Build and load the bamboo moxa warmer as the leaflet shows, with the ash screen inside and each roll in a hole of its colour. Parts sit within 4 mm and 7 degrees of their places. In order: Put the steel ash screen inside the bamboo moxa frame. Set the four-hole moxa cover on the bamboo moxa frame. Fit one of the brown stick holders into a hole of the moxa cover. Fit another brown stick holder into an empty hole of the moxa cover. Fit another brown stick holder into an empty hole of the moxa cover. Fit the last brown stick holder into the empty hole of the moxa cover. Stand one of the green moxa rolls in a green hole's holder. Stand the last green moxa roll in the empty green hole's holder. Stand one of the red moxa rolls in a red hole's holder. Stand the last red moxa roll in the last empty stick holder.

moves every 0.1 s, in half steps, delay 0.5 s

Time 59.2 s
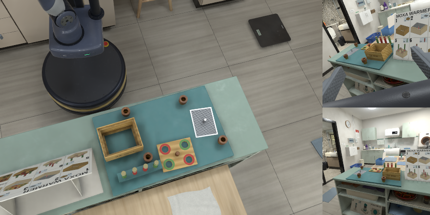C568 R373737393583507444444500417110e391710472

hold
B502503500
B506511500
B511522500
B517533500
B522541500
B526549500
R503500499 B528553500
B529555500
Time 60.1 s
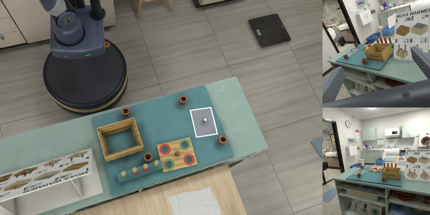C568 R375737392583506444444501417110e393710471

B529555500
B528553500
B526549500
B522542500
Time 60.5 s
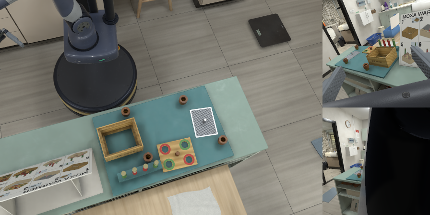C568 R396737384583507444444500417110e411710464

B517533500
B512523500
B507513500
hold
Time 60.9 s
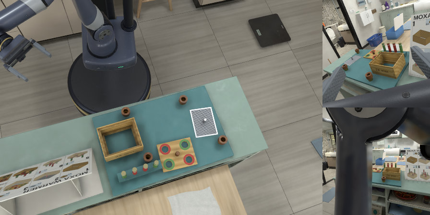C568 R422737375583507444444500417110e437710455

hold
hold
hold
hold
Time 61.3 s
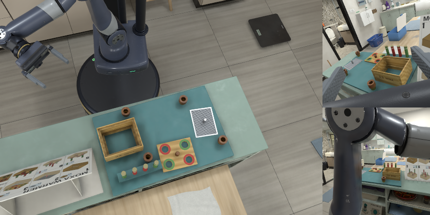C568 R435737370583507444444500417110e453710449

R513504500499498502460
R528508497501496504460
R552516494504494508460
R574524493503490511460
R592528491503488516460
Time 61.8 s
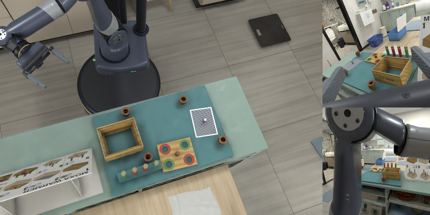C568 R436737369583507444444500417110e454710448

R598532491505488516468
R600532491503488516500
R601532489503486516500
R601532489505486516500
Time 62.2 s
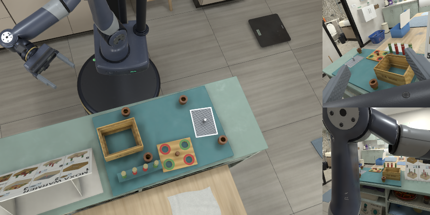C568 R444740368584511448447499415087e457710449

R600534491505488516500
R600532491503488516500
R599532489503486516500
R597532488505486516500
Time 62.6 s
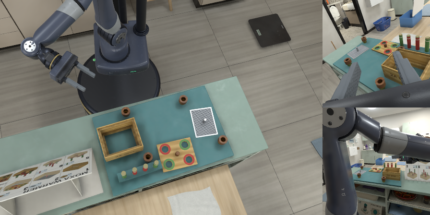C568 R466747366587522456456495410051e465708453

R599532489505488516500
R599532489503488516500
R598532491503488516500
R599532489503488516500
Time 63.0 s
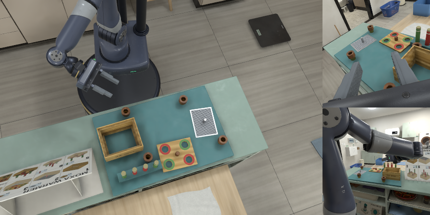C568 R485754364588533465465494407051e470707456

R599532489503486516500
R597532488505486516500
R599532487505488516500
R599530489503488516500
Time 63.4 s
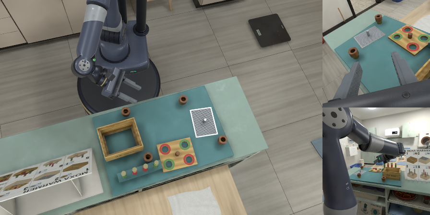C568 R510762362586546476477493403051e472707455

R599530489504488514500
R597532488504488514500
R597532486503488516500
R597530486503488516500
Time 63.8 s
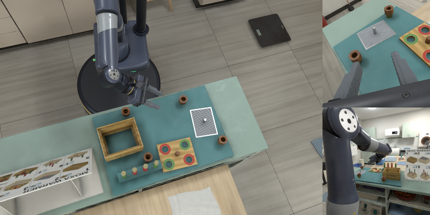C568 R532769360581557486488494401051e474708448

R597530488504488514500
R588528489504488514500
R577524492504490512500
R554518495502492507500
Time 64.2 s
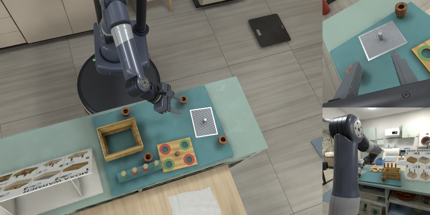C568 R554776357574567496498496400051e481711437

R533510496501496504500
R513502498
R502500501500500500500
hold
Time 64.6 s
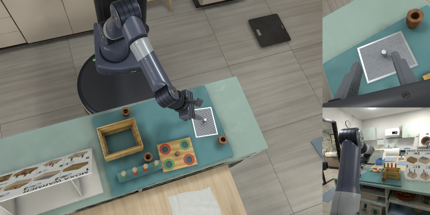C568 R574783355566575505508499400051e493718425

hold
hold
R497496501
R495494503
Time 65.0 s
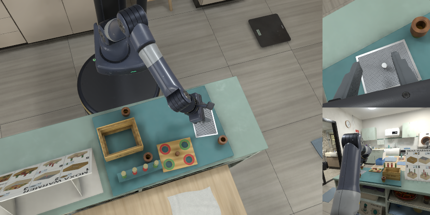C568 R581785354563577507511500401051e500722420

hold
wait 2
R500508500500500500478
R503518497
R508534494
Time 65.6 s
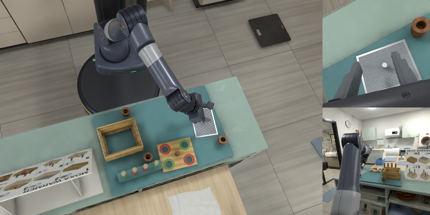C568 R581785354563577507511500401051e499722420

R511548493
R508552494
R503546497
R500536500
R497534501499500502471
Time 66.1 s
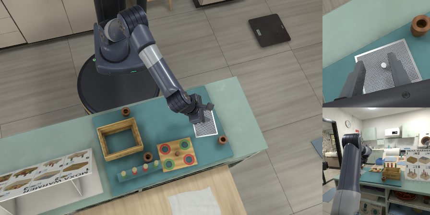C568 R582788354563577507511500401035e500722419

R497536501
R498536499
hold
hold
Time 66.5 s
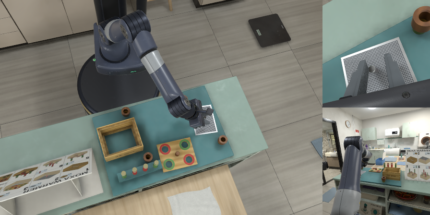C568 R583796352564576507511500401029e502725416

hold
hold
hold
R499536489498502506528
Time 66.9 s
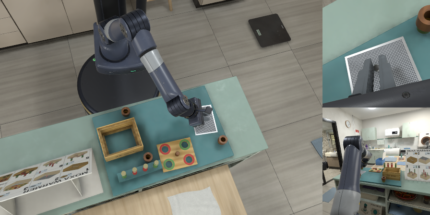C568 R583796355565576509512501401007e502725416

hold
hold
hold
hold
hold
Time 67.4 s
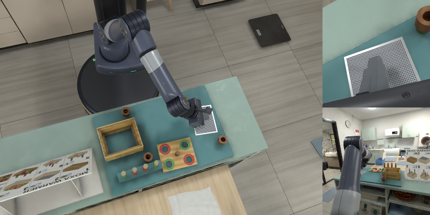C568 R583796354565575508512500401000e502725416

R496532513
R497522514
R497504514
R497482514
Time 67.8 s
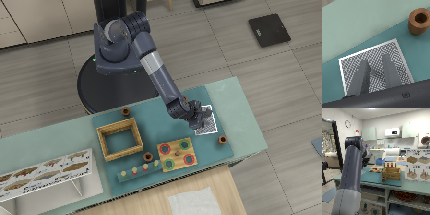C568 R584796351566575506510499401026e502726415

R497464508499498502523
R497460501
R497478501
R497490501
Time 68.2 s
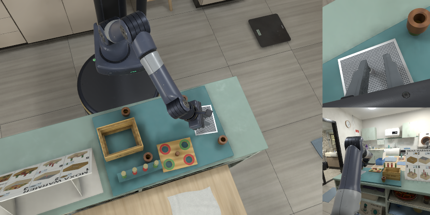C568 R584796351565575506510499400026e502725415

R497496501
hold
hold
hold
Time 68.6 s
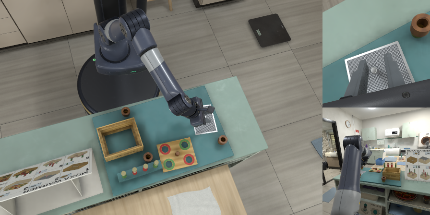C568 R583791353564577507511500401028e502724417

hold
R497508508500500500478
R497520514
R497534514
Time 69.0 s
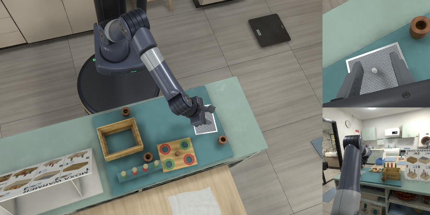C568 R583790352564577507511500401046e501724417

R497544514
R497542509
R499530504
R497516501
hold
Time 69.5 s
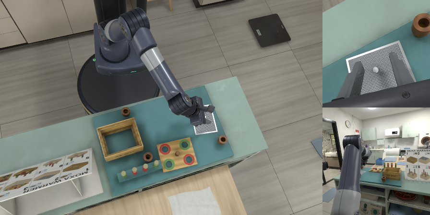C568 R583792354564577507511500401039e501724418

hold
R498498499500500500472
hold
R497498501
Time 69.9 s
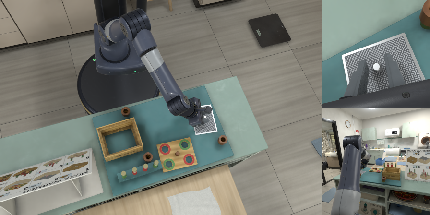C568 R583800355564577507511500401029e502724417

hold
hold
hold
hold
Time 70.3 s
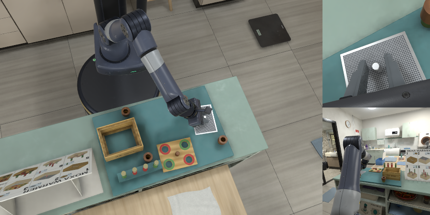C568 R583801355564577507511500401025e503725417

hold
R497486501500502500500
R496470499500506500500
R491448497500516500500
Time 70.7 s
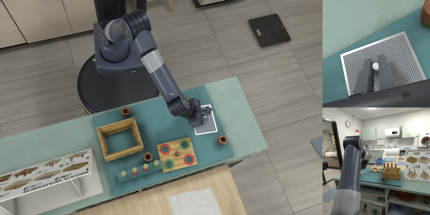C568 R583801355564577507511500401011e503725417

R479434493500526500500
R458428486500534500500
R439436480500536500500
R422454476500536500500
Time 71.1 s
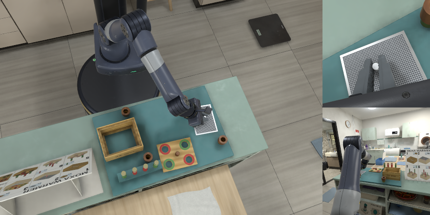C568 R583801355564577507511500401011e502724417

R412470473500538500500
R408482471500538500500
R406490473500536500500
R404492472499536502500
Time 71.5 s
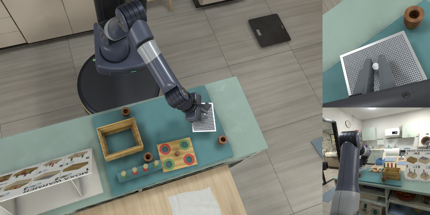C568 R579788353564577495493500400011e497719424

R404492472499538502500
R406492473500538500500
R406492473500536500500
R406492473499536502500
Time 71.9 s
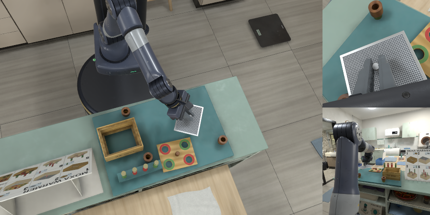C568 R563781348561577480468501405011e488713433

R404492472499538502500
R403492474499538502500
R401492473499538502500
R403494474500536500500
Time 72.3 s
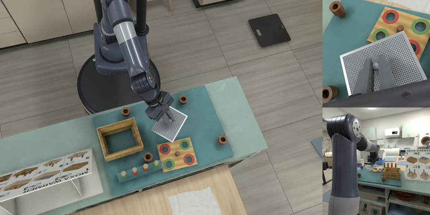C568 R540779340551577462440501420011e482710439

R405494475500536500500
R409498476499536502500
R420504480499532502500
R446510486500522500500
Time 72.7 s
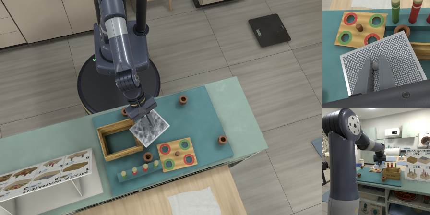C568 R519777334538577449420500440011e478709443

R471512492500512500500
R488508498499506502500
hold
hold
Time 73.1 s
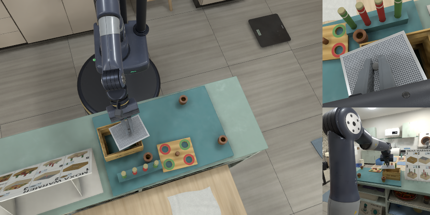C568 R498777328523577441407500464011e475709444

hold
hold
hold
R500500500
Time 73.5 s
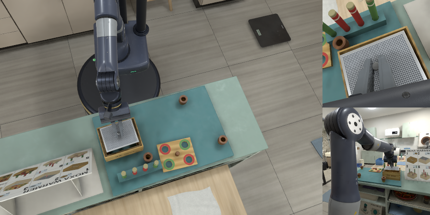C568 R490779326516577439403500475011e475709443

hold
R500500500
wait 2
R501508498501502498500
R501518496501504498500
R501526498
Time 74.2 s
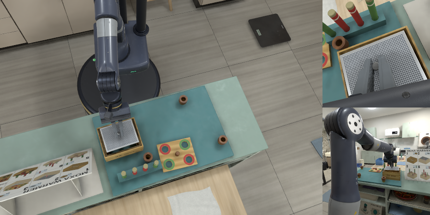C568 R491779326516577438403500475011e475709443

R500528500
R500530500
R499534502
R499538502
R497542501
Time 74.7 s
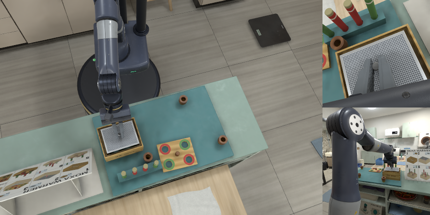C568 R491782325515577438403500477011e475710441

R498534499
R499524502
R499512502
hold
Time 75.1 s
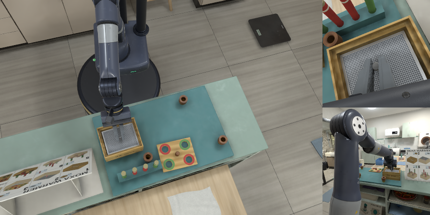C568 R491789325515577438403500477011e475710439

hold
R499502502502500501515
hold
R500500500500500500500
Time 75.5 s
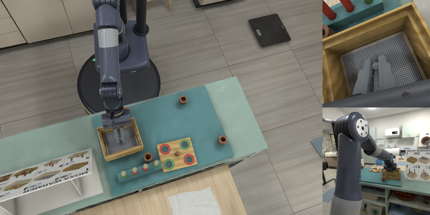C568 R491796325515577438403500477011e476711436

hold
R499492502
R499482502
R500464500500494500500
R504442499500486500500
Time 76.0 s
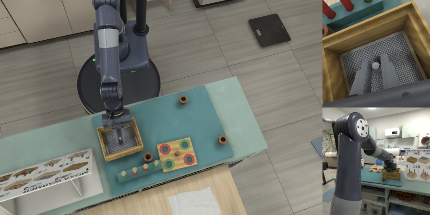C568 R491797325515578439403500477022e476711435

R518428497500480500530
R540422494498474499500
R565442488499472497500
R584474482501472498500
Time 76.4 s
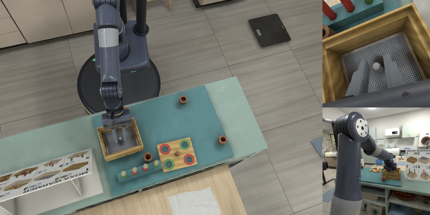C568 R491796325515578439403500477026e476711436

R596504479500472500500
R597520480498472499500
R595528481498472499500
R594530483499472497500
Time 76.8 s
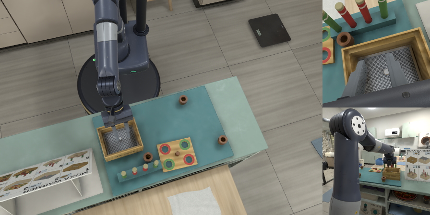C568 R496780324524577441407500463038e475710440

R594530483499472497500
R594530483499472497500
R590528484498472499500
R581524485498474499500
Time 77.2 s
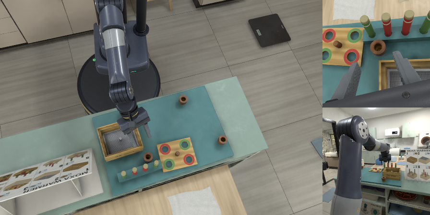C568 R516779320536577447417500444056e479713432

R561518489499482497500
R538512494501488498500
R520506498
R508500501498498499500
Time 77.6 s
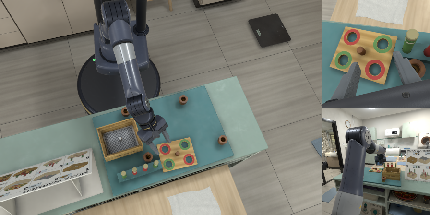C568 R537786316547576456431500428056e486718420

hold
hold
hold
hold
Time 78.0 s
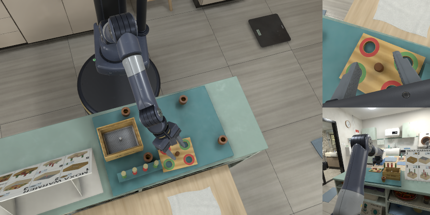C568 R551791314553576463442500418056e491724412

hold
R496496501
hold
hold
hold
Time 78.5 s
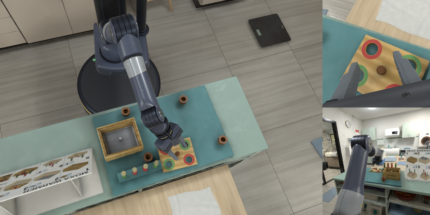C568 R552791313553576463443500418056e492724412

R499510502500500500478
R499522502
R499536504
R497542503
R497536501
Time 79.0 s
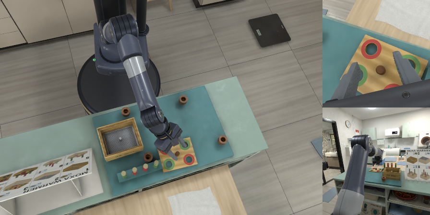C568 R552791313553576463443500418056e492724412

R497526501
R499512502
hold
R499498502
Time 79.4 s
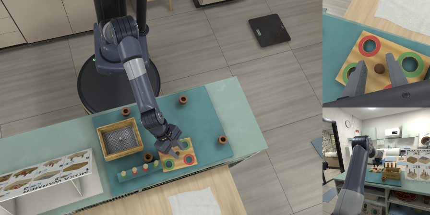C568 R552797314553576463443500418034e492725411

R497498501500500500466
hold
hold
hold
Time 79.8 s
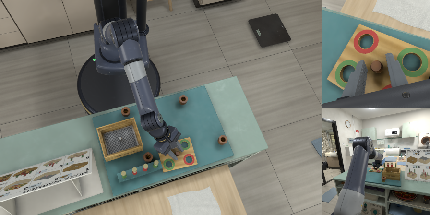C568 R552802313553576463443500418034e493727409

hold
hold
hold
hold
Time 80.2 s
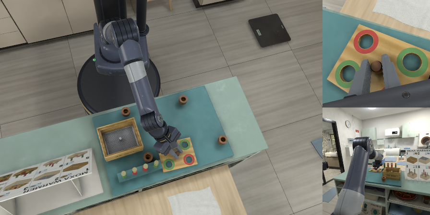C568 R552802313553576463443500418018e493727409

R499484502
R499466502
R499438502500498500500
R497414503
R488398504500496500500
R479396506
R452410511501498498500
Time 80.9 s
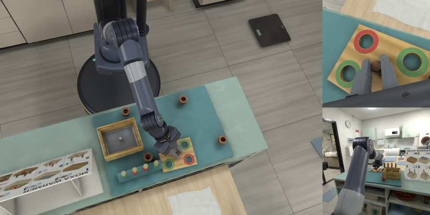C568 R552802313553576463443500418017e493726409

R424432519501498498500
R404466523500496500500
R395494524500496500500
R391510525
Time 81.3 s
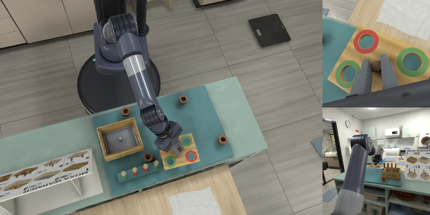C568 R551784314554576464445500417017e491723413

R392514525500498500500
R392516525499496502500
R392516525
R399514525502498501500
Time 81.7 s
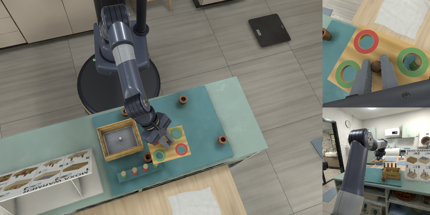C568 R537770317555576465446500416017e484718419

R408514522502498501500
R436510514500498500500
R461504510
R481500506
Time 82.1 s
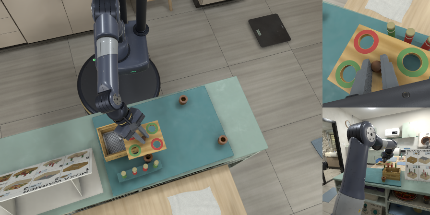C568 R513773322556576466448500414017e475715425

hold
hold
hold
hold
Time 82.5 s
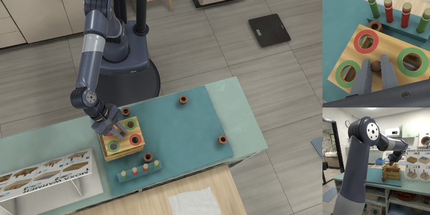C568 R494776326556576467450500414017e469714428

hold
R502500501
hold
hold
hold
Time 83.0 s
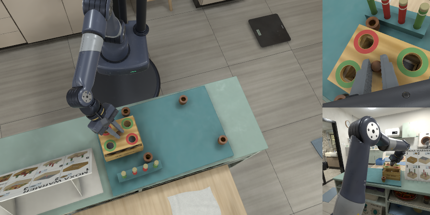C568 R492776327556576467450500414017e469714428

R499510502
R500522500
R502532501
R502534501
R499530502
R497522501
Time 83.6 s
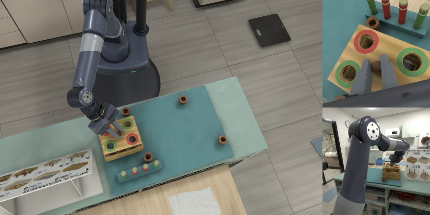C568 R492776326556576467450500414017e469714428

hold
R499510504
hold
hold
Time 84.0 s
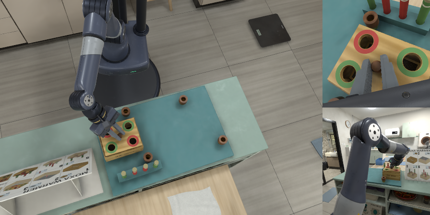C568 R492783326556576467450500414017e469715426

R499502502
R499492502
R499482502
R499476502499498502500
R499484502
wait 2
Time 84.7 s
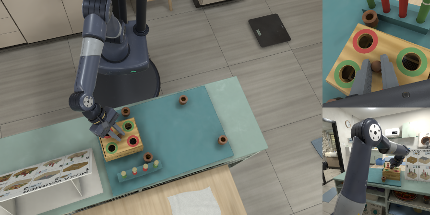C568 R492784326557575467449501414017e469715425

R499500502502502501500
R497504501501504503500
R498512499501504503500
R499516502501502503500
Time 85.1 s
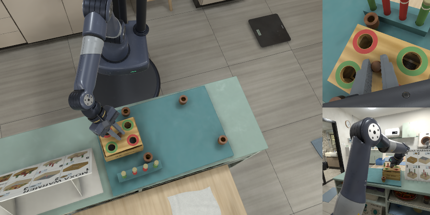C568 R492781326556576468450500413017e469715426

R499518502
R499516502
hold
hold
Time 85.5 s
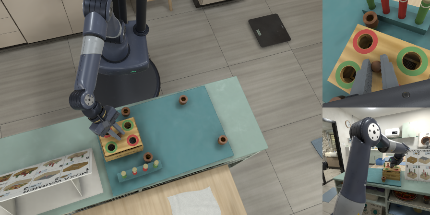C568 R492782326555577467449500414017e469714427

R499502502500500500515
hold
hold
hold
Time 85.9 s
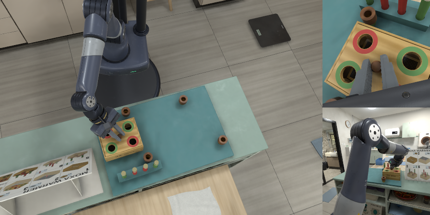C568 R492785326554578467448500415017e469715426

hold
R498488499
R503476499502504501500
R519470487505512504500
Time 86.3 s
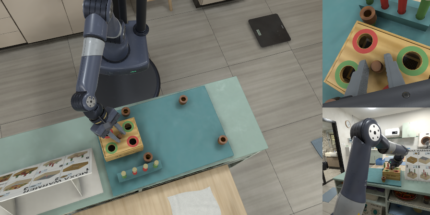C568 R492786326554578467448500415032e469715426

R540472473506522506538
R559488461508528509500
R570504456509530509500
R573514453509532509500
R570518454509532511500
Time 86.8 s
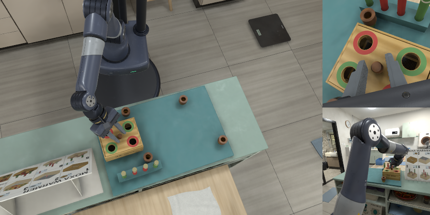C568 R492784326553578467447500415032e469715426

R564522460508530509500
R556524466506528506500
R535522478504520506500
R516518491503510503500
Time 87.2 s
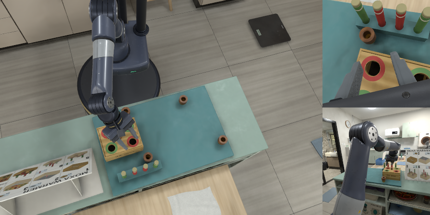C568 R504781318541583463432502427052e475716423

R505508497
R500500500500502500500
hold
hold
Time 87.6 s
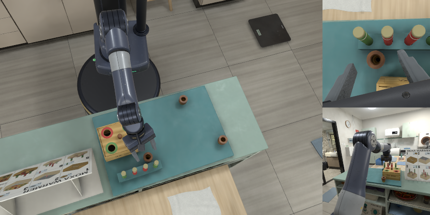C568 R519786309527588461417501444070e484722413

hold
hold
hold
R497498503
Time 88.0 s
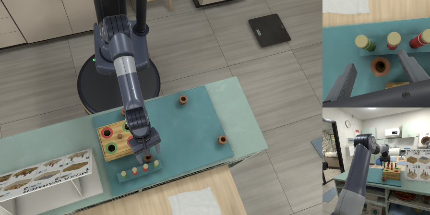C568 R521789307523589462414500449070e486724411

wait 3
R499508502500500500484
R499522502
R499536504
R499544504
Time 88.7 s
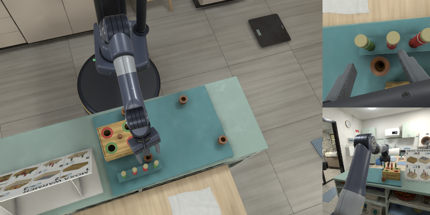C568 R521789308523589462414500449070e486724411

R497540501
R497526501
R499512502
R499502502
hold
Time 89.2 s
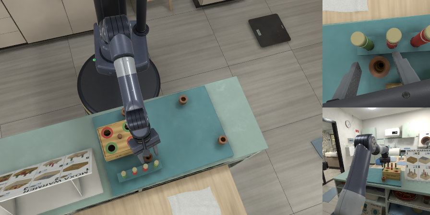C568 R521792308523589462414500449054e486724411

R497498501498500499460
R499498502498500499460
R499498502500500500460
R499498502500500500460
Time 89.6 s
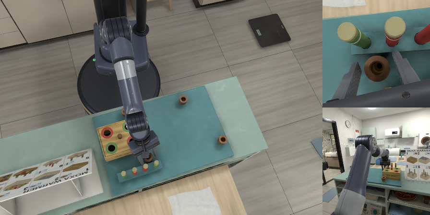C568 R521800308523589462414500449054e487725409

R499498502500500500490
R499498502500500500490
R497498501500500500490
hold
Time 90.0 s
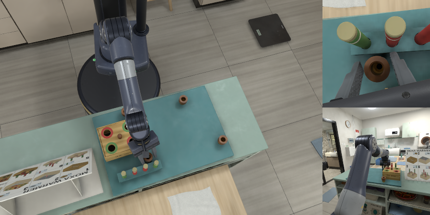C568 R521800308523589461414500449042e486725409

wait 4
R499488502
R499474502
R497450503500504500500
R491432503500508500500
R473420506500512500500
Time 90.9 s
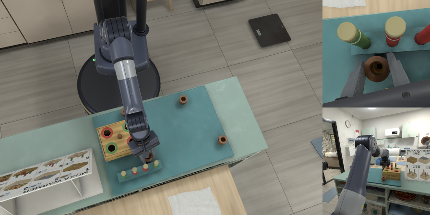C568 R521800308523589461414500449037e487725409

R455418508500512500500
R432434513500512500500
R415454516501514498500
R405476519501514498500
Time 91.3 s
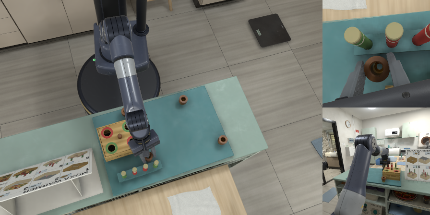C568 R521794308523589461413500450037e486724411

R403492518500512500500
R410498516500510500500
R423500514500510500500
R446500511
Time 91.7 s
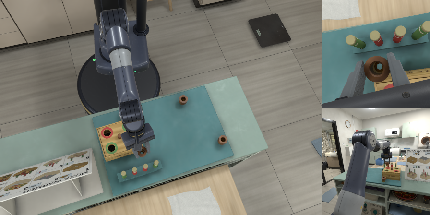C568 R512778309519589459409500458037e483720416

R468498508499504502500
R485500506
hold
hold
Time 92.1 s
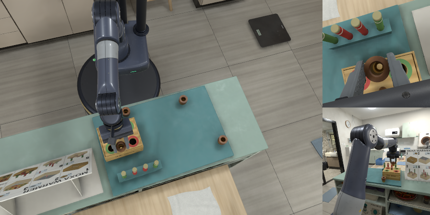C568 R491775313516589458406501466037e476717422

hold
hold
hold
R500498500
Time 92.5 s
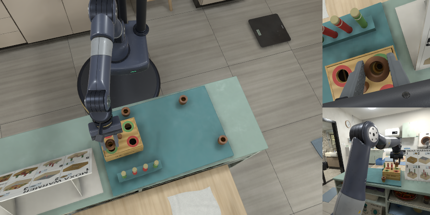C568 R483776314514589457405501469037e474716424

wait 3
R499506502
R500516500
R500522500
R499526502
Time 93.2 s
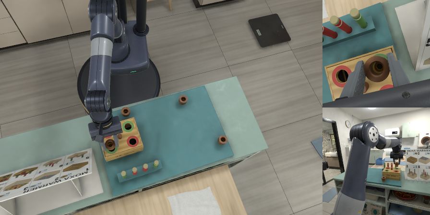C568 R483776314514589457405500469037e474716423

R499526502
R499526502
R499524502
R499518502
R499510502
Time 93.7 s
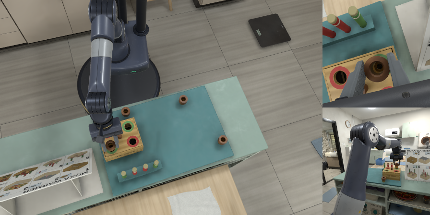C568 R483778314514589457405500470037e474716423

hold
hold
R499500502500500500515
hold
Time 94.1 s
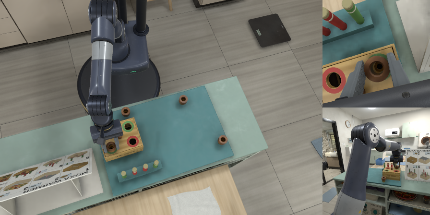C568 R484785314514589457405500470037e474716422

hold
hold
R499494502
R499484502
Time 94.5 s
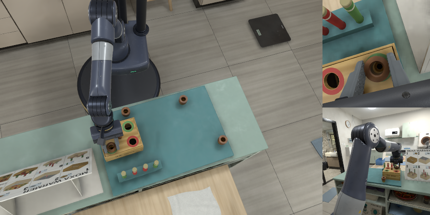C568 R484786314514589457405501470037e474716422

R503468509498496499500
R508454526495490496500
R513458551493484496518
R520478574491480495500
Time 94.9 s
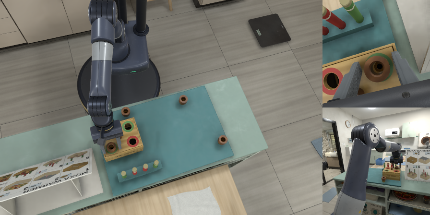C568 R484786314514589457405501470052e474716422

R525500589491480495500
R528514594491480495500
R528520594491480495500
R526524593493478496500
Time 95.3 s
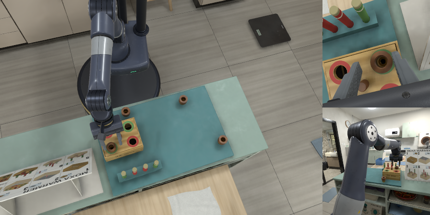C568 R485779318518588455406501465053e474715426

R524526586493480496500
R520528574493482496500
R515526556494486498500
R508522532496490499500
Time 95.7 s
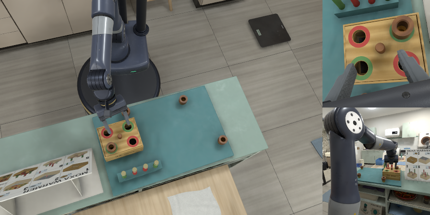C568 R490779334527584453412501452070e473709444

R504514514
hold
hold
R500500500
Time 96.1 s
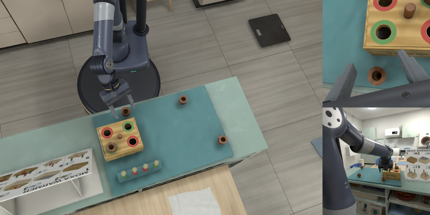C568 R495786354537580452421500439070e473707459

hold
hold
R497510501500500500484
R497522501
R498536499
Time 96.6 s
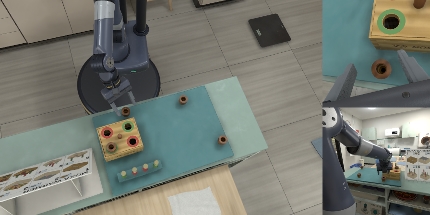C568 R496788357539579453423500436070e473707462

R498544499
R497540501
R499528502
R499514502
hold
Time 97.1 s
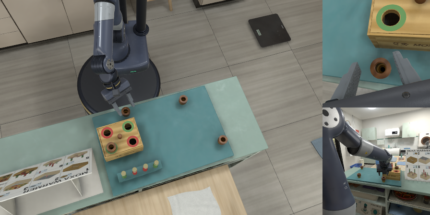C568 R496792357539579453423500436054e473707461

hold
R498498499500500500460
R500498500500500500460
R500500500500500500460
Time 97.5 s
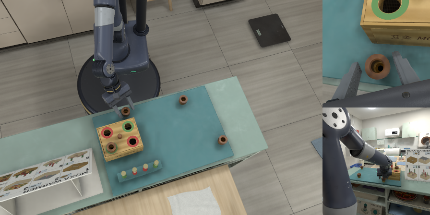C568 R496799357539579453423500436054e473707457

R500500500500500500460
hold
hold
hold
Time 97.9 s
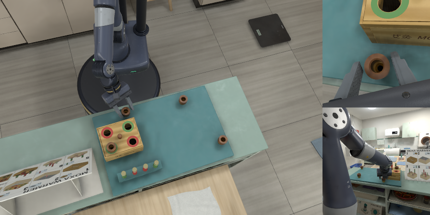C568 R496799357539579453423500436044e473707456

hold
R500490500
R500476500
R499454497
R500434494
R505420479
R509422461
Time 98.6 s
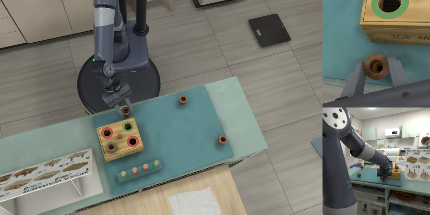C568 R496799357539579453423500436037e473707456

R514436439501498498500
R518454422
R522478410
R522492410
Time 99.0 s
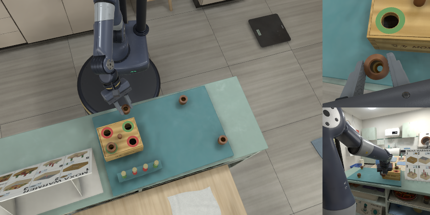C568 R496790357539579453423500436036e473707461

R519498418
R515498429
R512498451
R508500471
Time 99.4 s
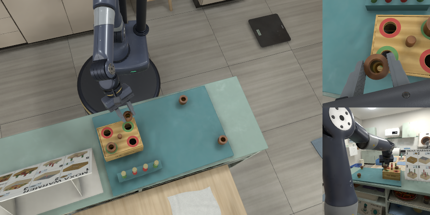C568 R500775342540579454423501436036e474708453

R502498488
hold
hold
R499500502
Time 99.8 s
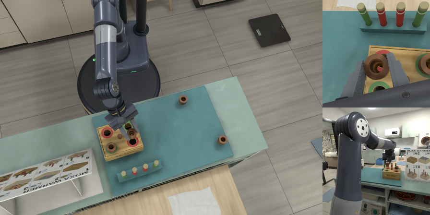C568 R504775325540579454423501436036e475711436

hold
R499508502
R497516501
R498522499
R499526502
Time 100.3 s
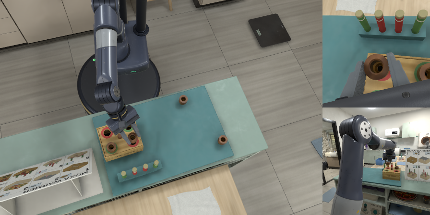C568 R505775322540579453423500436036e475712432

R499528502
R499526502
R500524500
R499518502
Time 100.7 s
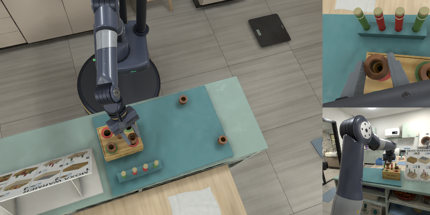C568 R505778322540579453423500436036e475712432

R499510502
hold
hold
R499502502502500501516
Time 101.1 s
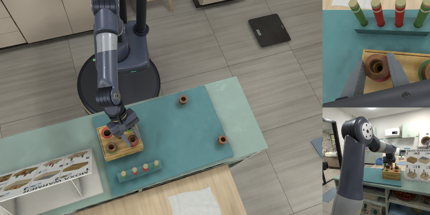C568 R505783322540579453423501436036e475713430

hold
hold
hold
R497492501
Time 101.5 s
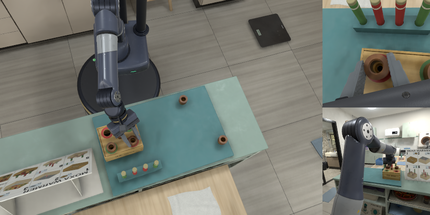C568 R505785322540579453423500436036e476713429

R497480501
R506462506498496499500
R519442519498490499500
R538442538500486500518
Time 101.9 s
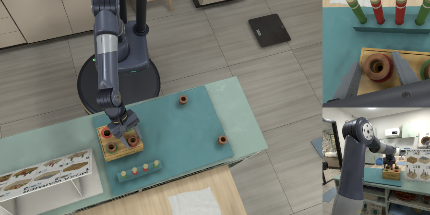C568 R505786322539579454423501436052e476713429

R561466558500484500500
R575494572500484500500
R576512574500484500500
R576522574500484500500
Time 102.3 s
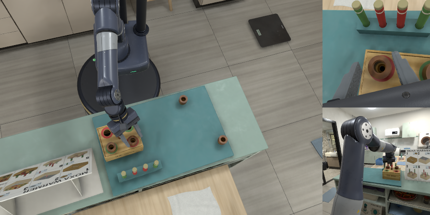C568 R505782322540579454424500435052e476713431

R576524574501482498500
R576524576501482498500
R575524573500484500500
R575524573500484500500
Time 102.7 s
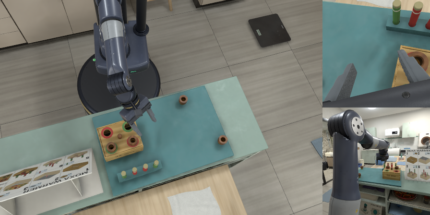C568 R518774334545579458432500427071e477710440

R576526574501482498500
R571524570501482498500
R566522566500484500500
R554516554500488500500
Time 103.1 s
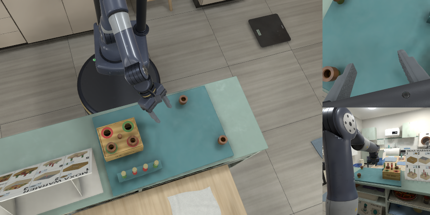C568 R535780350550579464442500419070e478709447

R535510535501492498500
R517506518
hold
hold
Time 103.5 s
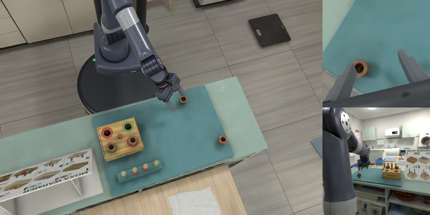C568 R553786368554579471454500411070e480708451

hold
hold
hold
hold
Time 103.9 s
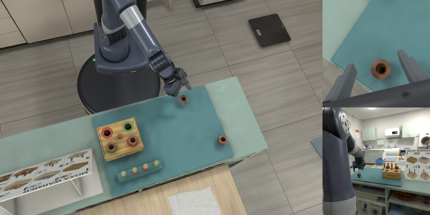C568 R560788375556579474458500409070e481708452

R498498499
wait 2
R497510501500500500484
R497522501
R498536499
R498544499
R497540501
R497526501
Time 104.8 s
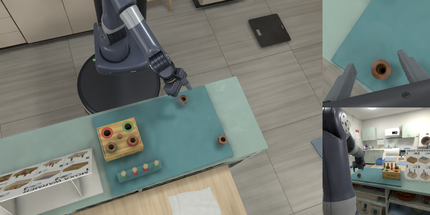C568 R560788374556579474458500409070e481708452

R497514501
hold
hold
R498498499500500500460
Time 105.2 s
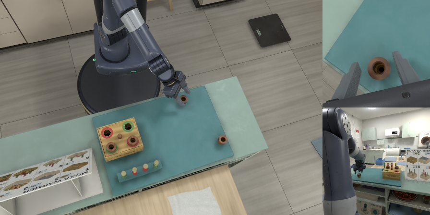C568 R560796374556579474458500409054e483709449

R498498499500500500460
R497498501500500500460
R497498501500500500460
R500498500500500500490
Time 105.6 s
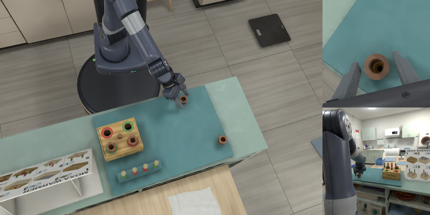C568 R560800374556579474458500409054e484709447

R500500500500500500490
R497500501500500500490
R497498501
hold
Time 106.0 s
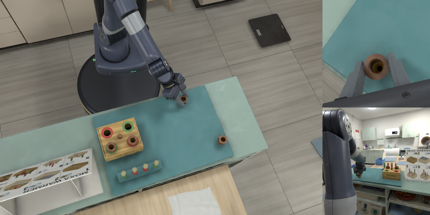C568 R559799374556579474458500409038e484709448

hold
hold
hold
R498486499
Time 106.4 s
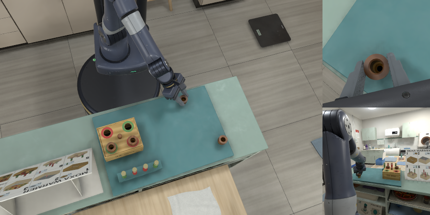C568 R559799374556579474458500409037e484709448

R493470496500502500500
R470458484500508500500
R442452470500514500500
R421454459500518500500
R408462452500520500500
R401468448500520500500
R401472448500520500500
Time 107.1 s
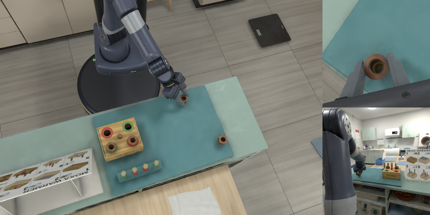C568 R559796374555579474457500410037e483709449

R403474449500522500500
R403472449499522502500
R401472448499520502500
R399474447500520500500
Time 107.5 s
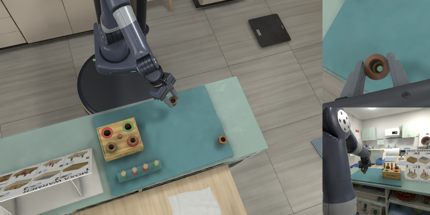C568 R544787366552579467446501416037e477708454

R401474448500522500500
R403474449500522500500
R402474446499520502500
R401478448499520502500
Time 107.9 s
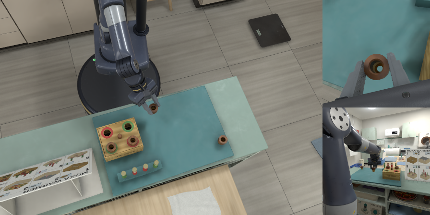C568 R522781354547579460434501425037e475707455

R406490452500520500500
R419502458500518500500
R446516471499512502500
R475522487499508502500
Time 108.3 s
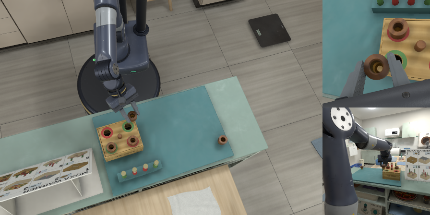C568 R504776344541579454424501435037e474708452

R492514497
hold
hold
hold
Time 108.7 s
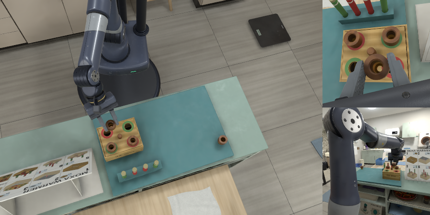C568 R481773332533579448415501447037e471709444

hold
hold
hold
R501500503
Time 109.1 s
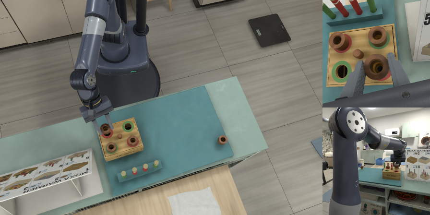C568 R478776330531579447413500451037e471709442

hold
R499498502
hold
R500500500
R500506500
R500514500
R500520500497500501500
R500524500
R499528502500500500500
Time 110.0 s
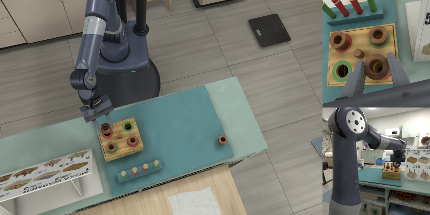C568 R478776330531579447413500450037e471709443

R499528502
R500524500
R500516500
R499508502
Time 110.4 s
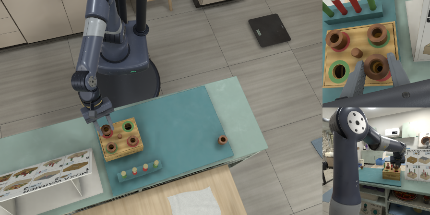C568 R478779330530579446413499450037e471709442

hold
R499502502
hold
R499502502500500500515
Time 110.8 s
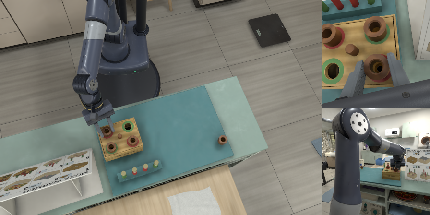C568 R478785330530579447413500450037e471710440

hold
hold
hold
R500496500
R500486500
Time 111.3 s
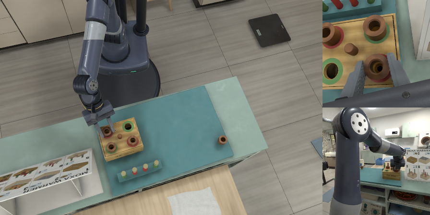C568 R478786330530579446413500451037e470710440

R502472501500498500500
R515450501500494500500
R535436501500490500518
R565448501498488499500
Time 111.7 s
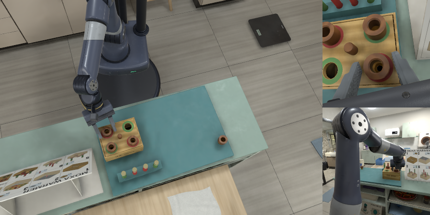C568 R478786330530579446413500451052e470710440

R591470499498486499500
R604494499501484498500
R606508499501484498500
R608514498499486497500
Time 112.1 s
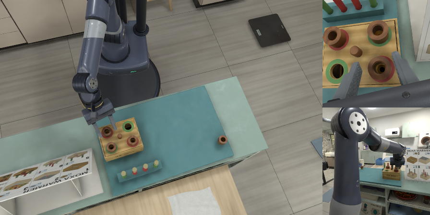C568 R480780330531579447414500449052e471710441

R606514498497486497500
R606516499499486497500
R606514499499486497500
R606514499498484499500
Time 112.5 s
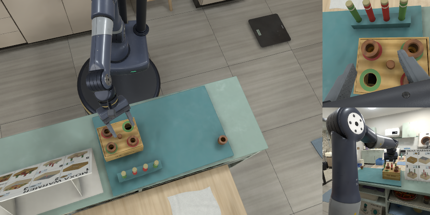C568 R495772330536578449419499441070e474709442

R606514499498484499500
R605516501499486497500
R603516501499486497500
R604514499499484497500
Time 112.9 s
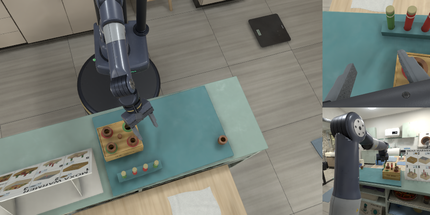C568 R522776329543578454427500432070e479711437

R606514499499484497500
R606514499499486497500
R606514499499486497500
R603514501499486497500
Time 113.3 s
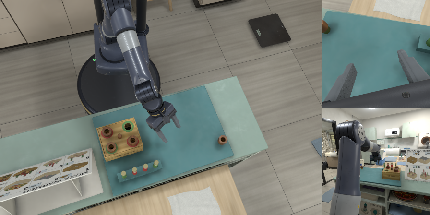C568 R543780329547578458434500425070e486714430

R603514501499486497500
R597512501499486497500
R584510501499488497500
R556506502501492498500
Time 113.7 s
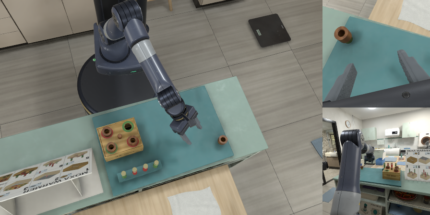C568 R569784329553577464444500417070e496720422

R534502501500494500500
R515500501
R504498501
R497496501499500497500
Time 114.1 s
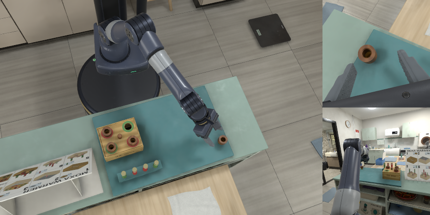C568 R592787329557576470453500412070e508729414

hold
hold
hold
hold
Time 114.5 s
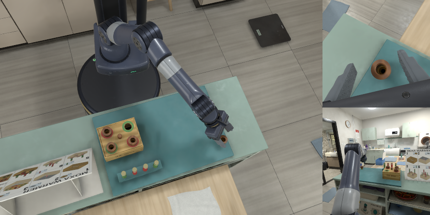C568 R601788329559576472457500410070e514734411

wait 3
R495508503500500500484
R497520501
R497534501
R499542502
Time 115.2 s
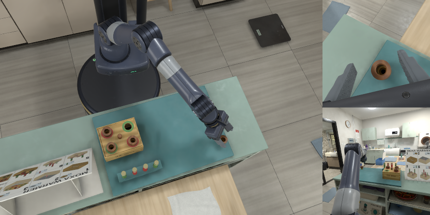C568 R601788329559576472457500410070e513734411

R497536501
R497526501
hold
R497502501
hold
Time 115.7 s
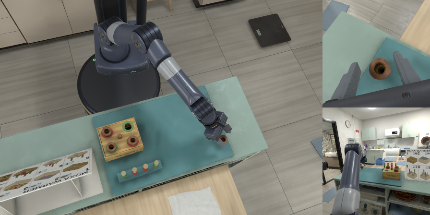C568 R601793329559576472457500410054e514735411

R497498501500500500460
R499498504500500500460
R499498504500500500460
R497496501500500500460
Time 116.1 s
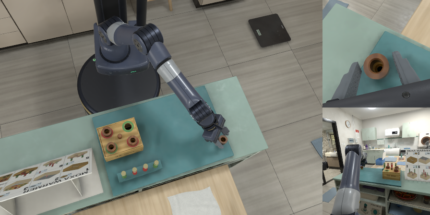C568 R601799329559576472457500410054e514736410

R497498501500500500463
R497498501
hold
hold
R497484501
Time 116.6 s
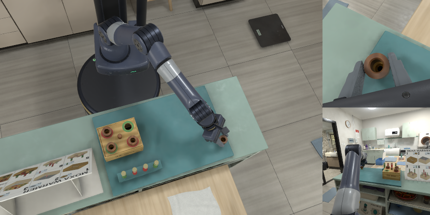C568 R601800329559576472457500410037e514736410

R493470502500502500500
R467458504500504500500
R439454507500506500500
R413460509500508500500
R399470511500508500500
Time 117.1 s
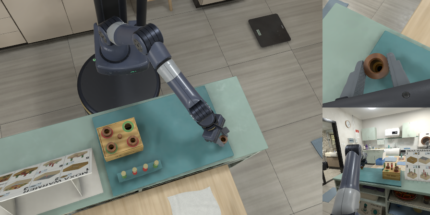C568 R601799329559576472457500410037e514736410

R395476511500510500500
R395480511500510500500
R393482511500508500500
R391482510500508500500
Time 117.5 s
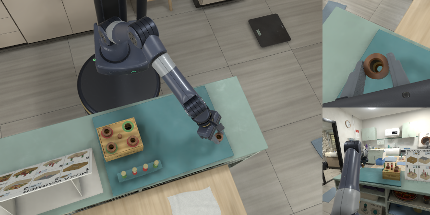C568 R594792330558576470455500411037e510730413

R393482511501510503500
R393482511501510503500
R395482511500510500500
R393482511500510500500
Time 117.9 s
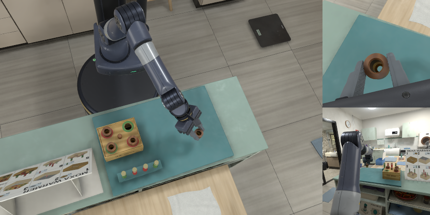C568 R569786332556575466448500415037e497720422

R393482511500508500500
R393482511502508501500
R393482511502510501500
R393484511499510502500
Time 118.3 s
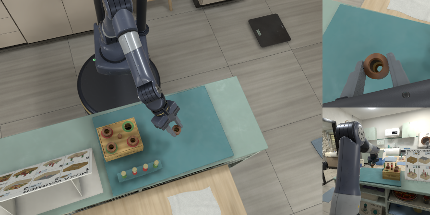C568 R546783334553576462442500419037e486714430

R404486510499508502500
R415486508500508500500
R437490504
R463494502502502501500
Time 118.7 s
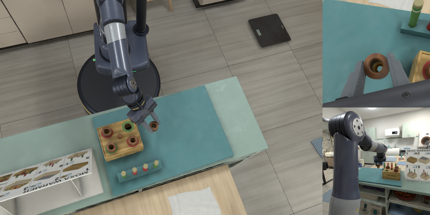C568 R522779336551576459436501423037e478710439

R483496501
R494498500500502500500
hold
hold
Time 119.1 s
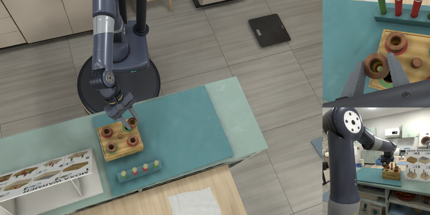C568 R502776338548575455432500427037e474709445

hold
hold
R501500503
hold
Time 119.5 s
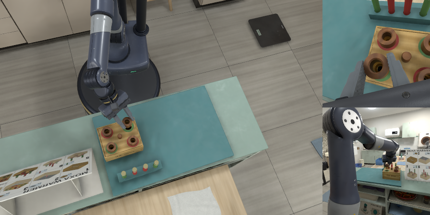C568 R499775338548576455431501428037e473709445

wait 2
R500506500
R500516500
R500524500
R500526500
R499528502
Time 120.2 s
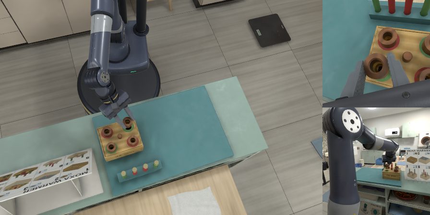C568 R499775338547576455431501428037e473709446

R499526502
R499524502
R500518500
R498510499
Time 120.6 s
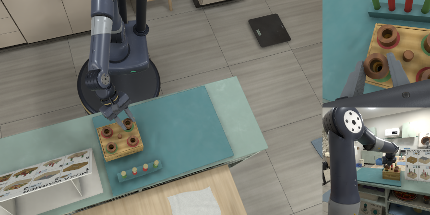C568 R499779338548576455431501428037e473709445

hold
R497502501502500501500
hold
hold
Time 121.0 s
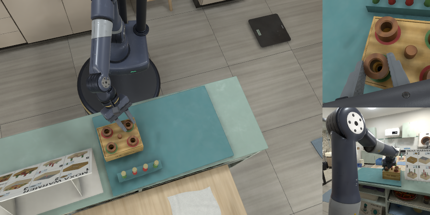C568 R500785338547576455431501428037e473709443

R499502502500500500516
hold
hold
hold
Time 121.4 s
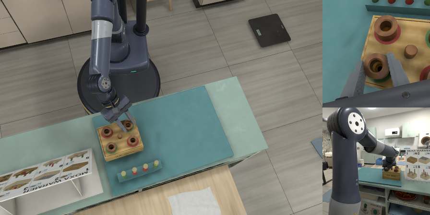C568 R500786337548576455431501428037e473709442

hold
R498488499
R499476497
R497458484500506500500
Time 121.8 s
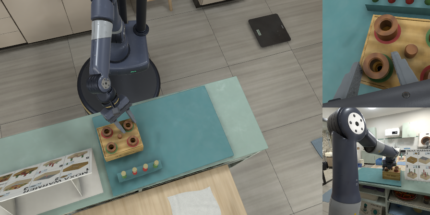C568 R500786338548576455431501428053e473709442

R497448463498512499482
R496456435498514499500
R496472412498516499500
R495486401496516499500
R493496401496518499500
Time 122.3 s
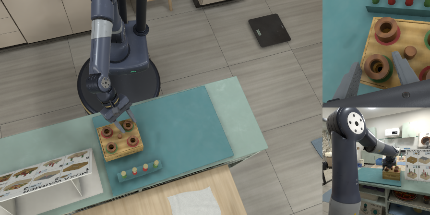C568 R499784337548576455431501428053e473709442

R493500401496518499500
R493502401496516499500
R494502411496516499500
R494502422496514499500
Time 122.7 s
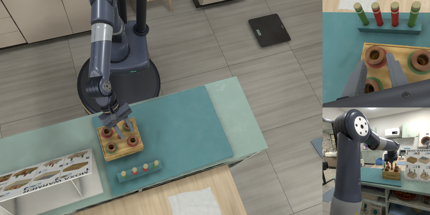C568 R499775324543575450424501435035e473711435

R497500446496510499500
R497498470498506499500
R498496487
hold
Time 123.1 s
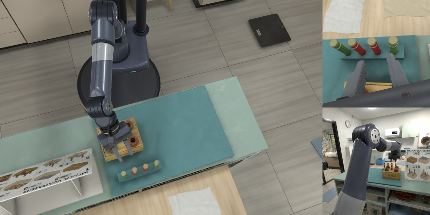C568 R498775305538574445417500444035e474718418

hold
hold
hold
hold
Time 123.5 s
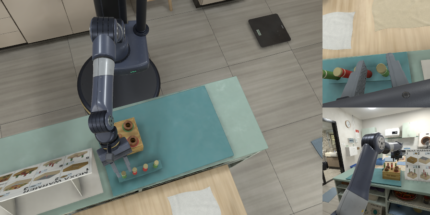C568 R497775289533573440412500452035e475724408

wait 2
R499508504500500500493
R499520504
R499534504
R499544504
R499538504
R499526504
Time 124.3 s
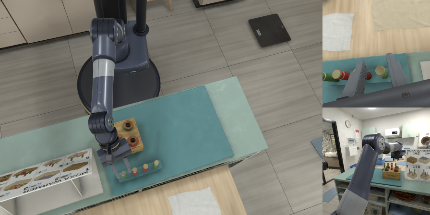C568 R497775288533573440412500452035e475725408

R499512502
hold
hold
R499498502500500500473
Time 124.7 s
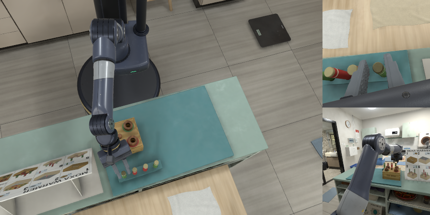C568 R497783289533573440412500452028e475725407

hold
hold
hold
hold
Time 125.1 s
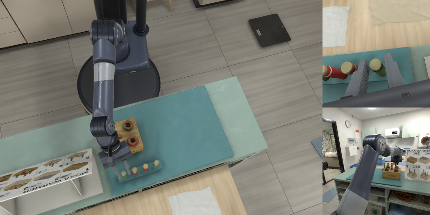C568 R497786289533573440412500452028e475726407

hold
R499488502
R499472504
R499450504
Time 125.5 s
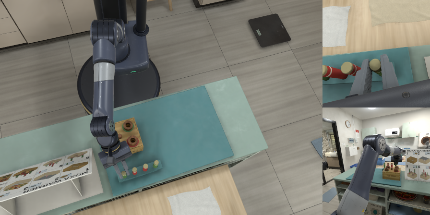C568 R497786289533573440412500452017e475726407

R497432508
R499426534500496500500
R502432562500492500500
R504440582501490498500
R504452590501490498500
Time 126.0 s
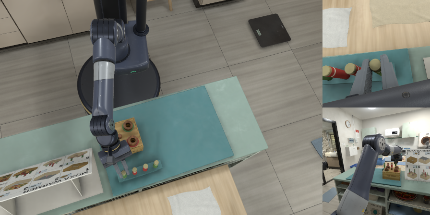C568 R497784289533573440412500452017e475725407

R502458594500490500500
R502462594500490500500
R502464596503490499500
R502468596503490499500
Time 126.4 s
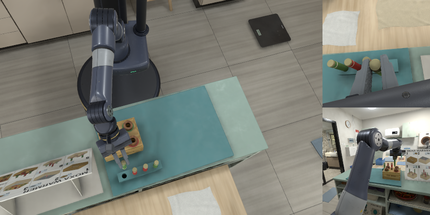C568 R497767298535573441414500449017e474720415

R502482587502490501500
R504496575500492500500
R502510549500494500500
R499516523
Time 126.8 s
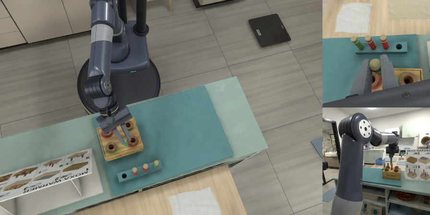C568 R498759318540573444418500443017e474712433

R498512506
R499504502
hold
hold
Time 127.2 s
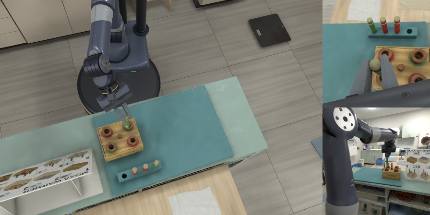C568 R499755335543573446422501438017e473708450

hold
hold
R499500497
hold
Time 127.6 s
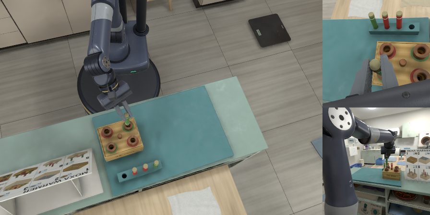C568 R499758338544573447422501437017e473708453

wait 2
R502510501
R502520501
R502526501
R499528502
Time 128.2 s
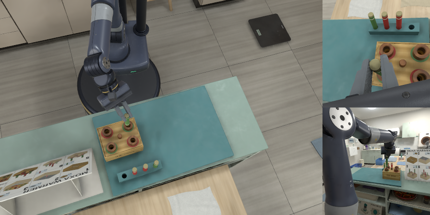C568 R499758337544573447422501437017e473708452

R499538502
R500544500
R500540500
R499528502
R499514502
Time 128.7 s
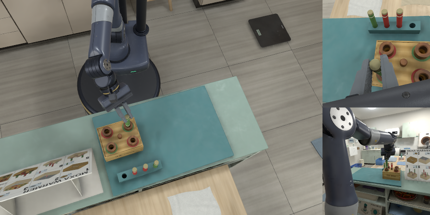C568 R499762337544573447422501437017e473708452

hold
hold
R500504500500500500516
hold
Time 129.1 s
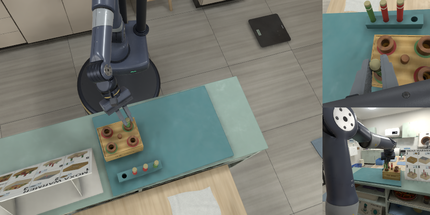C568 R499769337544573447422501437017e473708450

hold
hold
R497496501
R497488501
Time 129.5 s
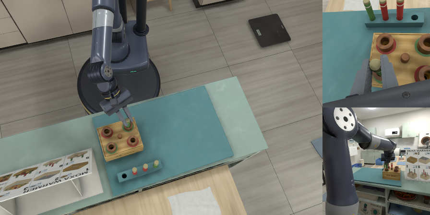C568 R499772337543572447422500437017e473708450

R500478500498500499500
R501472496489504494500
R505470491480510489500
R507466485475512485500
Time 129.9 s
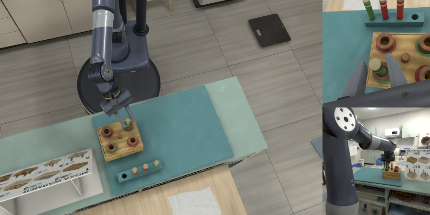C568 R500772337543573447422500437033e473708450

R513466481472514484500
R517470474471516486500
R522474467473518487510
R525480462475522485500
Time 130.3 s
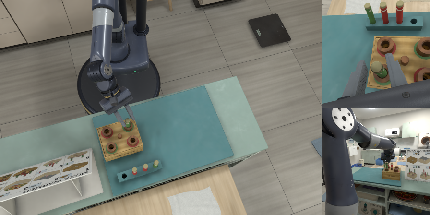C568 R500768337544570444421500438033e473708452

R526486460477524488500
R527490458480528489500
R527492458484530490500
R525494462487528494500
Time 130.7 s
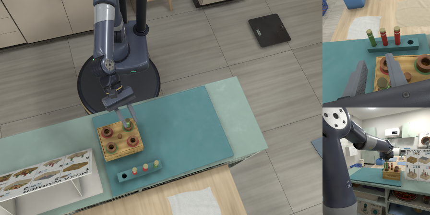C568 R502762333544554429416497446033e474707456

R522500467493528496500
R519500468497528497500
R520502466501532498500
R522502465503534497500
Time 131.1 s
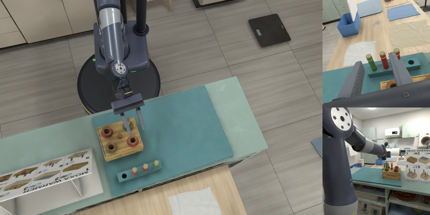C568 R508758323533535412407498464043e475708453

R522504467506534496500
R519506468509534497500
R518510470512532496500
R518512472515532494500
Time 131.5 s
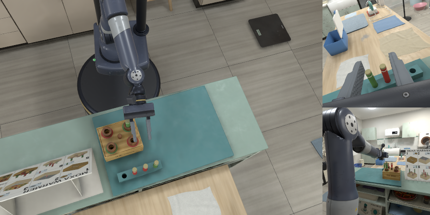C568 R513759315514528405401500485043e479709445

R516514476517530493500
R517520480520528492500
R515524482520526492500
R513526485522524491500
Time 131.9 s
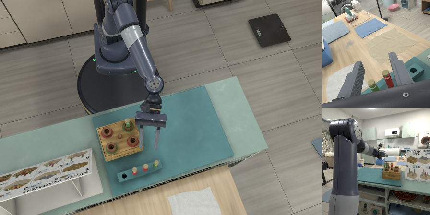C568 R518760309493532406400502508043e488713434

R510530489525522489500
R506532494527518490500
R503532499525516489500
R501526503520512490500
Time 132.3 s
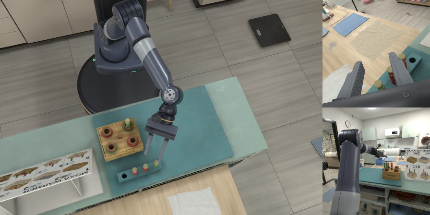C568 R522763303473544414405504532043e497719423

R501518503515506494500
R499508504509504497500
hold
hold
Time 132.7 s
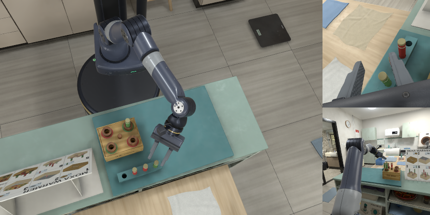C568 R526771300463563432413502549043e503728412

hold
R497498501
hold
R495498503
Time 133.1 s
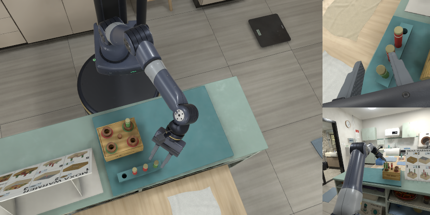C568 R526775300462573443416500555043e505733406

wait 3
R497508501500500500492
R499520502
R499534502
R499544502
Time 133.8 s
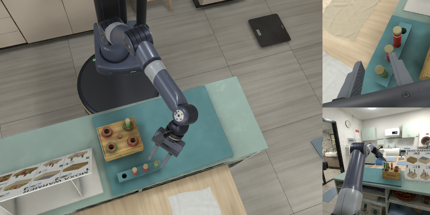C568 R526775300462573443417500555043e505733406

R497538501
R497526501
R497512501
hold
hold
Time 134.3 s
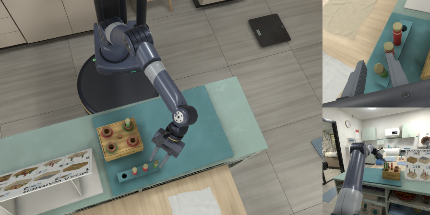C568 R526780300462573443417500555035e505734406

R497498501498500499466
hold
R499498504500500500500
hold
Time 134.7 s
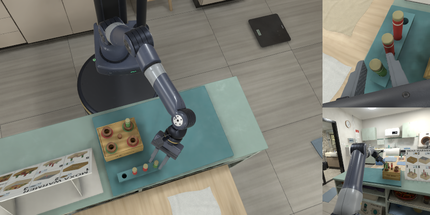C568 R526786300462573443417500555035e506734406

hold
R497498501
hold
hold
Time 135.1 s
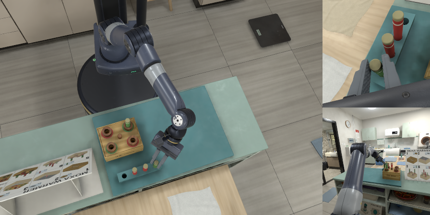C568 R526787300462572442417500555018e506734406

R497484501
R497466501
R492440504
R483422507
R453422516500498500500
R423434527
R406448534499498497500
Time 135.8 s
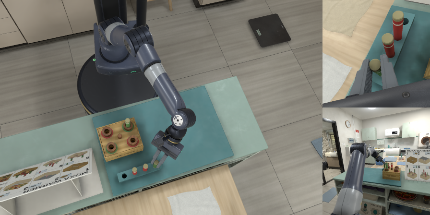C568 R526785300462573443417500555017e506734406

R402458535
R400462534500498500500
R402464535500498500500
R406470534500498500500
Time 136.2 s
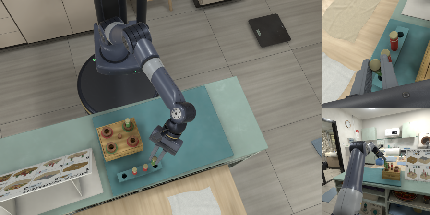C568 R522771301462573443416500555017e502730409

R414478530500498500500
R438492521
R463504515
R485506508500500500500
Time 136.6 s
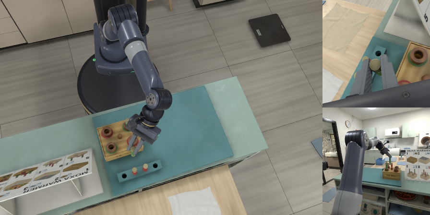C568 R501761308464572441415501553017e490719421

hold
hold
hold
hold
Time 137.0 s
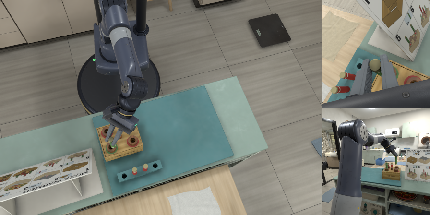C568 R483757314465572441415501552017e482713430

hold
R500500500
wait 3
R498508499
R499520497
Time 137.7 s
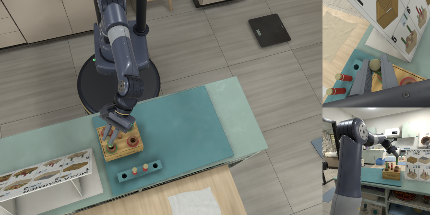C568 R481758315465572441415501552017e481713432

R498526499
R497528501
R499536502
R499546502
R500540500
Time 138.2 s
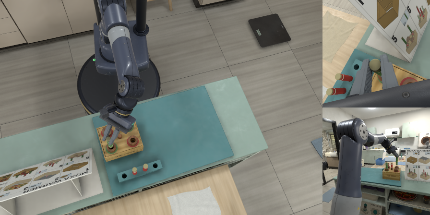C568 R481759314465572441415501552017e481713431

R499528502
R499514502
hold
hold
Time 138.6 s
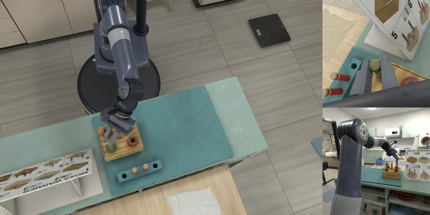C568 R481765314465572441415501552017e481713430

R498500499501500498516
hold
R499500502500500500500
hold
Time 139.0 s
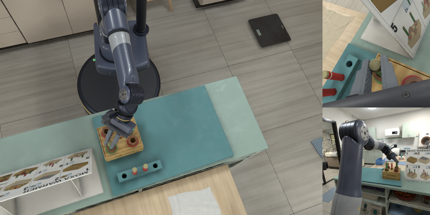C568 R482772314465572441415501552017e481714429

R499492502
R498482499
R497462501
R497440501499502502500
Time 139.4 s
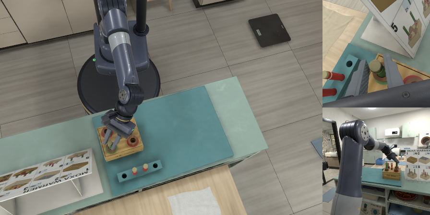C568 R482772314465573441415502552031e481714429

R505420497497504501510
R515412492497504501500
R535436482499504502500
R559484469499506502500
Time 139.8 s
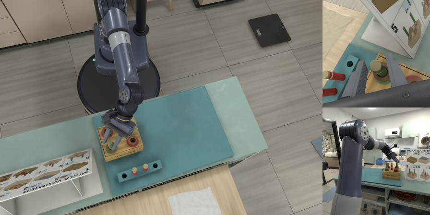C568 R482771314465573441415501552033e481714429

R572526461499506502500
R570550462497504501500
R566562465497504501500
R566564467497504501500
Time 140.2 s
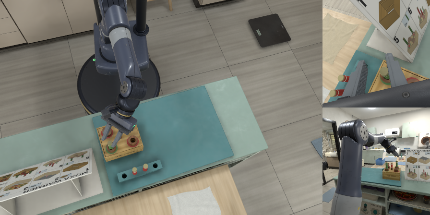C568 R483755313463572441416501554033e482714429

R561560468497504501500
R556554470497504501500
R543540479
R528526486499502502500
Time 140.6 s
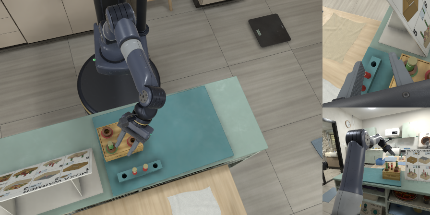C568 R498757306460571442418500557043e490720418

R513512494
hold
hold
hold
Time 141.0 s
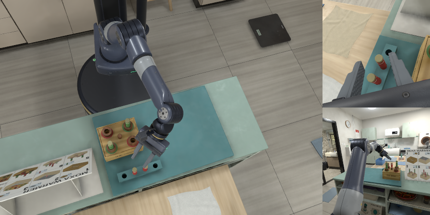C568 R511771298457570443420500560043e499729408

hold
hold
hold
R497496503
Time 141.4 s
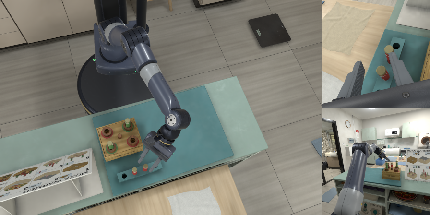C568 R516775296456569443421499561043e503733405

hold
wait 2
R497510503500500500492
R497522503
R497534501
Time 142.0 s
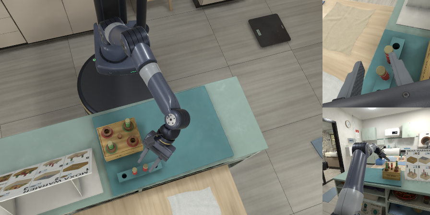C568 R516775296456569443420499561043e502733405

R499544502
R499540502
R499526502
R497512503
hold
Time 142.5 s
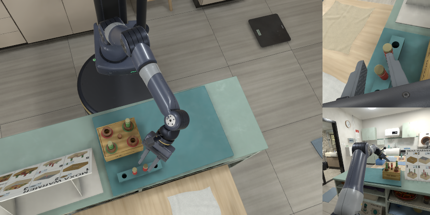C568 R516778296456569443420499561035e502733405

hold
R499498502499500497466
hold
R497498501500500500500
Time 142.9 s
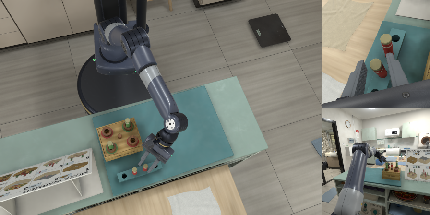C568 R516786296456569443421499561035e503734404

hold
hold
hold
hold
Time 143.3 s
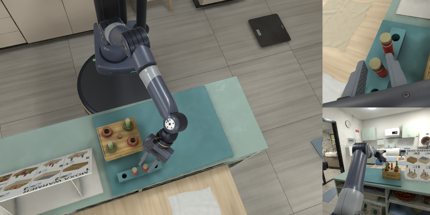C568 R516786296457569443421500561029e503734404

hold
R497486501
R497470503
R497444503
R496422505500498500500
R482412517500494500500
R461416533498492499500
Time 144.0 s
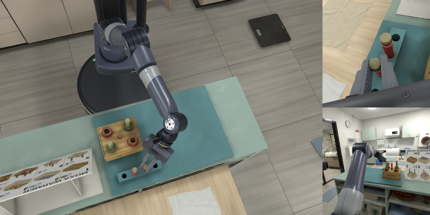C568 R516786296456569443420500561017e503734404

R441436550498490499500
R427460560501490498500
R421476566501492498500
R420484570500492500500
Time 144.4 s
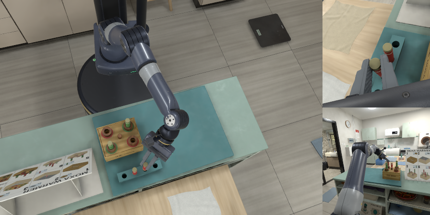C568 R516775297457569443420500560017e502732406

R420488570500492500500
R422490569501490498500
R426490564501492498500
R435492556500494500500
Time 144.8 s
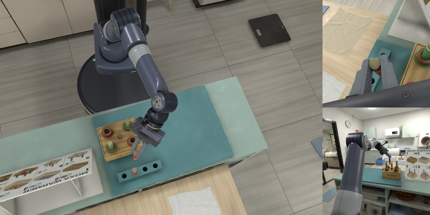C568 R504762306461569439416501554017e492720419

R455494540502494501500
R473496525
R485498512
hold
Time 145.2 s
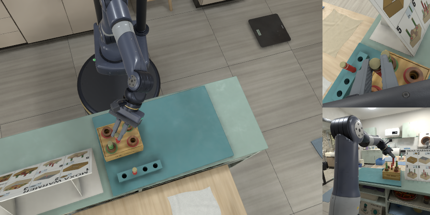C568 R487759321466569436412502548017e481711438

hold
hold
hold
hold
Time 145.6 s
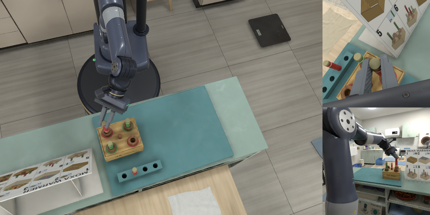C568 R476758330469569435410501544017e476708450

R500500500
hold
R500500500
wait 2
R500510500
R502520501499500502500
R502526501
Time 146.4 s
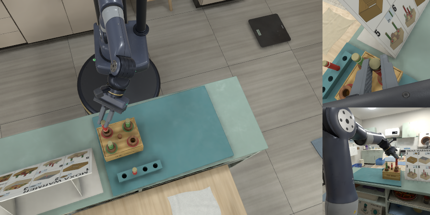C568 R476758330469569435410501545017e476708450

R499528502
R497536501
R499544502
R500540500
R500528500
R499514502
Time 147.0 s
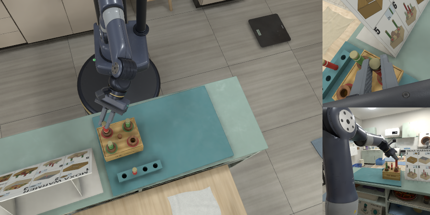C568 R477762330468569435410501545017e476708449

R499504502
hold
hold
R497502501501500498516
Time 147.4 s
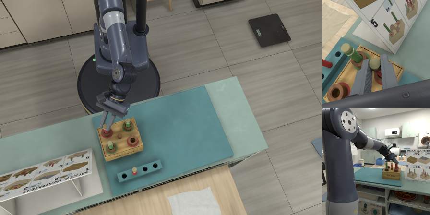C568 R477770330468569435410500545017e477708448

hold
hold
hold
R500492500
R500482500
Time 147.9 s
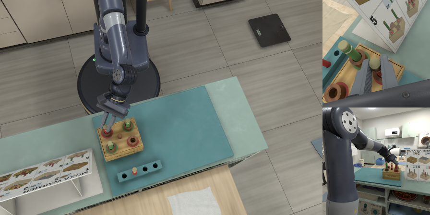C568 R477772330468569435410501545017e477708447

R500464500500498500500
R501442498502496501500
R511430487502494501510
R527430465503494499500
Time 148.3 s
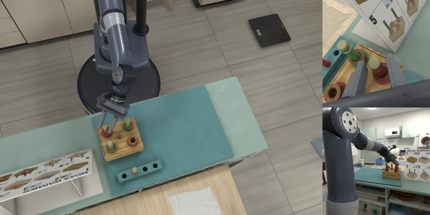C568 R476772330468569435410501545033e477708447

R542460444503492499500
R550502432502492501500
R555532430502492501500
R555546430501492498500
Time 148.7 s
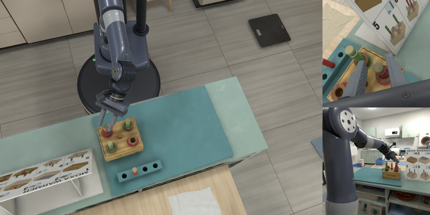C568 R477766330469569435410501544033e476708449

R553550431501492498500
R552550433501492498500
R551548435500492500500
R544542443500494500500
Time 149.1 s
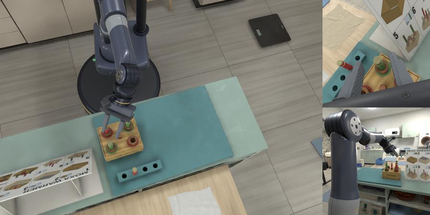C568 R485756319473571435408500538043e479710439

R534532456501496498500
R522520472501496498500
R511510485
hold
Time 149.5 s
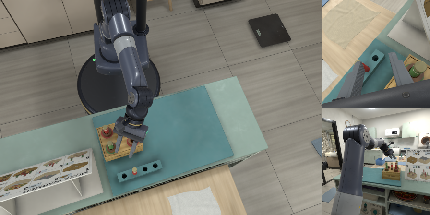C568 R498767303477572434406500533043e485717422

hold
hold
hold
hold
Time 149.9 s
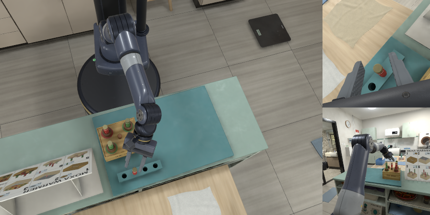C568 R506775293480573435404500529043e490724412

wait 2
R497508503500500500492
R497520501
R497534501
R497544501
R497538501
R497526501
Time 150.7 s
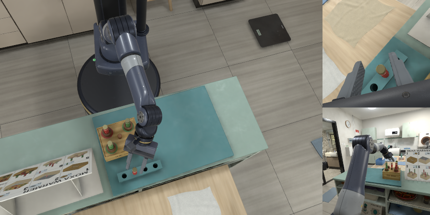C568 R506775293480573434404500529043e490725411

R499512504
hold
R499498502
R497498501500500500466
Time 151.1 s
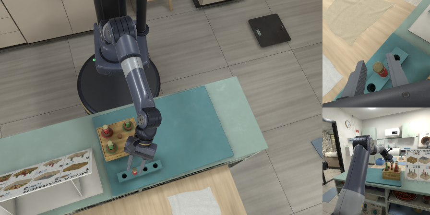C568 R506782292480573434404500529035e491725410

R497498501
hold
hold
hold
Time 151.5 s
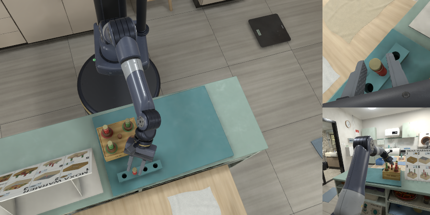C568 R506786293480573434404500529035e491726410

hold
hold
hold
R499486502
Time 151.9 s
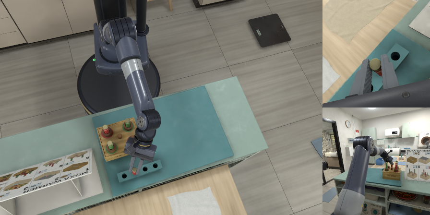C568 R506786292480573434404500529017e491726409

R499470502
R499446504
R497426509
R494420536
R494424563500498500500
R492434582
R490444587500498500500
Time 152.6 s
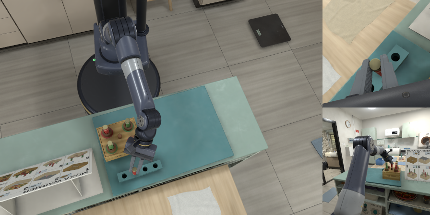C568 R506783292480573434404500529017e491725410

R490456585
R491466577
R492484554
R496500532
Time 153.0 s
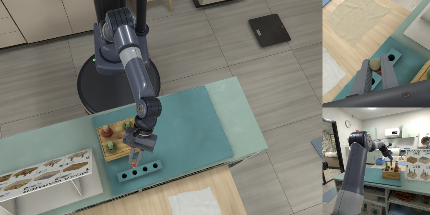C568 R505767300481573434404500528017e488720418

R497504514
R499502504
hold
hold
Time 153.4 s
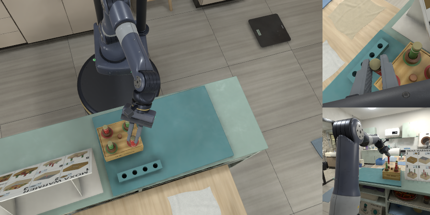C568 R503757318481572433404500527017e484712435

hold
hold
R497510501
R497520501
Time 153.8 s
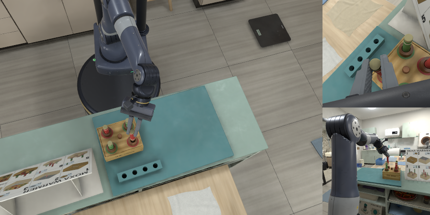C568 R503758322481573434404500527017e482711439

R500526500
R500528500
R499536502
R497544501
R498538499
R499528502
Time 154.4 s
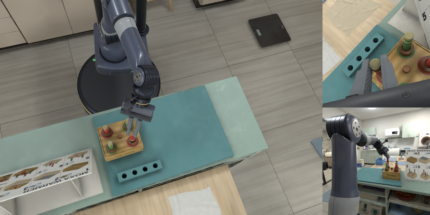C568 R503760322481572434404500528017e482711439

R499514502
hold
hold
R497500501500500500515
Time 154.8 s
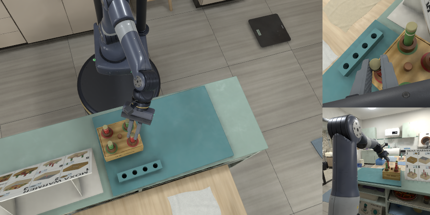C568 R503769322481573434404500528017e483711438

hold
hold
hold
hold
hold
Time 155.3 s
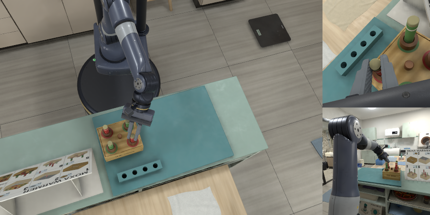C568 R503772322481573434404500528017e483711437

R500492500
R499482502
R496462505
R492438512
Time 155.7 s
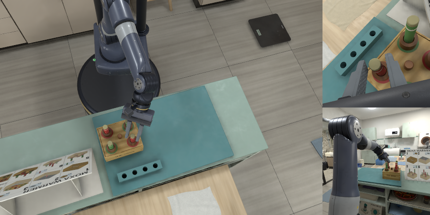C568 R503772322481573434404500528032e483711437

R485422525500500500538
R476418540
R466420556
R461430567
R461440571
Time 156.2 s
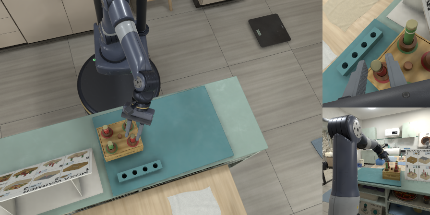C568 R503768322481573434404500527032e483711438

R463448568
R470462553
R480476534
R488486517
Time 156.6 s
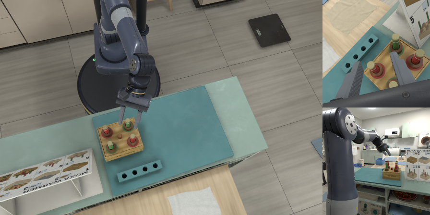C568 R498751330481572434404500527051e479708448

hold
R497498501
hold
hold
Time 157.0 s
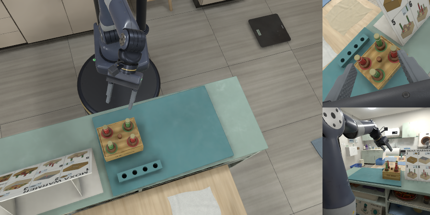C568 R491739344481572434404500527070e473707462

hold
hold
R500502500
hold
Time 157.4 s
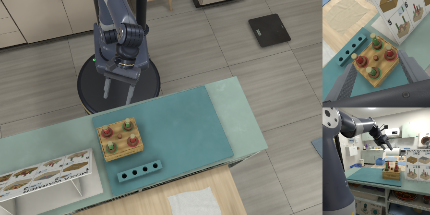C568 R489738346481572434404500527070e473707464

R498500499
hold
hold
hold
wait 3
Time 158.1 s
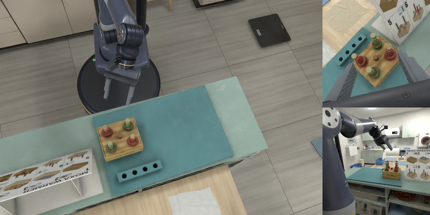C568 R489738346481573434404500527070e473707464

hold
hold
hold
hold
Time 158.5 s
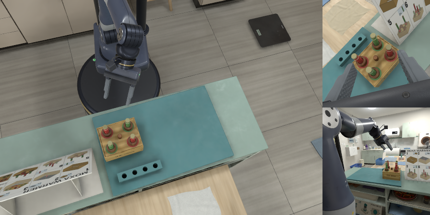C568 R489738346481573434404500527070e473707464

hold
hold
hold
hold
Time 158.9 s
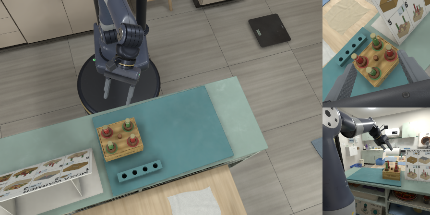C568 R489738346481573434404500527070e473707464

done
